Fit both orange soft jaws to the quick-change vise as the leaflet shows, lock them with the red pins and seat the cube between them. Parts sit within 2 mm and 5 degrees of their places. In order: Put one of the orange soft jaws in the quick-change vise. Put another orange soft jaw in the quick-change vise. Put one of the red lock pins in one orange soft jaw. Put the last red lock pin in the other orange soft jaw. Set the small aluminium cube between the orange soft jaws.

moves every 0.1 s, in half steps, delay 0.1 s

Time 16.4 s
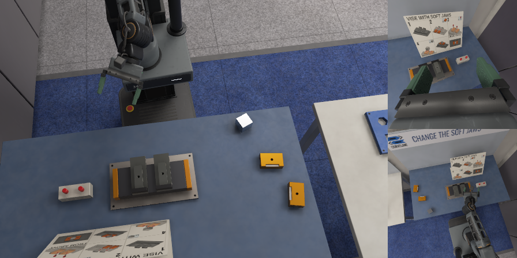C565 R439724382467549419407467518094e436688504

hold
B500500503
B500500512
B500500526
B500500540
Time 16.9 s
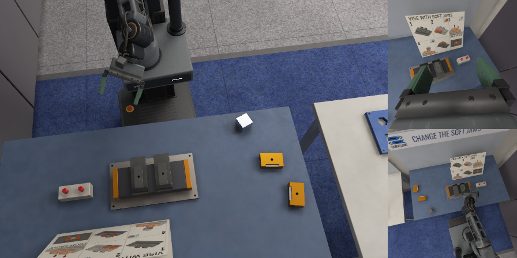C565 R443724382470549418407467515094e436688504

R502500500 B500500551
B500500560
B500500567
B500500574
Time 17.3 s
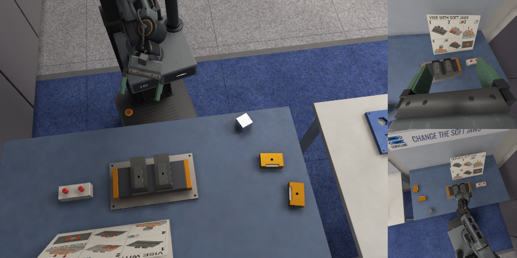C565 R459724383482549415406467501094e435688503

B500500578
R502500502 B500500580
B500500579
R500500500 B500500577
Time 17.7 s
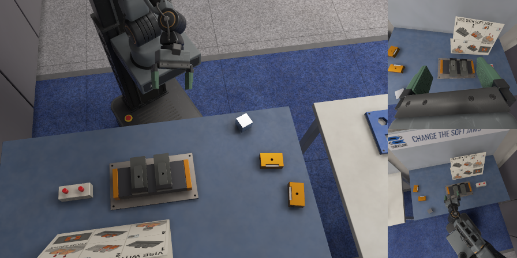C565 R487724393504549413408467477094e433688502

B500500572
B500500565
B500500557
B500500546
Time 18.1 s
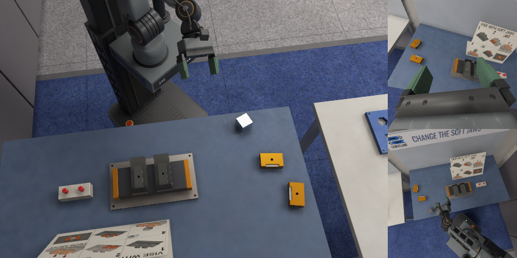C565 R506724404521549415414467460094e432688500

B500500534
R498500498 B500500521
B501500510
R498500498 B505500509
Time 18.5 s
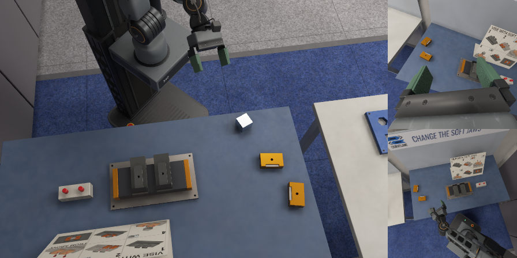C565 R512724409527549417418467454094e431688500

B515500518
B526501533
R506502498 B536501546
B545502557
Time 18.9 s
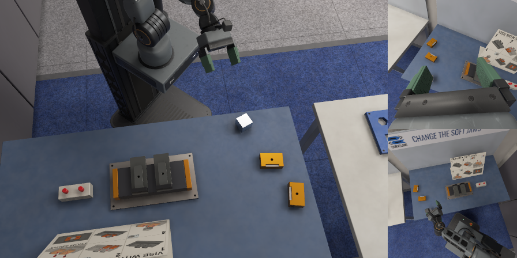C565 R527724409534549420422467447094e439688494

B552503566
R504500500 B557504574
R502500502 B559504575
B560504575
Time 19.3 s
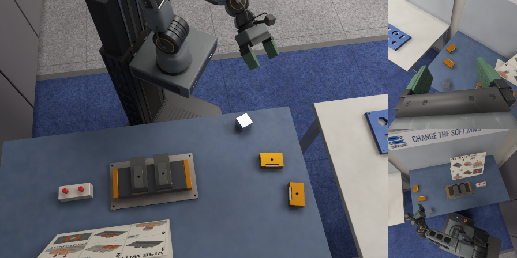C565 R563724417550549428435467432094e459688481

B559504574
B557504571
B551503564
B543502553
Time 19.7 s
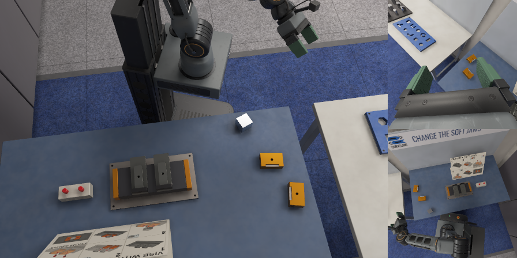C565 R593724430562549439448467421094e476688474

B534502542
B524501530
R498498498 B514501516
R496498496
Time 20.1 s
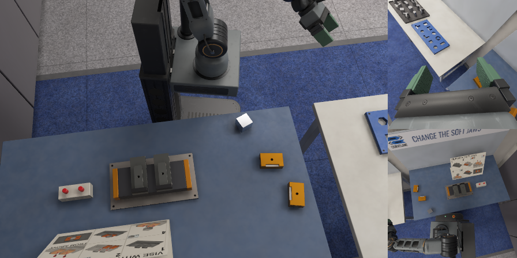C565 R610725440569549446458467416094e491688470

hold
R498500500
hold
hold
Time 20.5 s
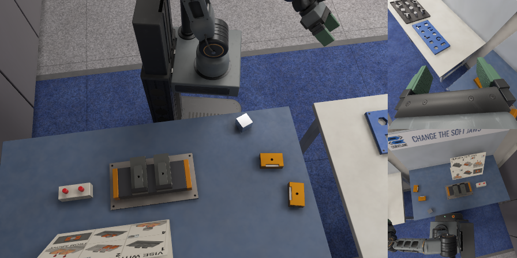C565 R610724440569549447458467416094e492688470

hold
R501510488502504502486 B500500500
R504522476502510502500
R507536457504518504500
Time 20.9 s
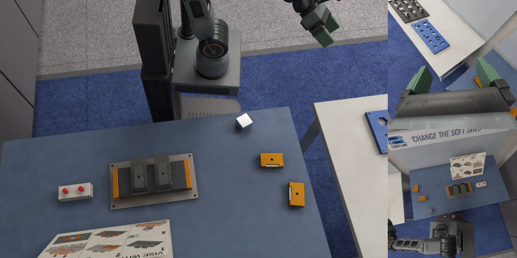C565 R611726438567550445455467417092e494687471

R508548445504524506500
R507560429506530506500
R508568421506532506500
R506572415506534504500
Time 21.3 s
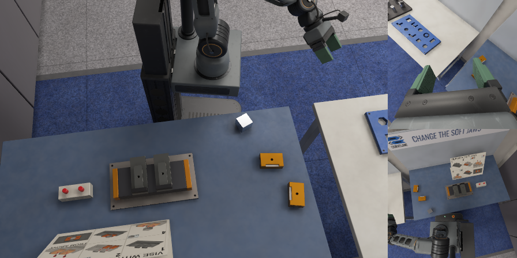C565 R612737426555554436443469424080e503685471

R504570415506534504500
R502568416506532502500
R500568416506532502500
R498568416506530500500
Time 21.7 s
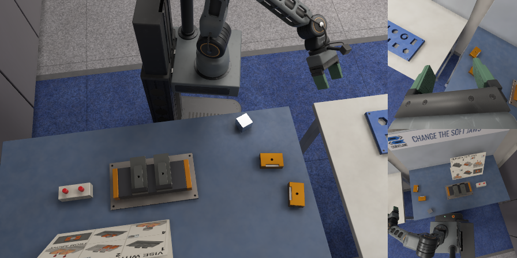C565 R613753406535559428425471440080e524685466

R496570416504530498500
R493568414502530496500
R493566414502530496500
R489566415502528494500
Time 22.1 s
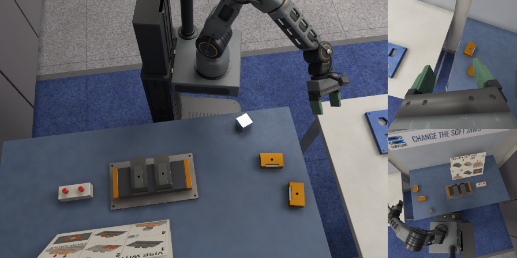C565 R611768387520561423413475457080e540689457

R486566417501528492500
R484566417501528492500
R484568417499526490500
R480568417499526488500
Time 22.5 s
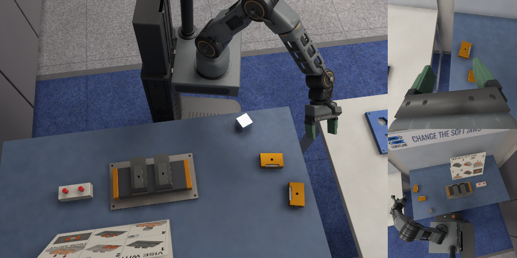C565 R609780372509561421406479473080e548694449

R476566420499526488500
R474566420497524488500
R472566422495524486500
R470566424495524486500
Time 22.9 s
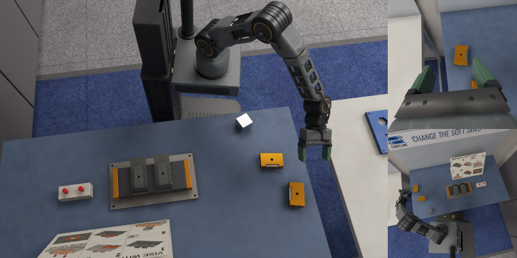C565 R602796353499559419401489493080e558707433

R468566428495522486500
R471562440495518486500
R476554454495514488500
R486540471497510492500
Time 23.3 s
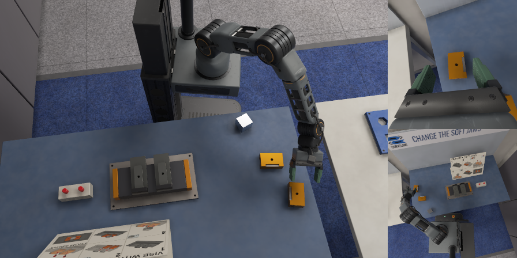C565 R596809340493557418400498507080e560719422

R493530485
R498516494500502498500
hold
hold
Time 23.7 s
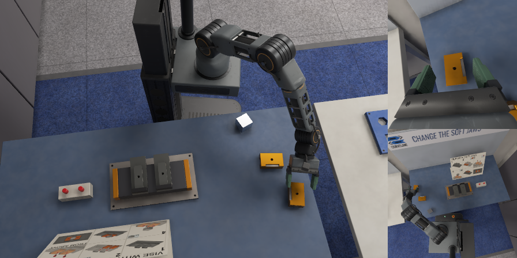C565 R595814338492557418400500510080e561722420

R500498500
hold
R500504498
R500514494
R499528488
R499538484500498500500
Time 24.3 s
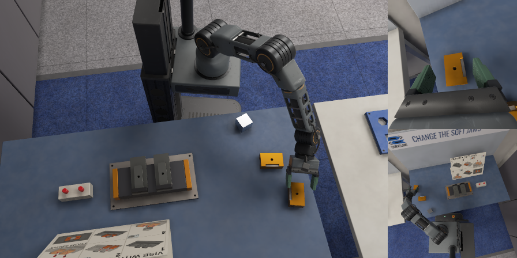C565 R595815337492557418400500510080e562724419

R499544482
R498546480498498500500
R499540484
R497528488
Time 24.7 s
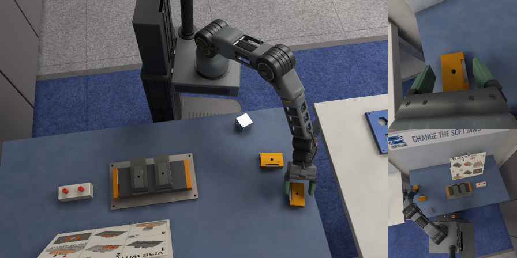C565 R595823333493556418400500509080e563730415

R498514494
R500506498
hold
hold
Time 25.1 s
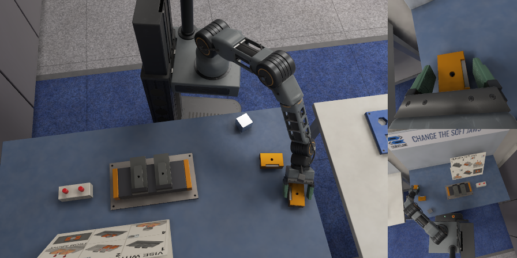C565 R594828332493556418400500509080e563734414

R500500500
R500500500500500500460
R500500500500500500460
R500500500500500500460
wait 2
R500500500500500500460
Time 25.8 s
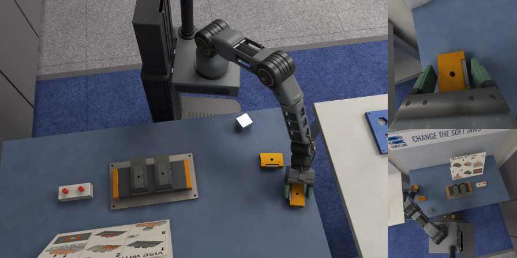C565 R595828332493556417400500509068e563734414

R500500500500500500460
R500500500500500500460
R500500500500500500490
R500500500500500500490
R498492500500500500490
R494478502
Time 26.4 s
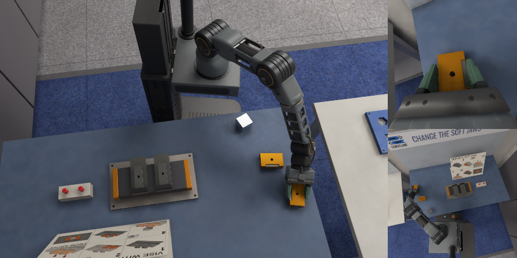C565 R595828332493556417400500509056e563734414

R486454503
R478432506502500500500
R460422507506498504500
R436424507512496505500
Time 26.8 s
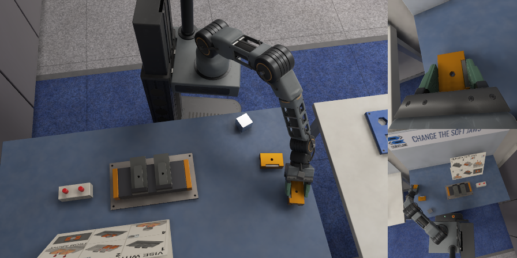C565 R591818333493557418400500508056e558723417

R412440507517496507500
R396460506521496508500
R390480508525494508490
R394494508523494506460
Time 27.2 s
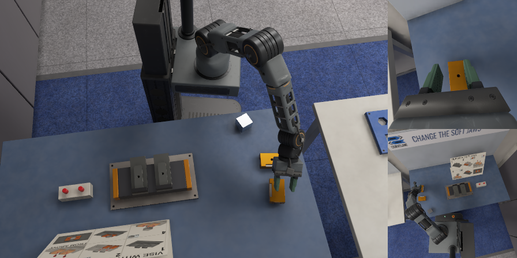C565 R572806334493567426400494504046e545709420

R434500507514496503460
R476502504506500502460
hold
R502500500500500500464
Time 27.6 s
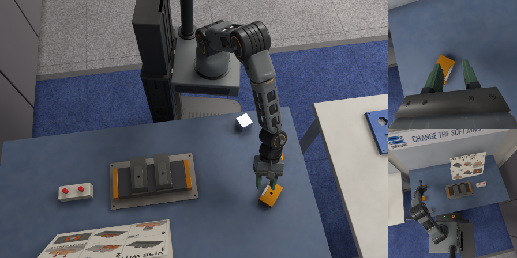C565 R561806335493573432400491501032e540707420

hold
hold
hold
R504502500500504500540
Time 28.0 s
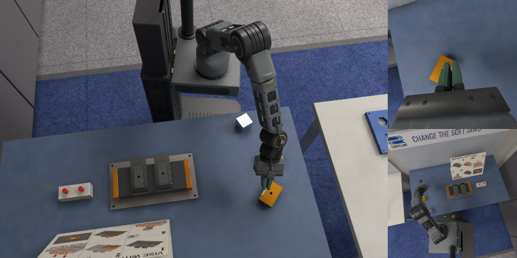C565 R561806335493573432400492501000e540707420

R506502502498510500540
R512504503496516498540
R516506503494520498540
R520508502494526498540
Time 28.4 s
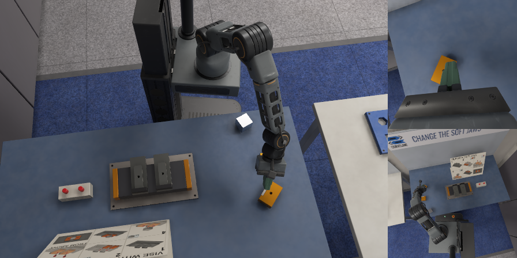C565 R562807336489572432401492508000e542707420

R522508504492530499540
R523510508492532499540
R525510510492532499540
R523510510492532499540
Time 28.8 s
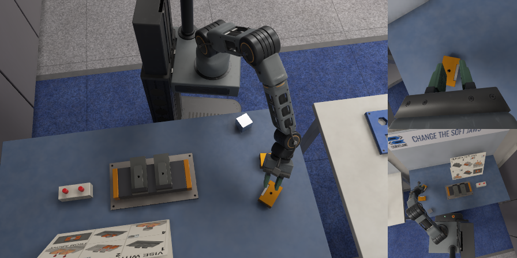C565 R567808337476569431404494528034e548712419

R523512512492532497537
R519514511492528497500
R517516509494522498500
R510518505496514500500
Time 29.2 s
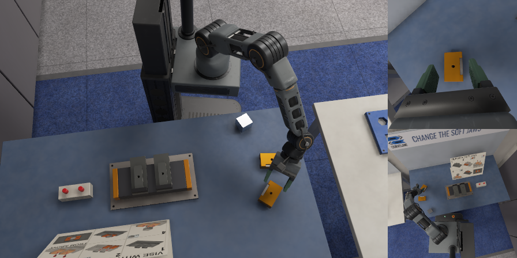C565 R572811339461565435414499551074e556719418

R506518504498508500500
R502512502
hold
R500500500500500500500
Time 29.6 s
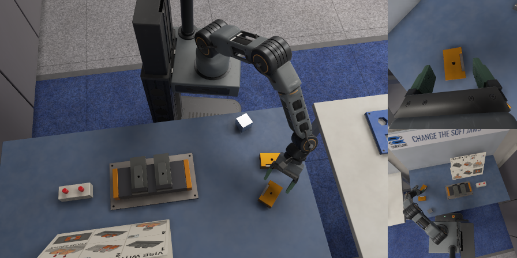C565 R573814340457564436417500556080e558721417

hold
R500502500
R496510496
R493520490
R489532483
R486540479
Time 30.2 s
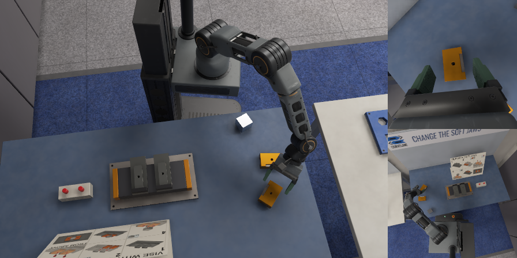C565 R572817338457564436417500556080e558724415

R486544479500502498500
R486542479
R489532483500500500500
R491522489
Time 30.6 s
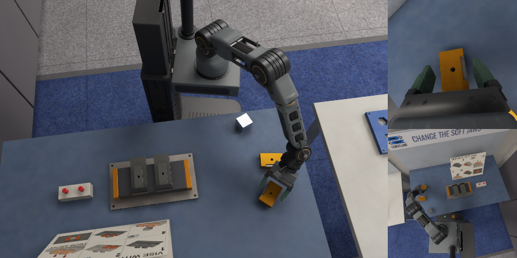C565 R569826334457565437418500557080e558731411

hold
R498504500
hold
hold
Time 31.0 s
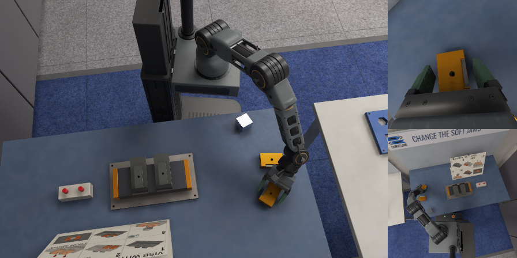C565 R568828333457564437418500557080e558732410

R500500500500500500460
R500500500500500500460
R500500500500500500460
hold
R500500500500500500460
R500500500500500500460
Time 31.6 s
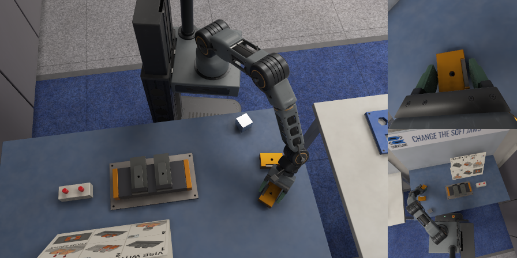C565 R568828333457564437417500556057e558732410

R500500500500500500460
R500500500500500500490
R500498500500500500490
R500486500500500500490
R500470500
R500446500
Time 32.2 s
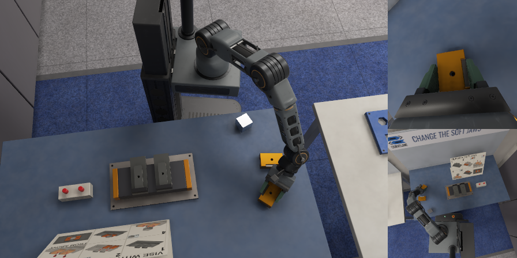C565 R568827333457564437417500556056e557730411

R502430500
R502426500
R500432500
R500448500
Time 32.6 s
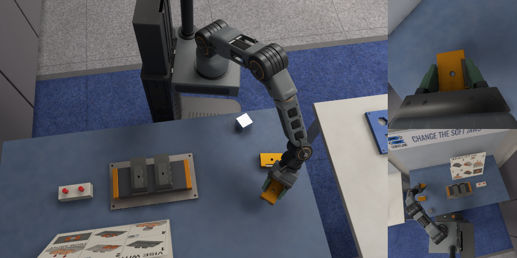C565 R568813333457565437417500556056e554721415

R500464500
R500482500
R500492500
hold
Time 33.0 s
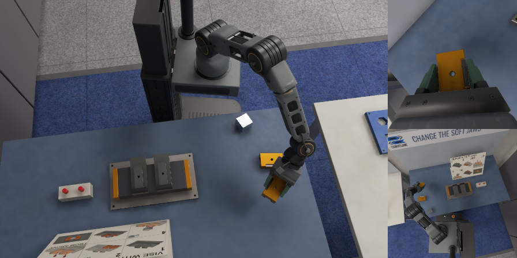C565 R568807333457565437418500557056e553719416

hold
R486498499504498500500
R468498498508494501500
R446494498512488501500
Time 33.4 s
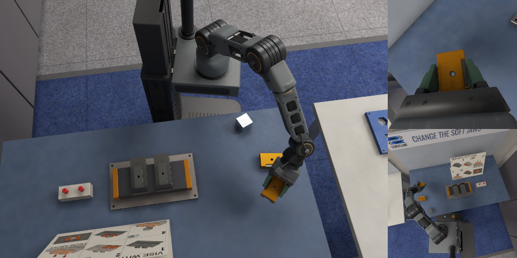C565 R565807333458566438416498555056e551717416

R428494500516486499500
R410492503518482499500
R400492508520480498500
R395492512518480497500
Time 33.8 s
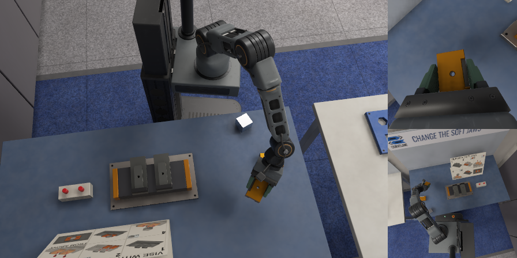C565 R547806333466574442410492543056e539709417

R395492516516480495500
R395490522514480495500
R398490526512480495500
R400490532508480493500
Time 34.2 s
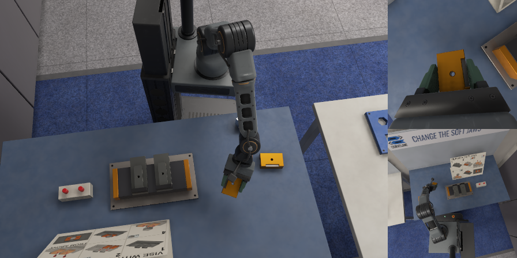C565 R528805337476580446405492530056e529703420

R400490534506480494500
R401490540504480494500
R403490544501482492500
R405490547497482492500
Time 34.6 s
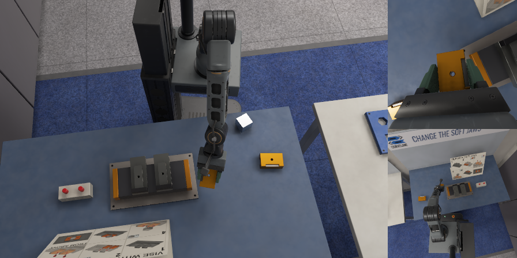C565 R504803346490583446401497513056e513696428

R408488551494482494500
R412488555492484495500
R412488559488484495500
R416488561484484497500
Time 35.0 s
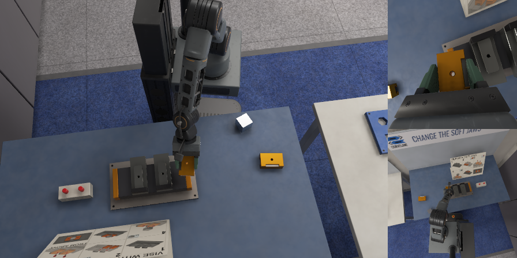C565 R485800357501580440400502500056e503693435

R419488562482486497500
R425490562480488500500
R432496559478490502500
R448508548482492501500
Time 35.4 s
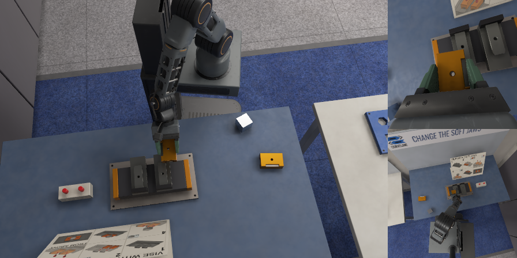C565 R469799371508570429400502490056e494693442

R463522535486496501500
R479530518
R494528506
R500516500
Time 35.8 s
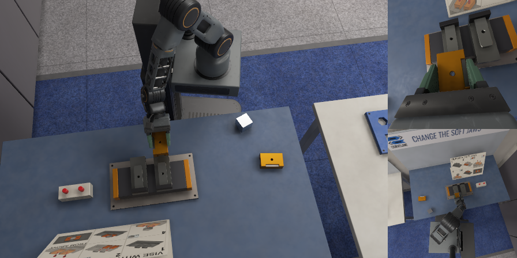C565 R464804375509566425401501488056e487696440

hold
hold
hold
R500504496498496502500
R496508494
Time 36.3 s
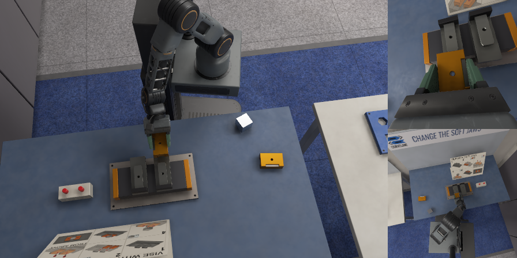C565 R464805375509566425401500488056e486697439

R496514494498496502500
R500518496
R502520498500500500500
R500518496
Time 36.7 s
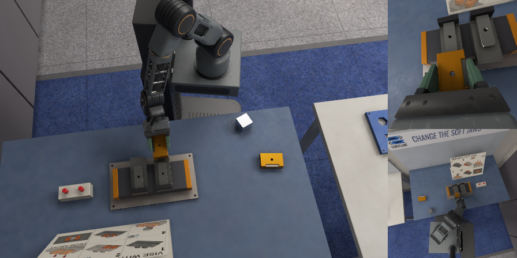C565 R463809374510565425401499486056e483700436

R500514496
R502508494
R503502492
R503502490
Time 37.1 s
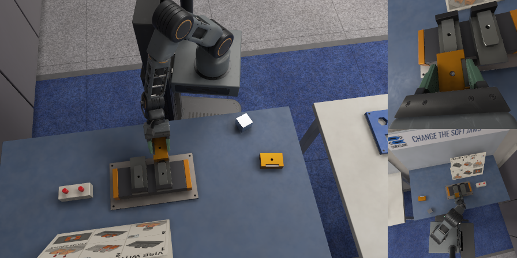C565 R463811373510565425401499486056e482701434

R503502486
R503502484
R503502482
R502502478
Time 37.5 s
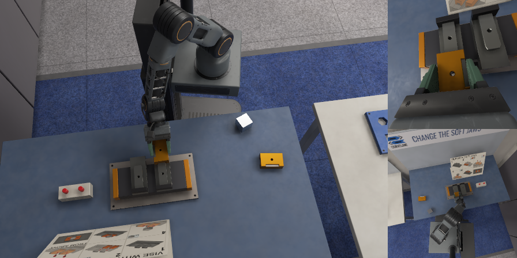C565 R464811370510565425401499486056e483702433

R504500470
R507500459
R508500451
R510500449
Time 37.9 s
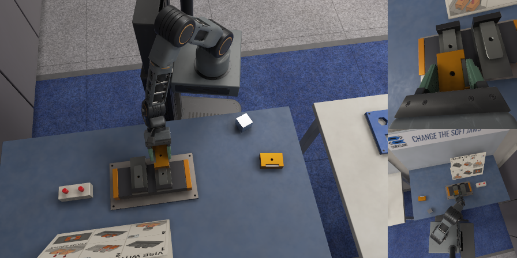C565 R465811363510565425401499486056e484703429

R510500449
R508500453
R507500463
R506500471
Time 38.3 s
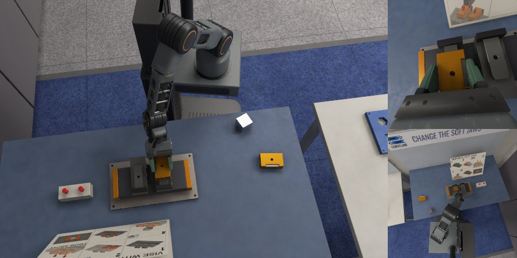C565 R466811352510565425401499486056e486706425

R504500480
R505500486
hold
hold
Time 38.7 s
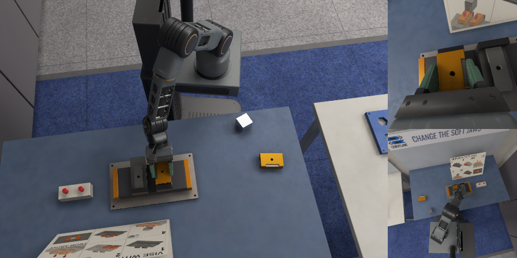C565 R467811349510565425401499486056e486706423

R500498500500500500500
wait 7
R500498500500500500512
R500500500
hold
hold
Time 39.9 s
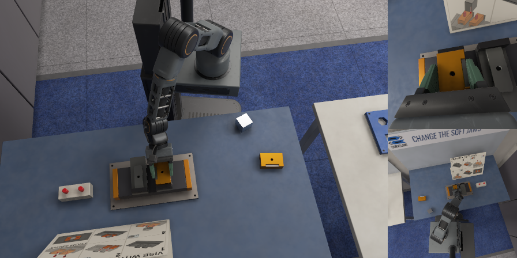C565 R467811349510565425401499486056e486706423

hold
hold
hold
hold
R506488500500498500512
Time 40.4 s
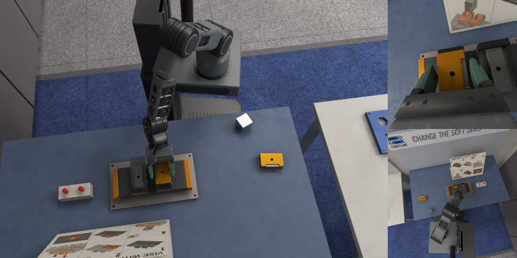C565 R467811349510565425401499486068e486706423

R514472499502500500500
R524452498504504500500
R536442493508508497500
R559456479516522495500
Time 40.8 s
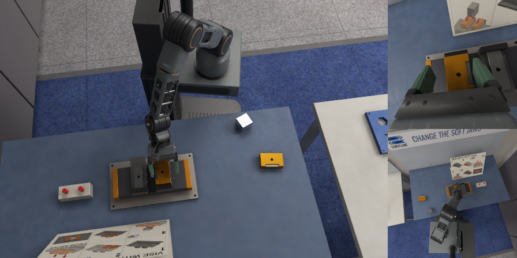C565 R470804348509567426401500488080e490703426

R578478466524538494500
R589498459528548494500
R589508461526552494500
R584514473520548496500
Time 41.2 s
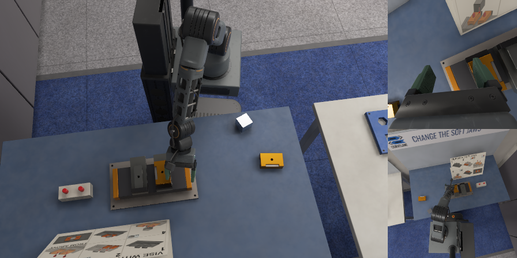C565 R489800340490579440402504522080e506698426

R581516484516544499500
R584514492512544501500
R594516497510546503500
R601516504508546505500
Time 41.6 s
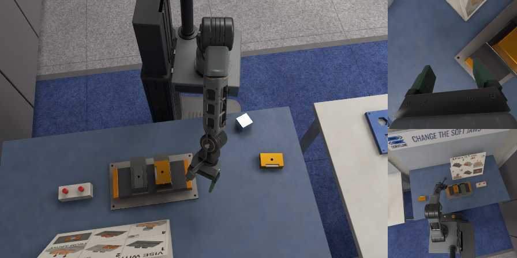C565 R507803337472584454415501552080e518701420

R603514512509544507500
R602512518505542508500
R602512524503542510500
R599514531501542512500
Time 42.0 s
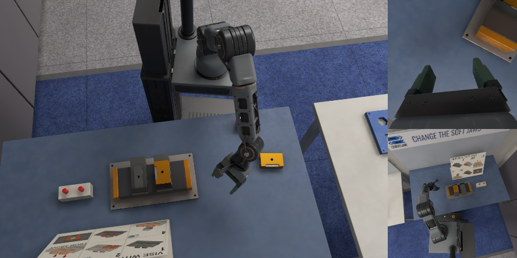C565 R529806341455584469436494577080e532707416

R597512537499540514500
R595510541497536514500
R596510547495536514500
R592510549493534517500
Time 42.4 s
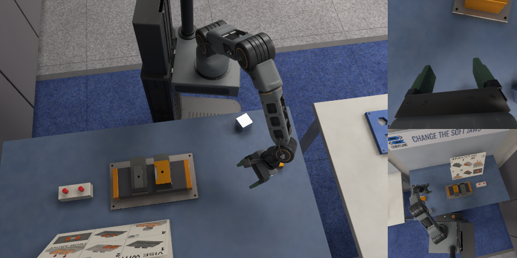C565 R547808348441579480457491590080e544713415

R590510553491534519500
R589510557489532519500
R585510562489530519500
R575512560489528519500
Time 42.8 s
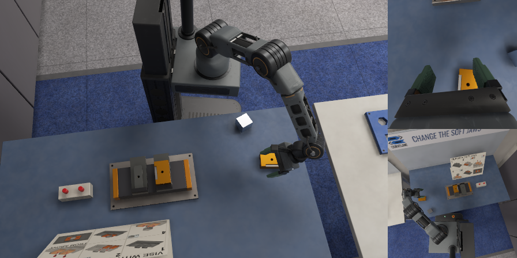C565 R566810360428569491482494598080e558723416

R564514553491524517500
R547518538493516513500
R528520524494510506500
R513516511
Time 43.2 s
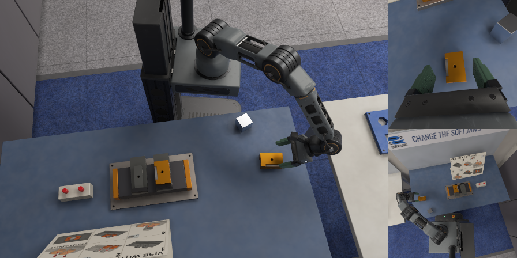C565 R579814370420560498498500600080e569735419

R504508504500502500500
hold
hold
hold
R494510498
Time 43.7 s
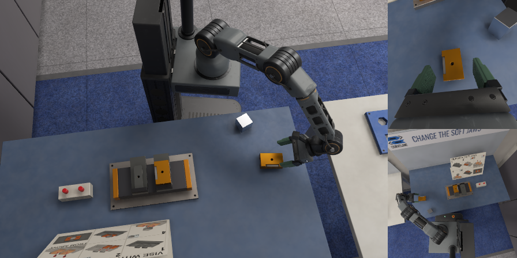C565 R580815371420560499499500600080e570736419

R486520497
R478532498
R474540496500502500500
R472542496
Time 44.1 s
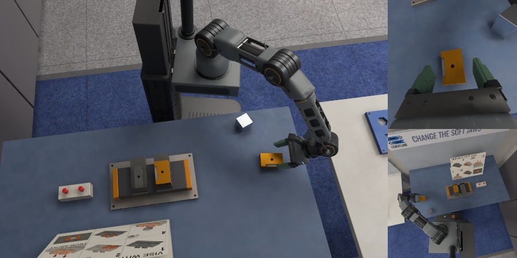C565 R576821370420560500499500600080e569738417

R474540496
R480532498
R486522497
R494510498
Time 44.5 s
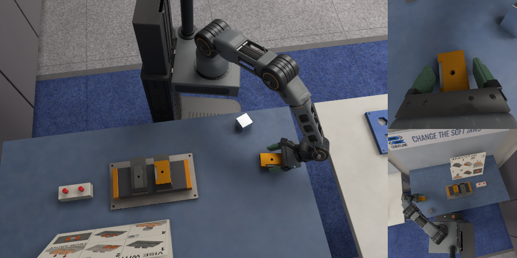C565 R571828369420560500500500600080e568741415

hold
R500500500
hold
R500500500500500500460
R500500500500500500460
R500500500500500500460
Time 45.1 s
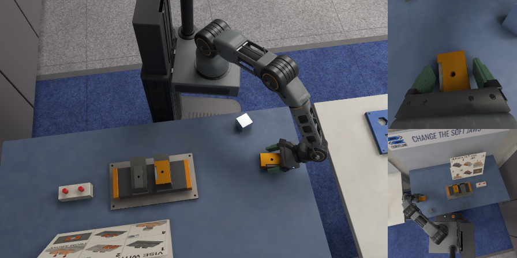C565 R571828369420560500499500600079e568741415

hold
R500500500500500500460
R500500500500500500460
R500500500500500500490
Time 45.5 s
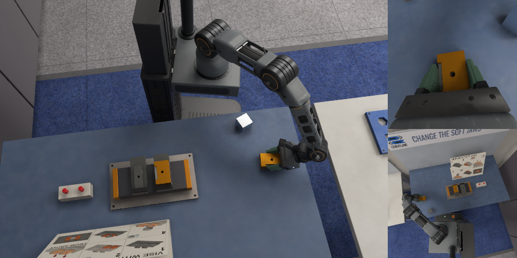C565 R571828369420560500499500600056e568741415

R500500500500500500490
R500498500500500500490
R498488500
R494472500
R490452501
R488438501
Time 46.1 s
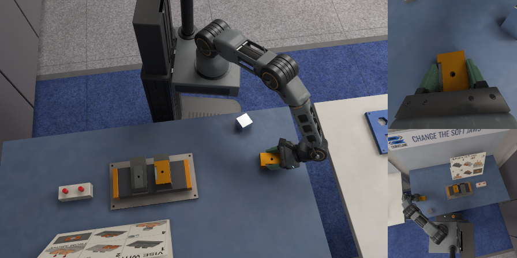C565 R570826369420560500499500600056e567739415

R486424501
R482416501
R482422501
R486434501
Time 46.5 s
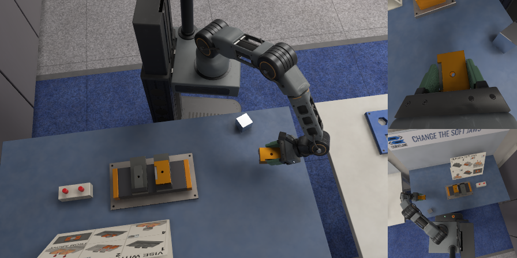C565 R567809369420560500499500600056e562724419

R492454501
R494468500
hold
R500494500
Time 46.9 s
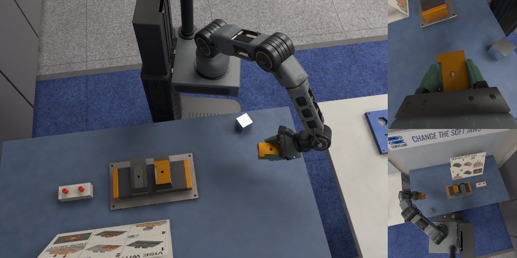C565 R565801370420560500500500600056e560720420

hold
hold
hold
R496500500500502500500
R486502501500510500500
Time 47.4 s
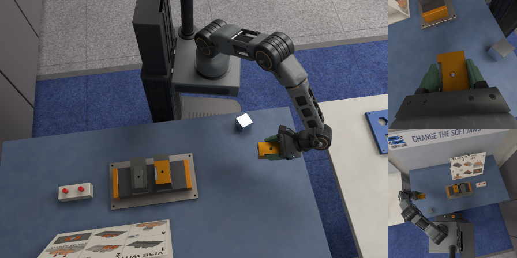C565 R565800370420560500500500600056e560720420

R472506502500522500500
R460510503500534500500
R450512506500546500500
R441514511500556500500
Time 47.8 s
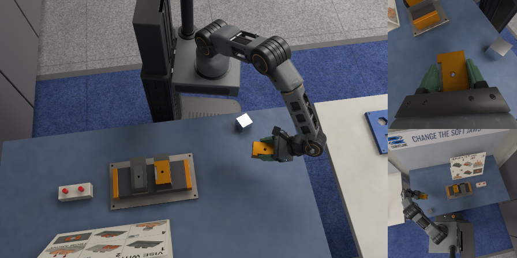C565 R557803370422560519523500597056e555721416

R437514513500568502500
R437514515500578502500
R439512513500586500500
R443508510500594500500
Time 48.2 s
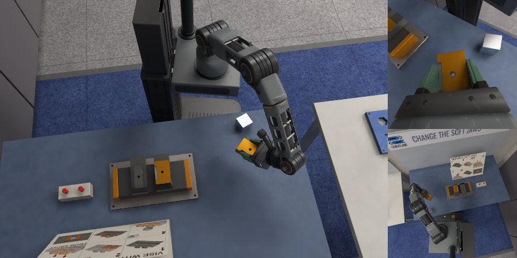C565 R544806373444560557571500571056e544725407

R446502506500604500500
R448498498500610500500
R447492488500612500500
R446486480500616500500
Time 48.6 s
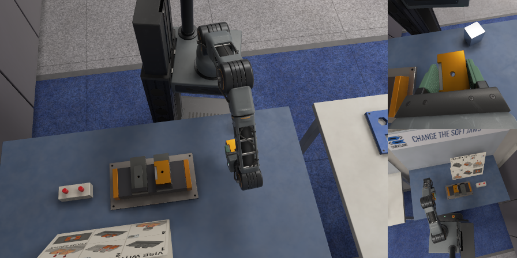C565 R532806373500560580600500500056e524725401

R440482471498620500500
R431476463498622500500
R419474458500624500500
R404470457500624500500
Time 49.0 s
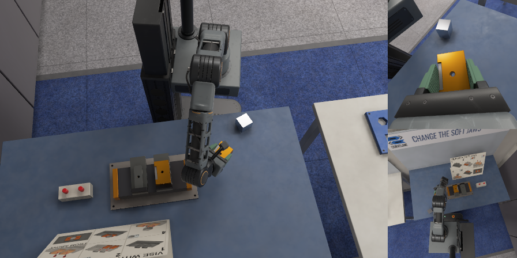C565 R518802366562560550563500422056e501719406

R388468458500622500500
R375466465500620502500
R364468474500618502500
R355468487500614502500
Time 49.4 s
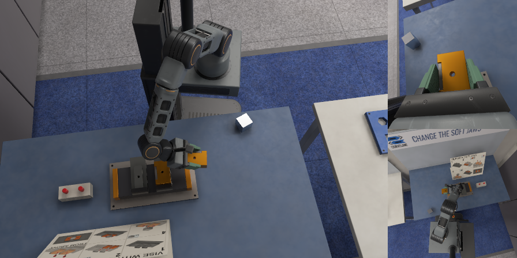C565 R492795359578560483479500402056e486709421

R348468502500610500500
R349470518500604502500
R358474531500594502500
R375478538500582502500
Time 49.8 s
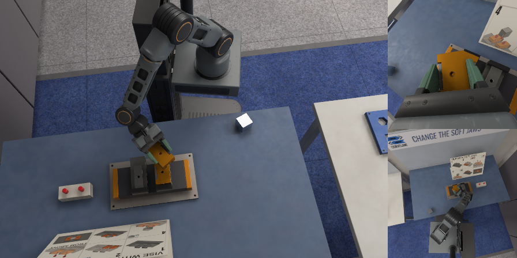C565 R461789362545560434418500443056e482700437

R395484540500568502500
R419488536500552502500
R442490531500538502500
R463494521502524502500
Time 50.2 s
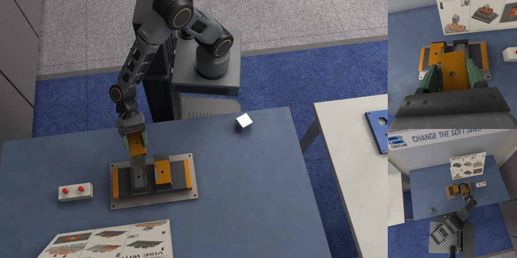C565 R443787370515560421402500481056e482696444

R483496511502512502500
hold
R500498500
hold
hold
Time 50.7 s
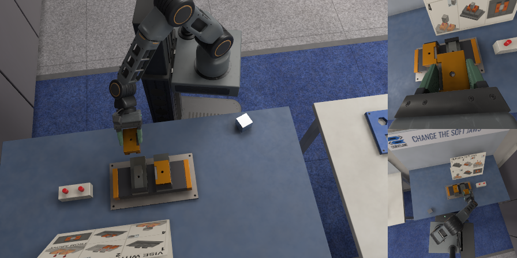C565 R440786371511560421401500486056e483696445

R504498500
R506498500 B499500498
R510498499 B497500495
R514498497 B496500492
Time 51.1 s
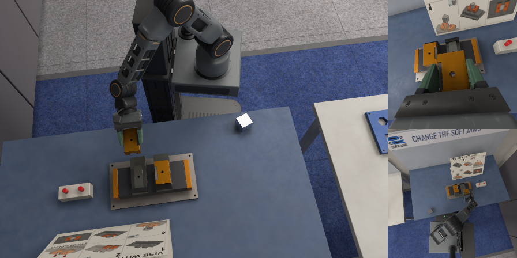C565 R440786371510560421401499487056e483696445

R518498495498498500500 B494500489
R524498494498496500500 B493500487
R528500494500496500500 B491500485
R535498489500496500500 B490500483
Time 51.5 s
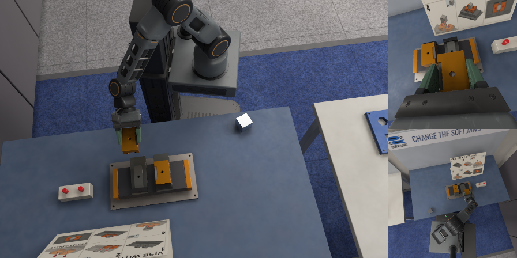C565 R439786372509560421401499488056e481695446

R541498485500494500500 B489500481
R545498486500494498500 B488500479
R549498484500492498500 B487500478
R553498482500492500500 B487500477
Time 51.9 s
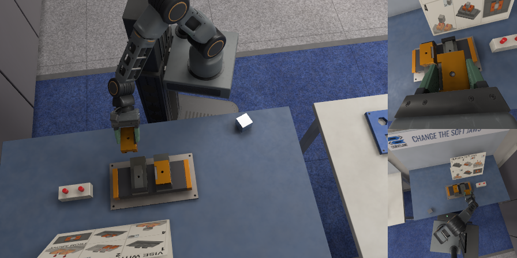C565 R437786373508560420401500490056e478693447

R555498480500492500500 B487500476
R557498480500492500500 B486500475
R557498480500490500500 B486500476
R559498479500490500500 B486500476
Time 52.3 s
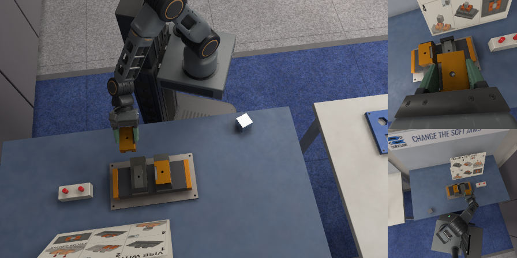C565 R436786373507560420400500491056e476692447

R561498479500490500500 B486500477
R557498480498490500500 B487500477
R553498480500490500500 B488500479
R553498480500492500500 B489500480
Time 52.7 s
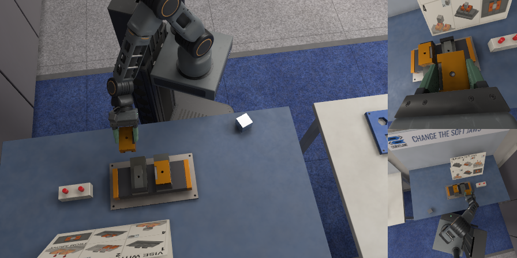C565 R436786372508560420400499490056e472691448

R549498482500492500500 B489500482
R545498485500492500500 B490500484
R539498487500492500500 B492500487
R535498489500494500500 B494500489
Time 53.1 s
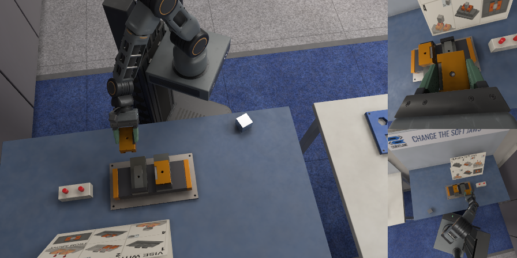C565 R437786372508560421401499489056e471690449

R529500490500494500500 B495500492
R521500492 B497500495
R516498495498496500500 B498500498
R514498497
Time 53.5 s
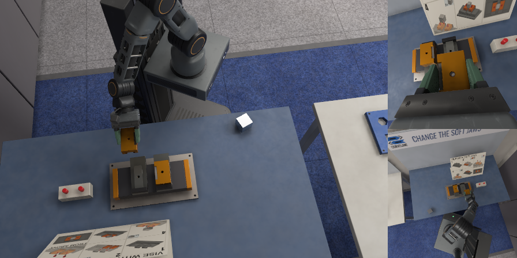C565 R439786371509560421401499488056e470690449

R508498499500498498500
R504498500
hold
hold
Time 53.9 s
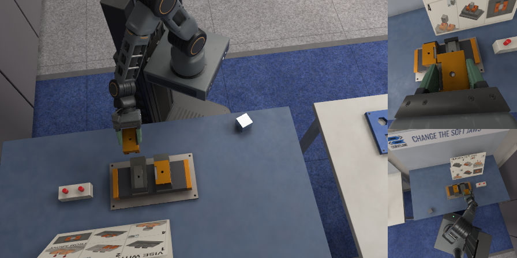C565 R440786371511560421401500487056e470690449

R500500500
R502512500
R502526500
R502544498
R504556498500498500500
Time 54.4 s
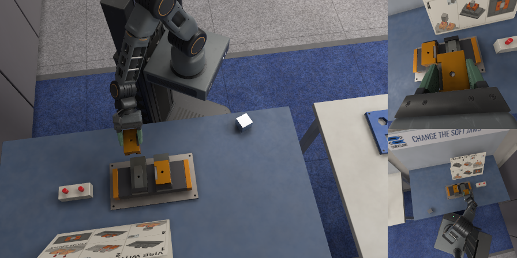C565 R440790371511560421401500487056e467692446

R504560500
R500554502
R500542502
R500528502
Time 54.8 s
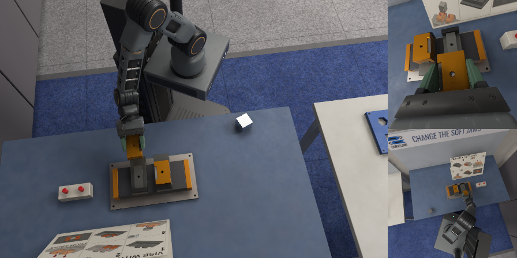C565 R440802371511560421401500486056e460698438

R500514502
hold
hold
hold
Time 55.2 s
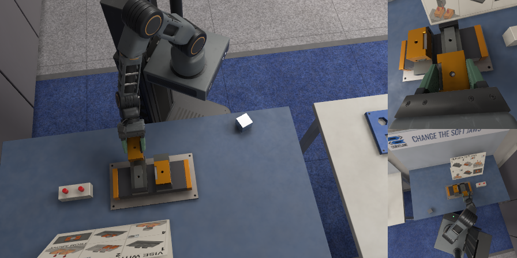C565 R440805371511560421401500486056e459699437

R502508500
R502518498498502502500
R502524496
R504522496
R502514496
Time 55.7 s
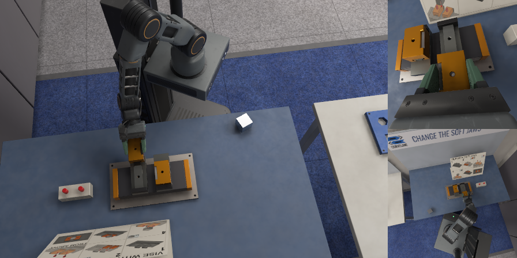C565 R440809370510559420401499487056e458701435

R502506494
R501502492
R501500490
R501500488
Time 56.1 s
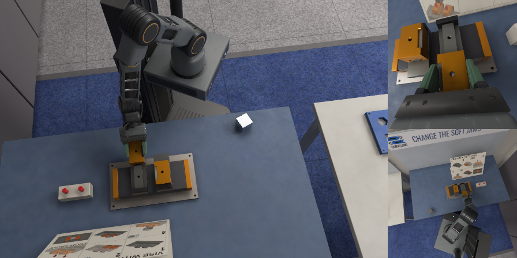C565 R441811368510559420401499487056e457703432

R503500484
R505500482
R504500478
R504500470
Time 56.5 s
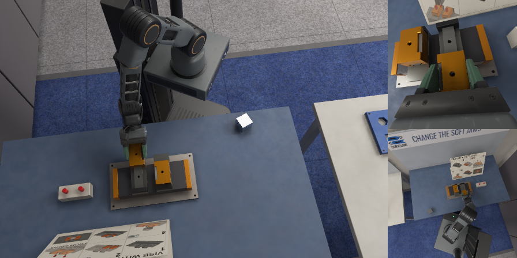C565 R441811366510559420401499487056e458703431

R505498461
R508498453
R508500447
R508500447
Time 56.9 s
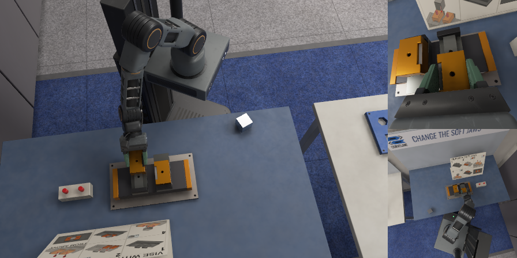C565 R443811356510559420401499487056e460706426

R506500453
R505500463
R504500474
R503500482
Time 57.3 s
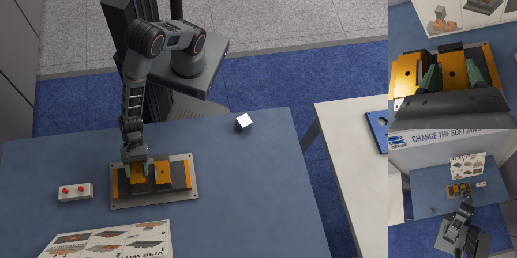C565 R444811347510559420401499487056e461708423

R503500486
R501500490
hold
hold
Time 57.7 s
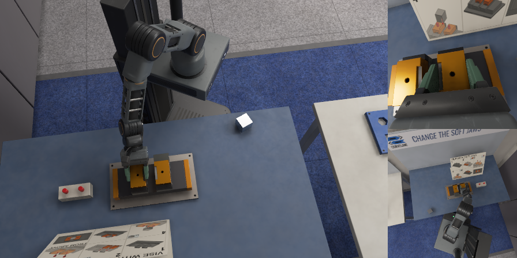C565 R444811345510560420401499487056e461708422

R500500500
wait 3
R500500498500500500512
hold
hold
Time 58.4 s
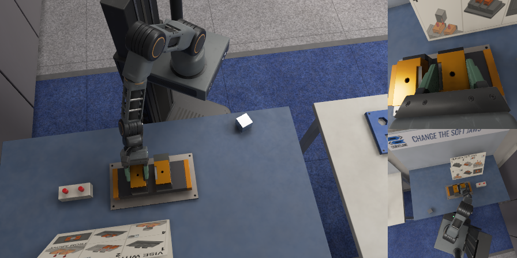C565 R444811345510559420401499487056e461708422

hold
hold
hold
hold
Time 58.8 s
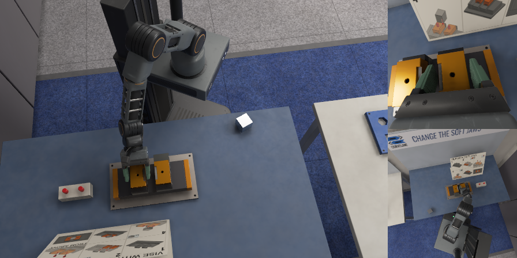C565 R444811345510559420401499487068e461708422

hold
R498484500
R492466497
R484444495
R471432494
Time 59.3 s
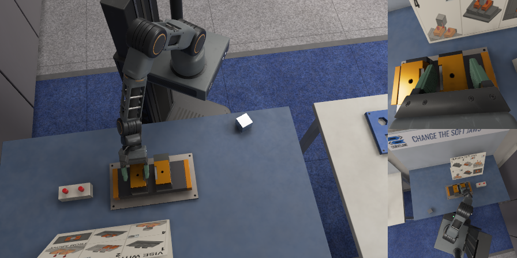C565 R442804344510559420401499487068e463705425

R443440490500500498500
R415460485498502496500
R396486480498502494500
R392502480496500496500
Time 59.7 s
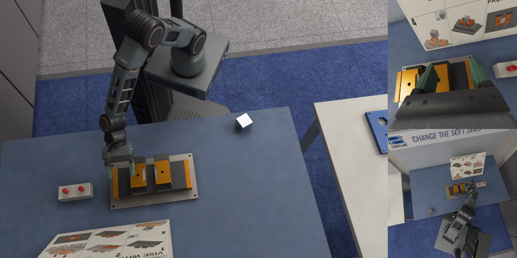C565 R426795341511558420401501488068e457705428

R392512482496500498500
R391516486
R393520490498500500500
R397522492498498502500
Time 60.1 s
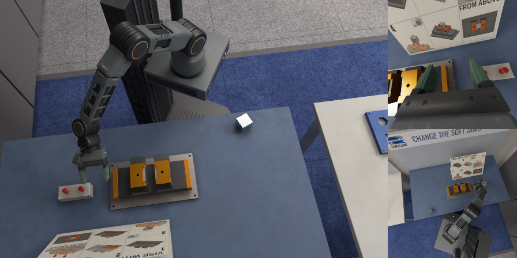C565 R406798339512557419401502487068e448714426

R411528495
R430534497498500504500
R462536497
R488530497500500502500
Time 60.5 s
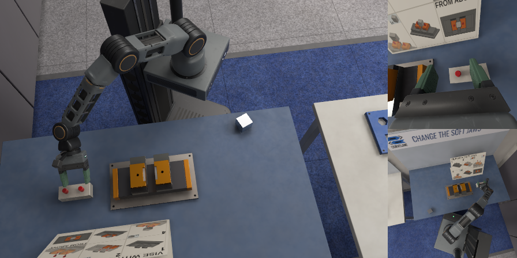C565 R389805338512557419401500486068e436730424

R500518498
R502506500
hold
hold
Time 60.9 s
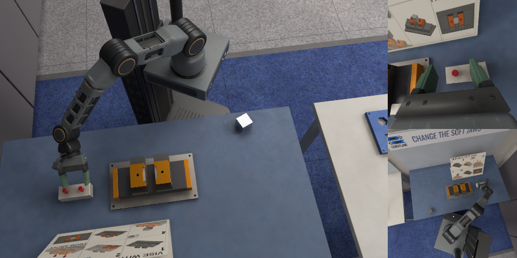C565 R389808338512557419401500486068e436731424

R502510498500500500470
R502524494
R501540490
R501546488
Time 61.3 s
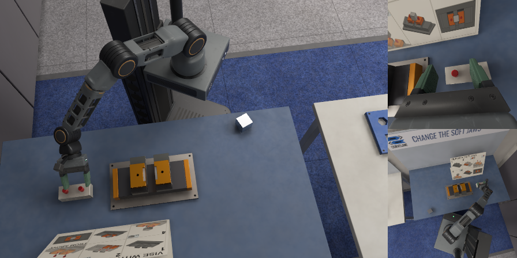C565 R389811337512557419401500486064e435733423

R501540490498500500500
R502526494
R502512498
hold
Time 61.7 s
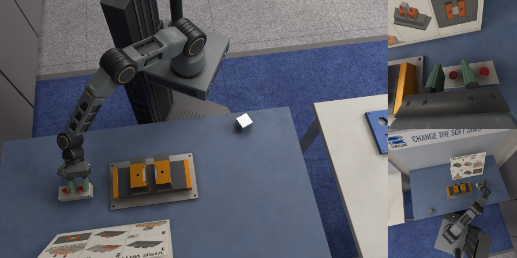C565 R389818335512556418401500486038e434739421

R500502500
hold
R500500500500500500462
hold
hold
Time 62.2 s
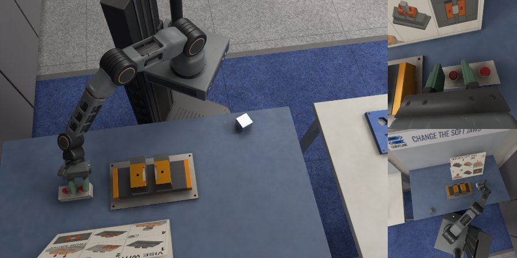C565 R389818335512556418401500486038e434740421

hold
hold
hold
hold
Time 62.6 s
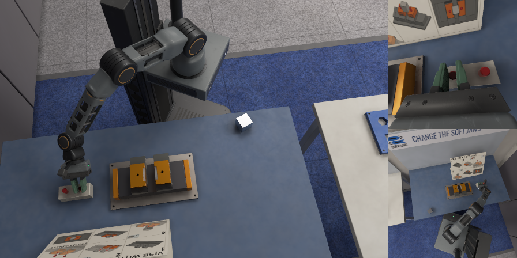C565 R389818335512556418401500486017e434740421

hold
R500498500
R500484500
R500468500
R500450500
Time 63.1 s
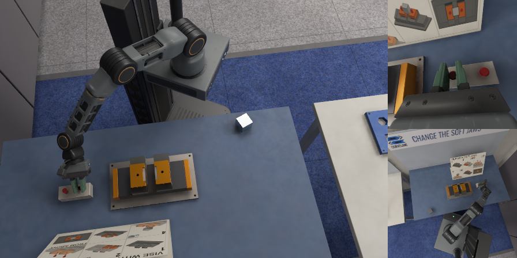C565 R389815335512556418401500486016e435737421

R502438500
R514424503
R528414504500500498500
R555420506
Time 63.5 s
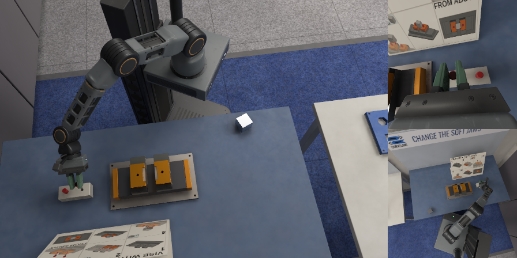C565 R392800336512556418401500486016e439726424

R579434508500498496500
R597452509500496496500
R605470510500494496500
R609484512500492496500
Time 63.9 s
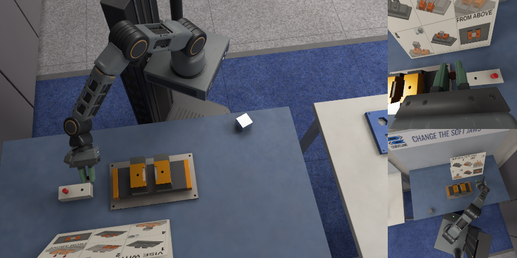C565 R411789337514556418401502484016e450711428

R611492513500492496500
R612494515500492498500
R612496517500492500500
R612496519502492500500
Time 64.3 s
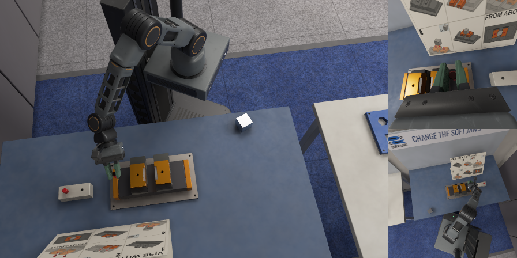C565 R431787340519555419402504480016e458704430

R610496522502492502500
R606496524500490502500
R600498524500490502500
R588504521500490504500
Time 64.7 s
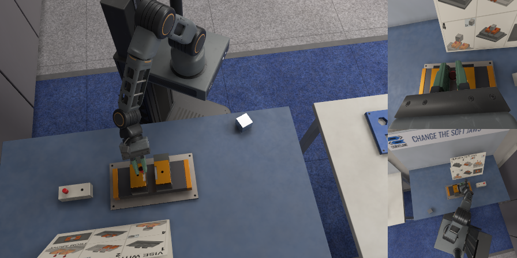C565 R456787345523556420404502473016e471696435

R574512518500492504500
R547520512500494502500
R523522506
R506514502
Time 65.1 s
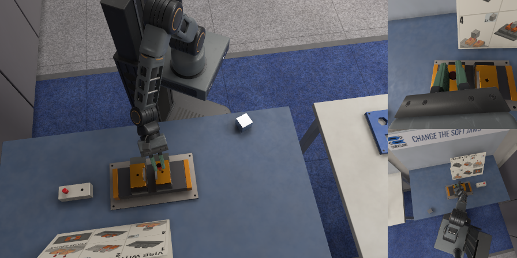C565 R467790348526557422405500469016e475695434

R502504500
R500500502
hold
hold
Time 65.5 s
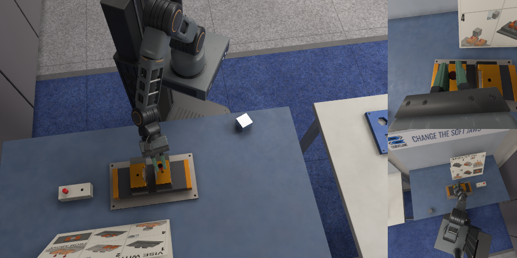C565 R468791348526556422405500469016e475695434

R500504500
R500510500500500502500
R500512500498500502500
R500512500
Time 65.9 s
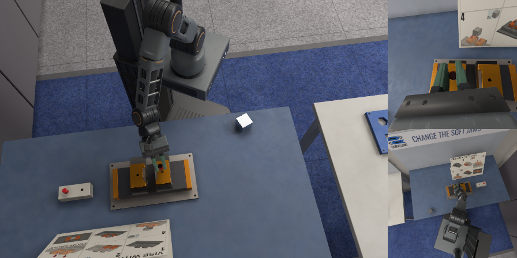C565 R467792348525556421405499469016e474696433

R500508500
R500506500
R500508500
R500512500
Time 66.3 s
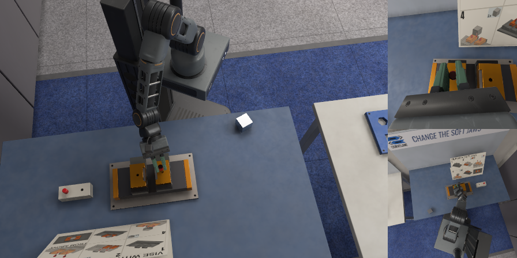C565 R467794348525556421405499469016e474697432

R500512500
R500512500
R500512500
R500512500
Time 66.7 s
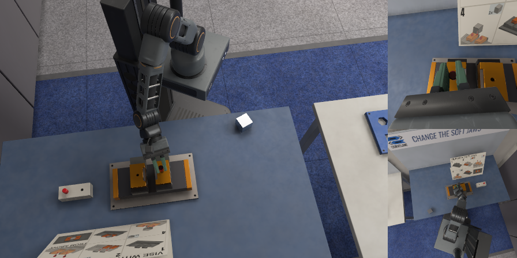C565 R468797348525556421405499469016e473698430

R500512500
R500512500
R500510500
R500510500
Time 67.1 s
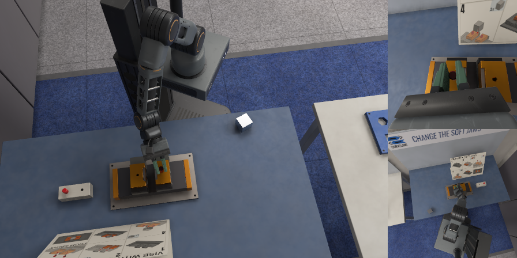C565 R468799348525556421405499469016e472699428

R500512500
R500512500
R500512500
R500510500
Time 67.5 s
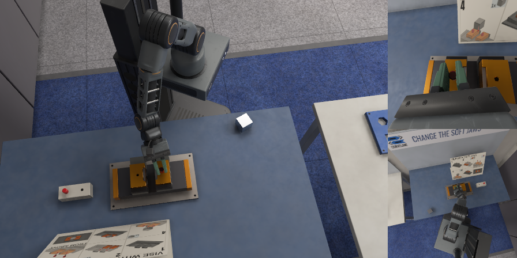C565 R467802348525556421405499469016e472701426

R500510500
R500510500
hold
hold
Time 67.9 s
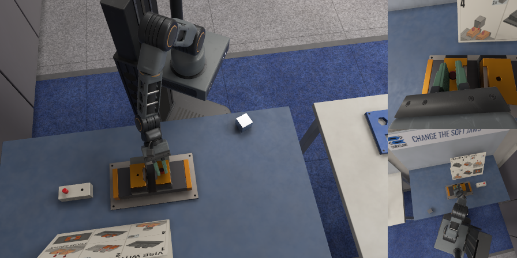C565 R468803348525556421405499469016e471702425

R498502500502500500521
hold
hold
R500502500
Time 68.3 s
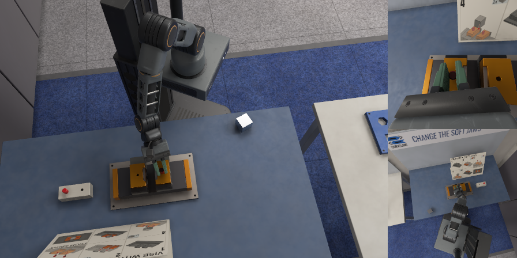C565 R467803348525556421405500469017e471702425

hold
hold
hold
hold
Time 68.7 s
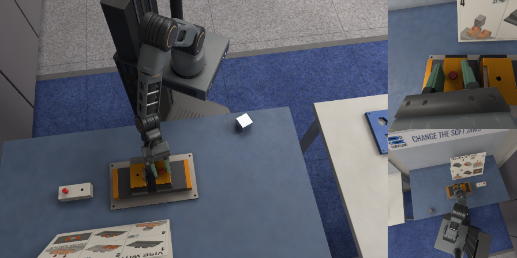C565 R467804348525556421405500469037e471702425

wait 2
R496484500498500500508
R492466499
R484444497500500500500
R471432494502502500500
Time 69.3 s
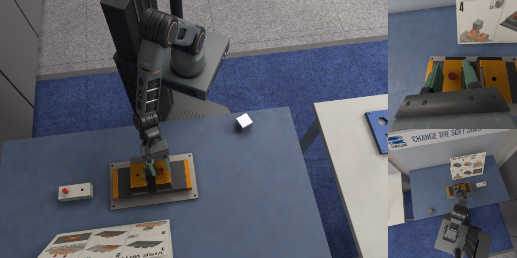C565 R466797348525556421405499469045e472698430

R439440489502510498500
R410462483504516498500
R392486478504518498500
R388504477504520498500
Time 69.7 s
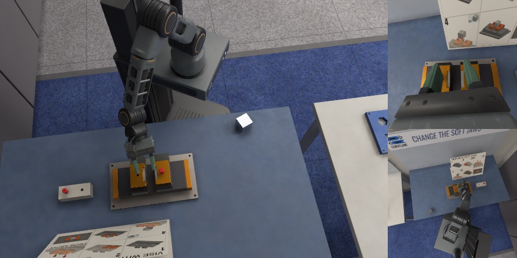C565 R449788345519558420402501478045e469697434

R388516479502522498500
R386520481502522498500
R386520483502520498500
R386520485500520500500
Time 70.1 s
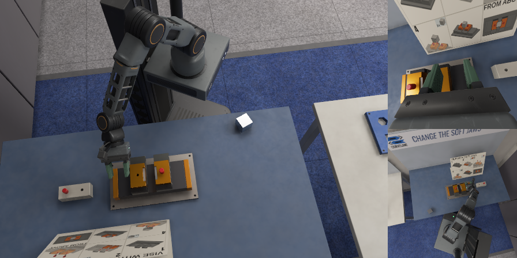C565 R425792341508559420400504493045e458704429

R389520487500520502500
R387520487500518502500
R387520489498518502500
R387520491496518502500
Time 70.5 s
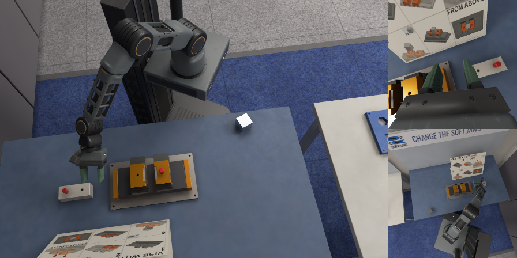C565 R404795338498559419400503504045e451711427

R389520492496518502500
R393524494496518504500
R407530495496516504500
R427534496496512504500
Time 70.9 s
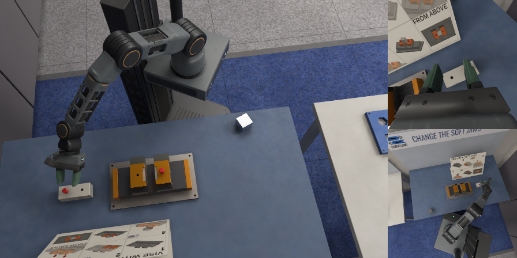C565 R381800337487557419401501517045e441723425

R460534497
R486532499
R502520500
hold
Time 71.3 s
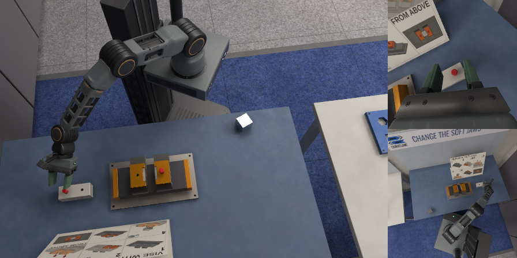C565 R373807337483556419402500521045e435732423

hold
hold
R500512494500500500492
R499526490
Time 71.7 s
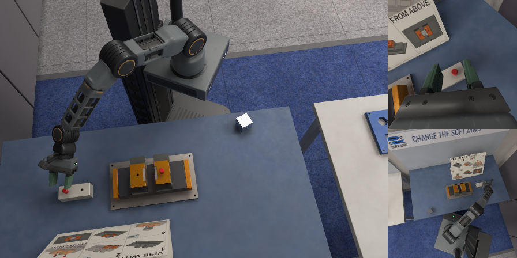C565 R373808337483556419402500521045e435733423

R499540486
R497546484
R497540486
R499528490
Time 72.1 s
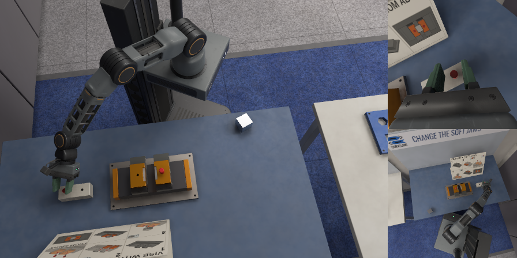C565 R373817333483556419402500520037e434741420

R500512496
hold
hold
hold
R500500500
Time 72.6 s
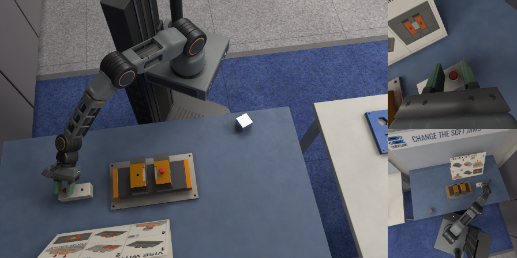C565 R373818333483556419402500520037e434743420

R500500500500500500462
hold
hold
hold
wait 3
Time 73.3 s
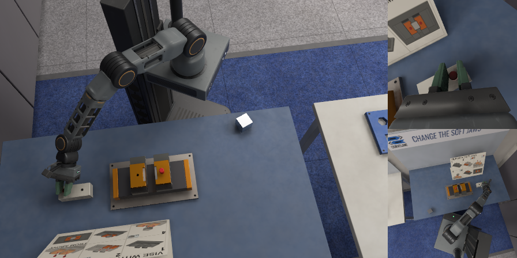C565 R373818333483556419402500520017e434743420

hold
R500498500
R500484500
R500466500
R502448500
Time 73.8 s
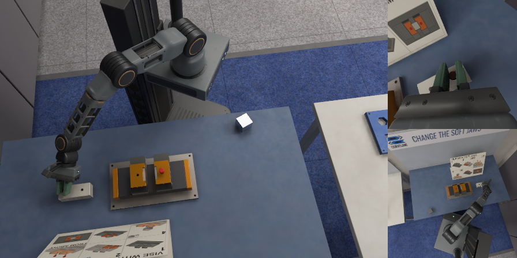C565 R373816333483556419402500521016e434740420

R506436502
R516420503
R535412505
R561420507500496498500
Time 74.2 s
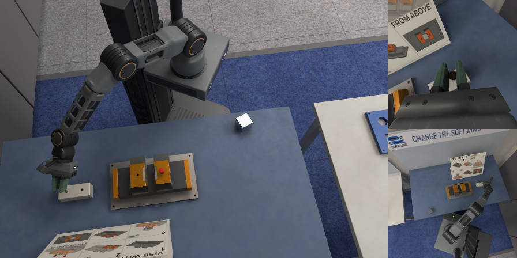C565 R374804333483556419402500521016e437732422

R585438510500494496500
R603458510500492496500
R613472511500492496500
R615486513500492496500
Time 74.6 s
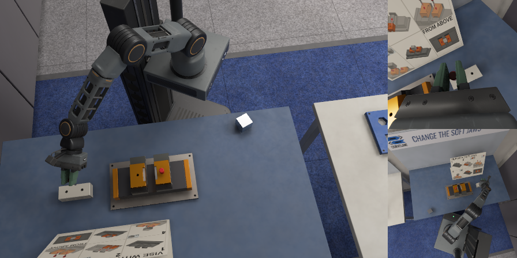C565 R393789335487555418401502517016e449712427

R616492515500492498500
R616496517500490500500
R616496519502490500500
R612498523502490500500
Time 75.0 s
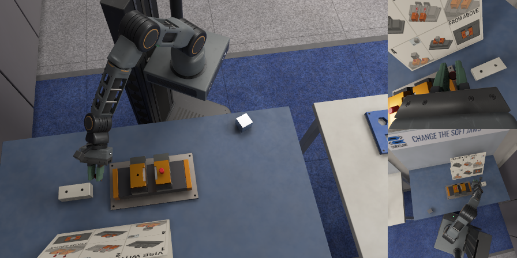C565 R417787339492555417401503511016e461702431

R606500524500492502500
R594506523500492504500
R580512520500492504500
R553520512500494502500
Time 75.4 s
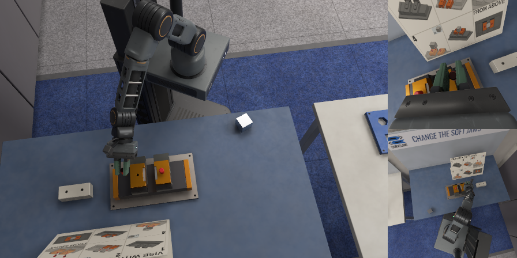C565 R438788343496556417400501506016e470697434

R527524506
R508516501
hold
R500500500
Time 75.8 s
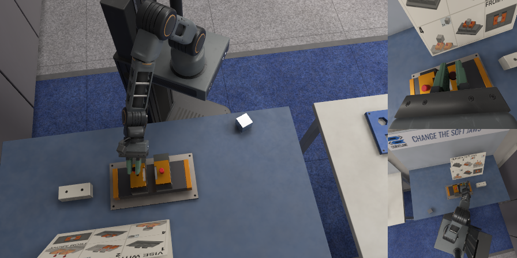C565 R444791344497555417400500504016e470697433

hold
hold
R500504500500500502500
R500510500
R500512500
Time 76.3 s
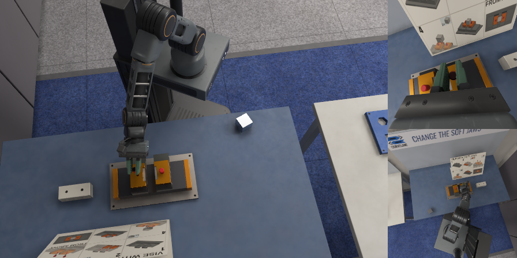C565 R444792344496556417400499504016e470698432

R500510500
R500508502
R500508500
R500510500
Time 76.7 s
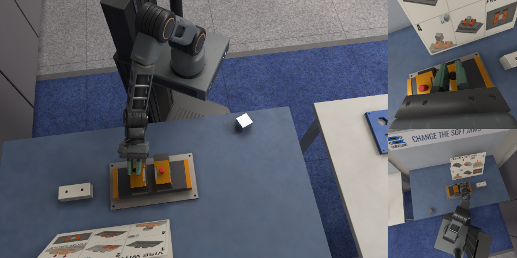C565 R444794345496556417400499504016e469699431

R500510500
R500510500
R500512500
R500512500
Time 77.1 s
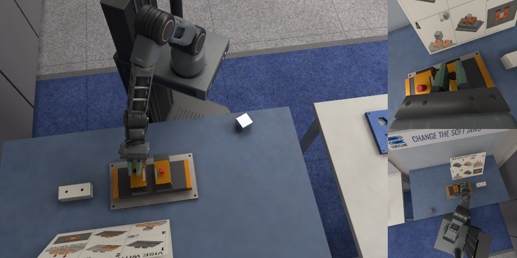C565 R443797344496555417400499504016e468700429

R500512500
R500512500
R500512500
R500512500
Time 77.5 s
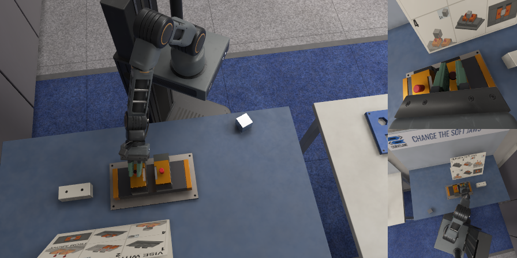C565 R443799344496555417400499504016e468701428

R500512500
R500510500
R500510500
R500512500
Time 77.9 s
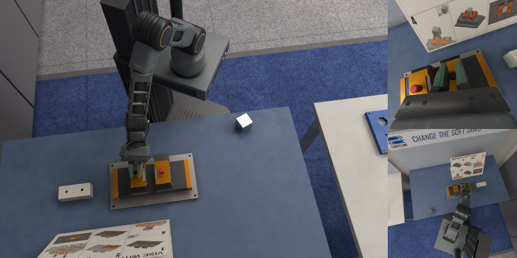C565 R443801344496556417400499504016e467702426

R500512500
R500512500
hold
hold
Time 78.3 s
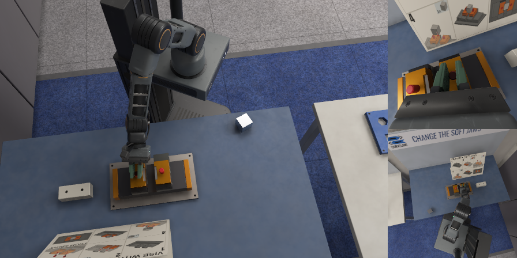C565 R443803344496555417400499504016e466704425

R500502500502500500521
hold
hold
hold
R500502500
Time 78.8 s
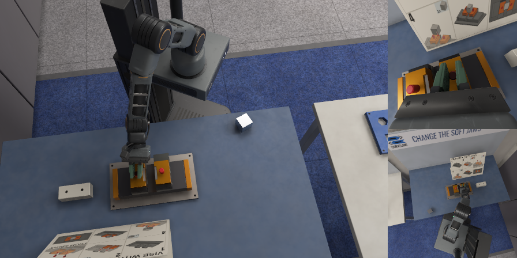C565 R443804344496556417400499504019e466704425

hold
hold
hold
R504486502500500500538
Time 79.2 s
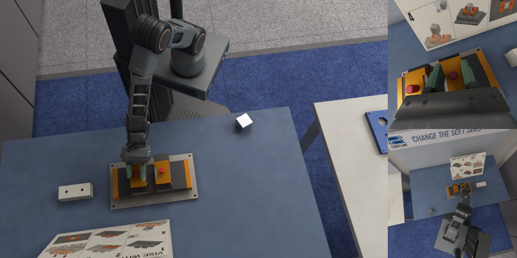C565 R443804344496556417400499504037e466704425

R510470505
R521450508500496502500
R537442509500490502500
R567452505500478504500
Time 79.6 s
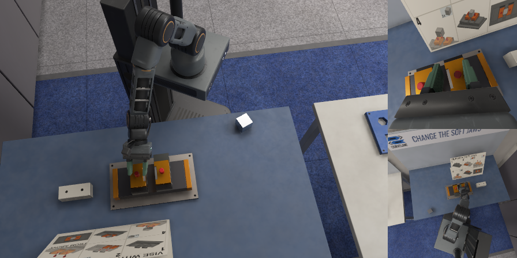C565 R448795346499556417400499501051e471698431

R594470501501464508500
R610490498501454510500
R614504497499450508500
R615512503498448506500
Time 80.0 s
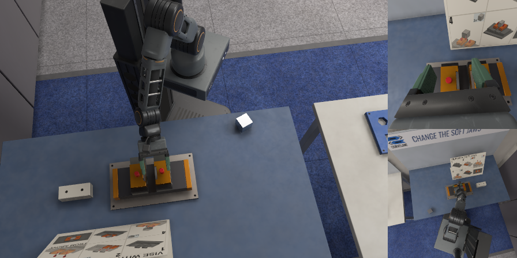C565 R466791346516557419403493476075e476695434

R615516513500448506500
R612516523500448506500
R611518532500448506500
R609518538500448506500
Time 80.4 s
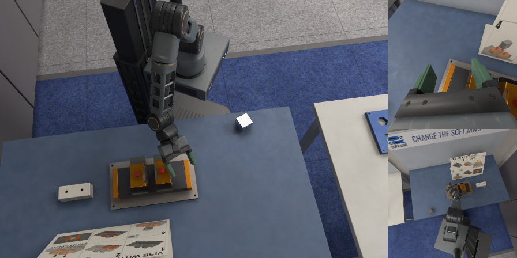C565 R493794350544558432422488439075e481696431

R608518546500446504500
R602518554502446502500
R597518561502446502500
R594516569502444502500
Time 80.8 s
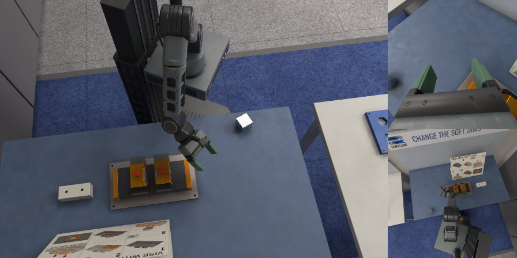C565 R514798360564561453450486414075e486696429

R588516575504444502500
R581518582506444502500
R575518589506442502500
R568518595506442502500
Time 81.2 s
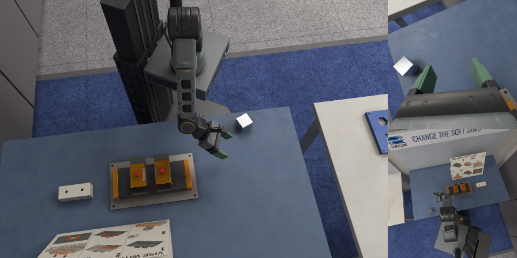C565 R532802377576563484489489401075e492697428

R558518600508442501500
R546520603510440501500
R534520602510442501500
R525522590510450501500
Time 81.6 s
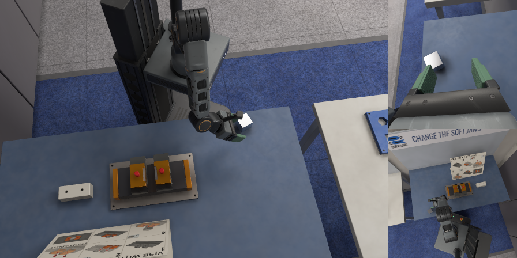C565 R542806398574564520530495405075e498698427

R518524575510458501500
R510524551508470499500
R506520528504482500500
R503512512
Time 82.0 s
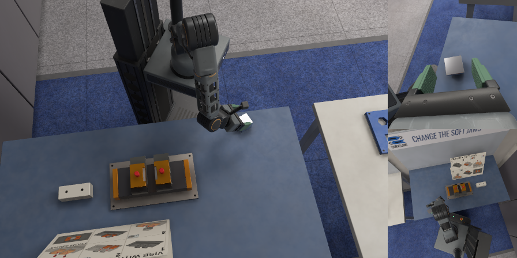C565 R545810410567563539551500414075e503701423

R500504504
hold
hold
R508514501
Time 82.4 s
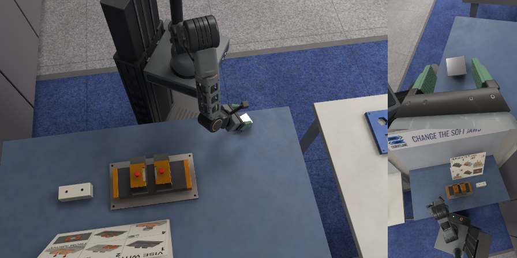C565 R545811410567563540551500414075e503702423

R514528505
R523542508
R525548510502500500500
R521542510
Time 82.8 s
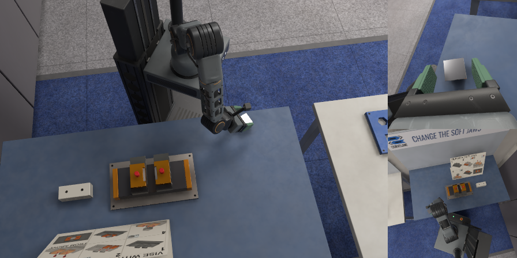C565 R549819412567563540552500414075e507707418

R515530507
R508516503
hold
hold
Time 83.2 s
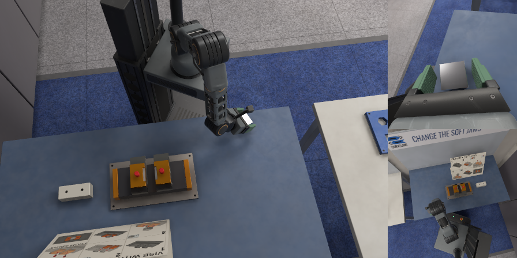C565 R551823413567562540551500414075e510711415

hold
R500500500500500500460
R500500500500500500460
R500500500500500500460
hold
R500500500500500500460
R500500500500500500460
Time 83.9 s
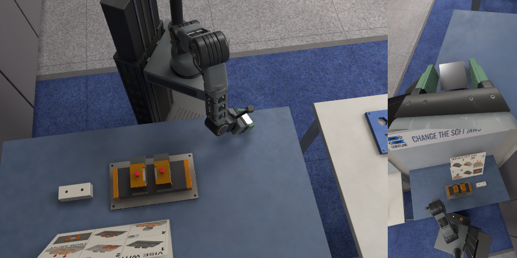C565 R551823413567563540551500414057e510711415

R500500500500500500460
R500500500500500500490
R498492498500500500490
R494478496500500500490
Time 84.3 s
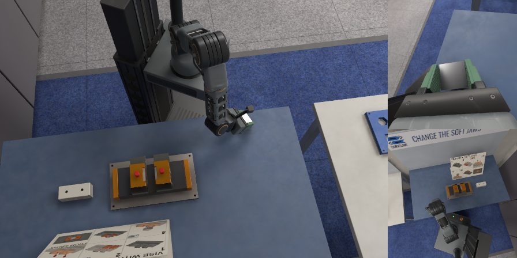C565 R551823413567563540551500414050e510711415

R489456493
R485438489
R478422478500506500500
R471412464500514500500
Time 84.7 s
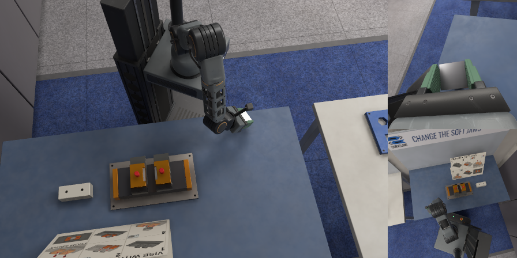C565 R549815411567563540551500414050e507705420

R466418444496524500500
R462434425494538500500
R459452409492548501500
R456466399492552501500
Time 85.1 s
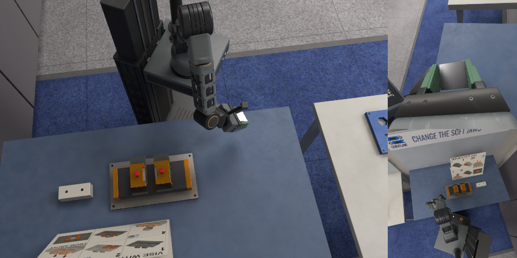C565 R542799400572564526535498407050e498695432

R450478398492554503500
R442484400494558502500
R433486407496558500500
R423488414496558500500
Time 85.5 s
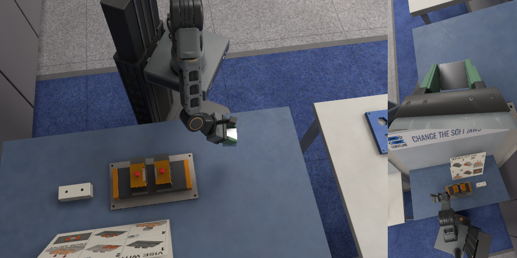C565 R530793377575565489491494401050e490693434

R415490418498556500500
R410490425498556500500
R405490433500556498500
R401488439500556498500
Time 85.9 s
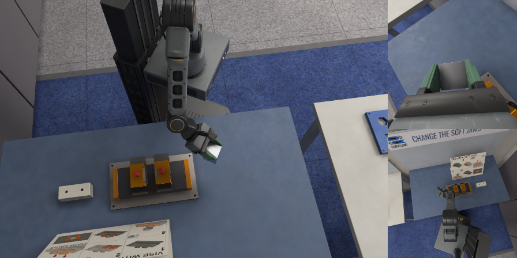C565 R512791361565565460453493412050e485693435

R398488448500554498500
R394490454500554498500
R391490462502554498500
R387490469502552496500
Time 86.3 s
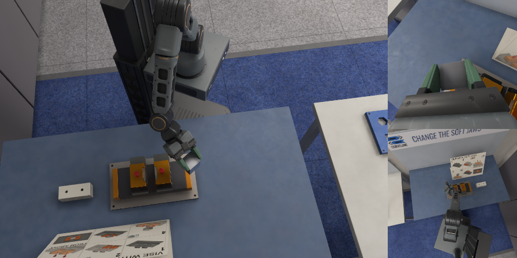C565 R490788350546563438423494437050e481693436

R388490479502550496500
R391492486502550494500
R399496494502546494500
R411504497502540496500
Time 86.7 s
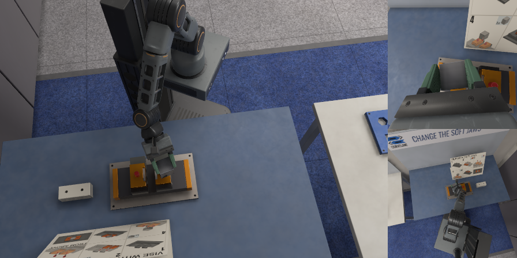C565 R467786346524563426405499468050e476693437

R436514499500530498500
R466520499500516498500
R486520501500508500500
hold
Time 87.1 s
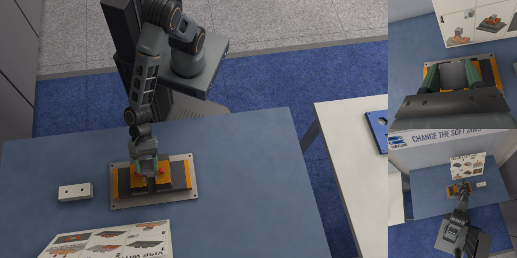C565 R456789346512563423401501485050e474695436

hold
hold
R502508502500498502500
R504518504
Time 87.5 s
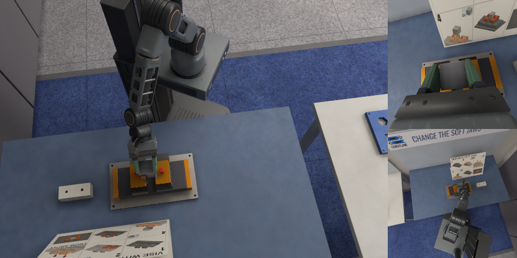C565 R455790346511563423401500486050e473695435

R504522502
R502522502
R500518502
R500514502
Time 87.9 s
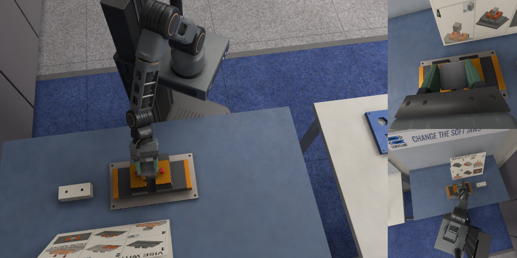C565 R456795346511563423401500486050e472697432

R500510500
R500510500
R500510500
R500508502
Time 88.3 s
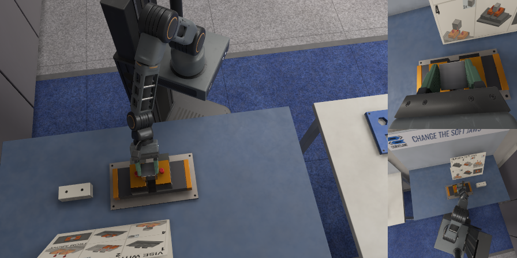C565 R456798346511563423401500486050e471698430

R500504502
hold
hold
R500502500500500500513
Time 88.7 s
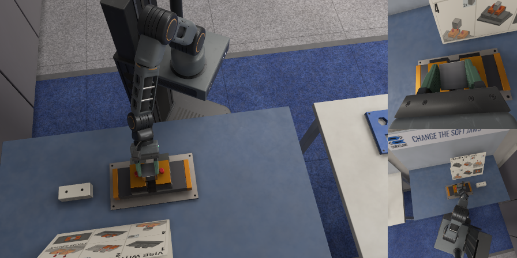C565 R456799346511562422401500486050e471699430

hold
hold
hold
hold
hold
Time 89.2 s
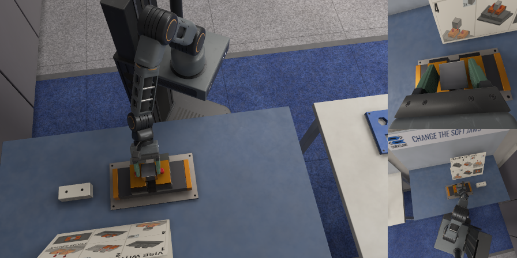C565 R456799346511562423401500486063e471699429

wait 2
R500484500500500500526
R500468502
R499446508
R497430518
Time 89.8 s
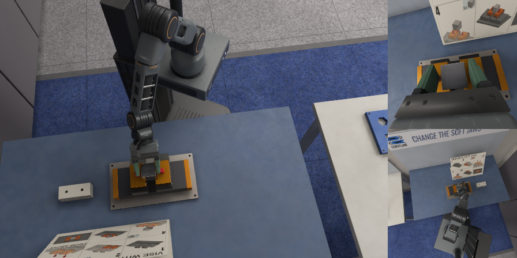C565 R456795347511562423401500486070e473696434

R495420539
R492420557500498498500
R491430561
R492444555500500500500
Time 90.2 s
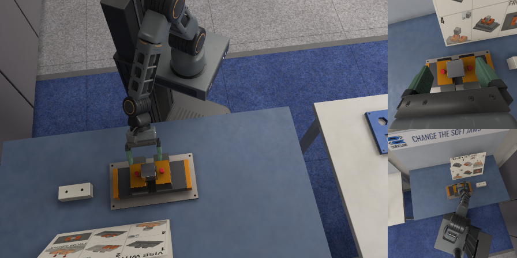C565 R454778356512562422401500485089e479688450

R495460540
R496474526500500502500
R499488512
hold
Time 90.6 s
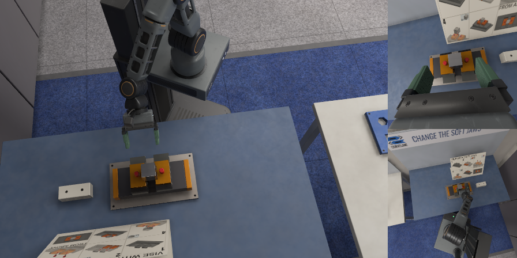C565 R453771363511562422401500486089e482686457

hold
hold
hold
hold
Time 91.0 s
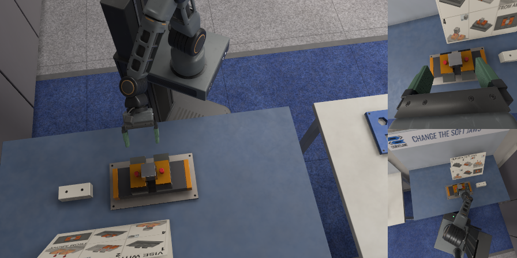C565 R453770364511562422401499485089e482686458

hold
hold
hold
hold
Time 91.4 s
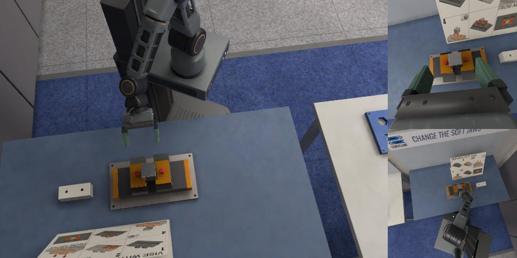C565 R453770363511562422401499485089e482686458

done
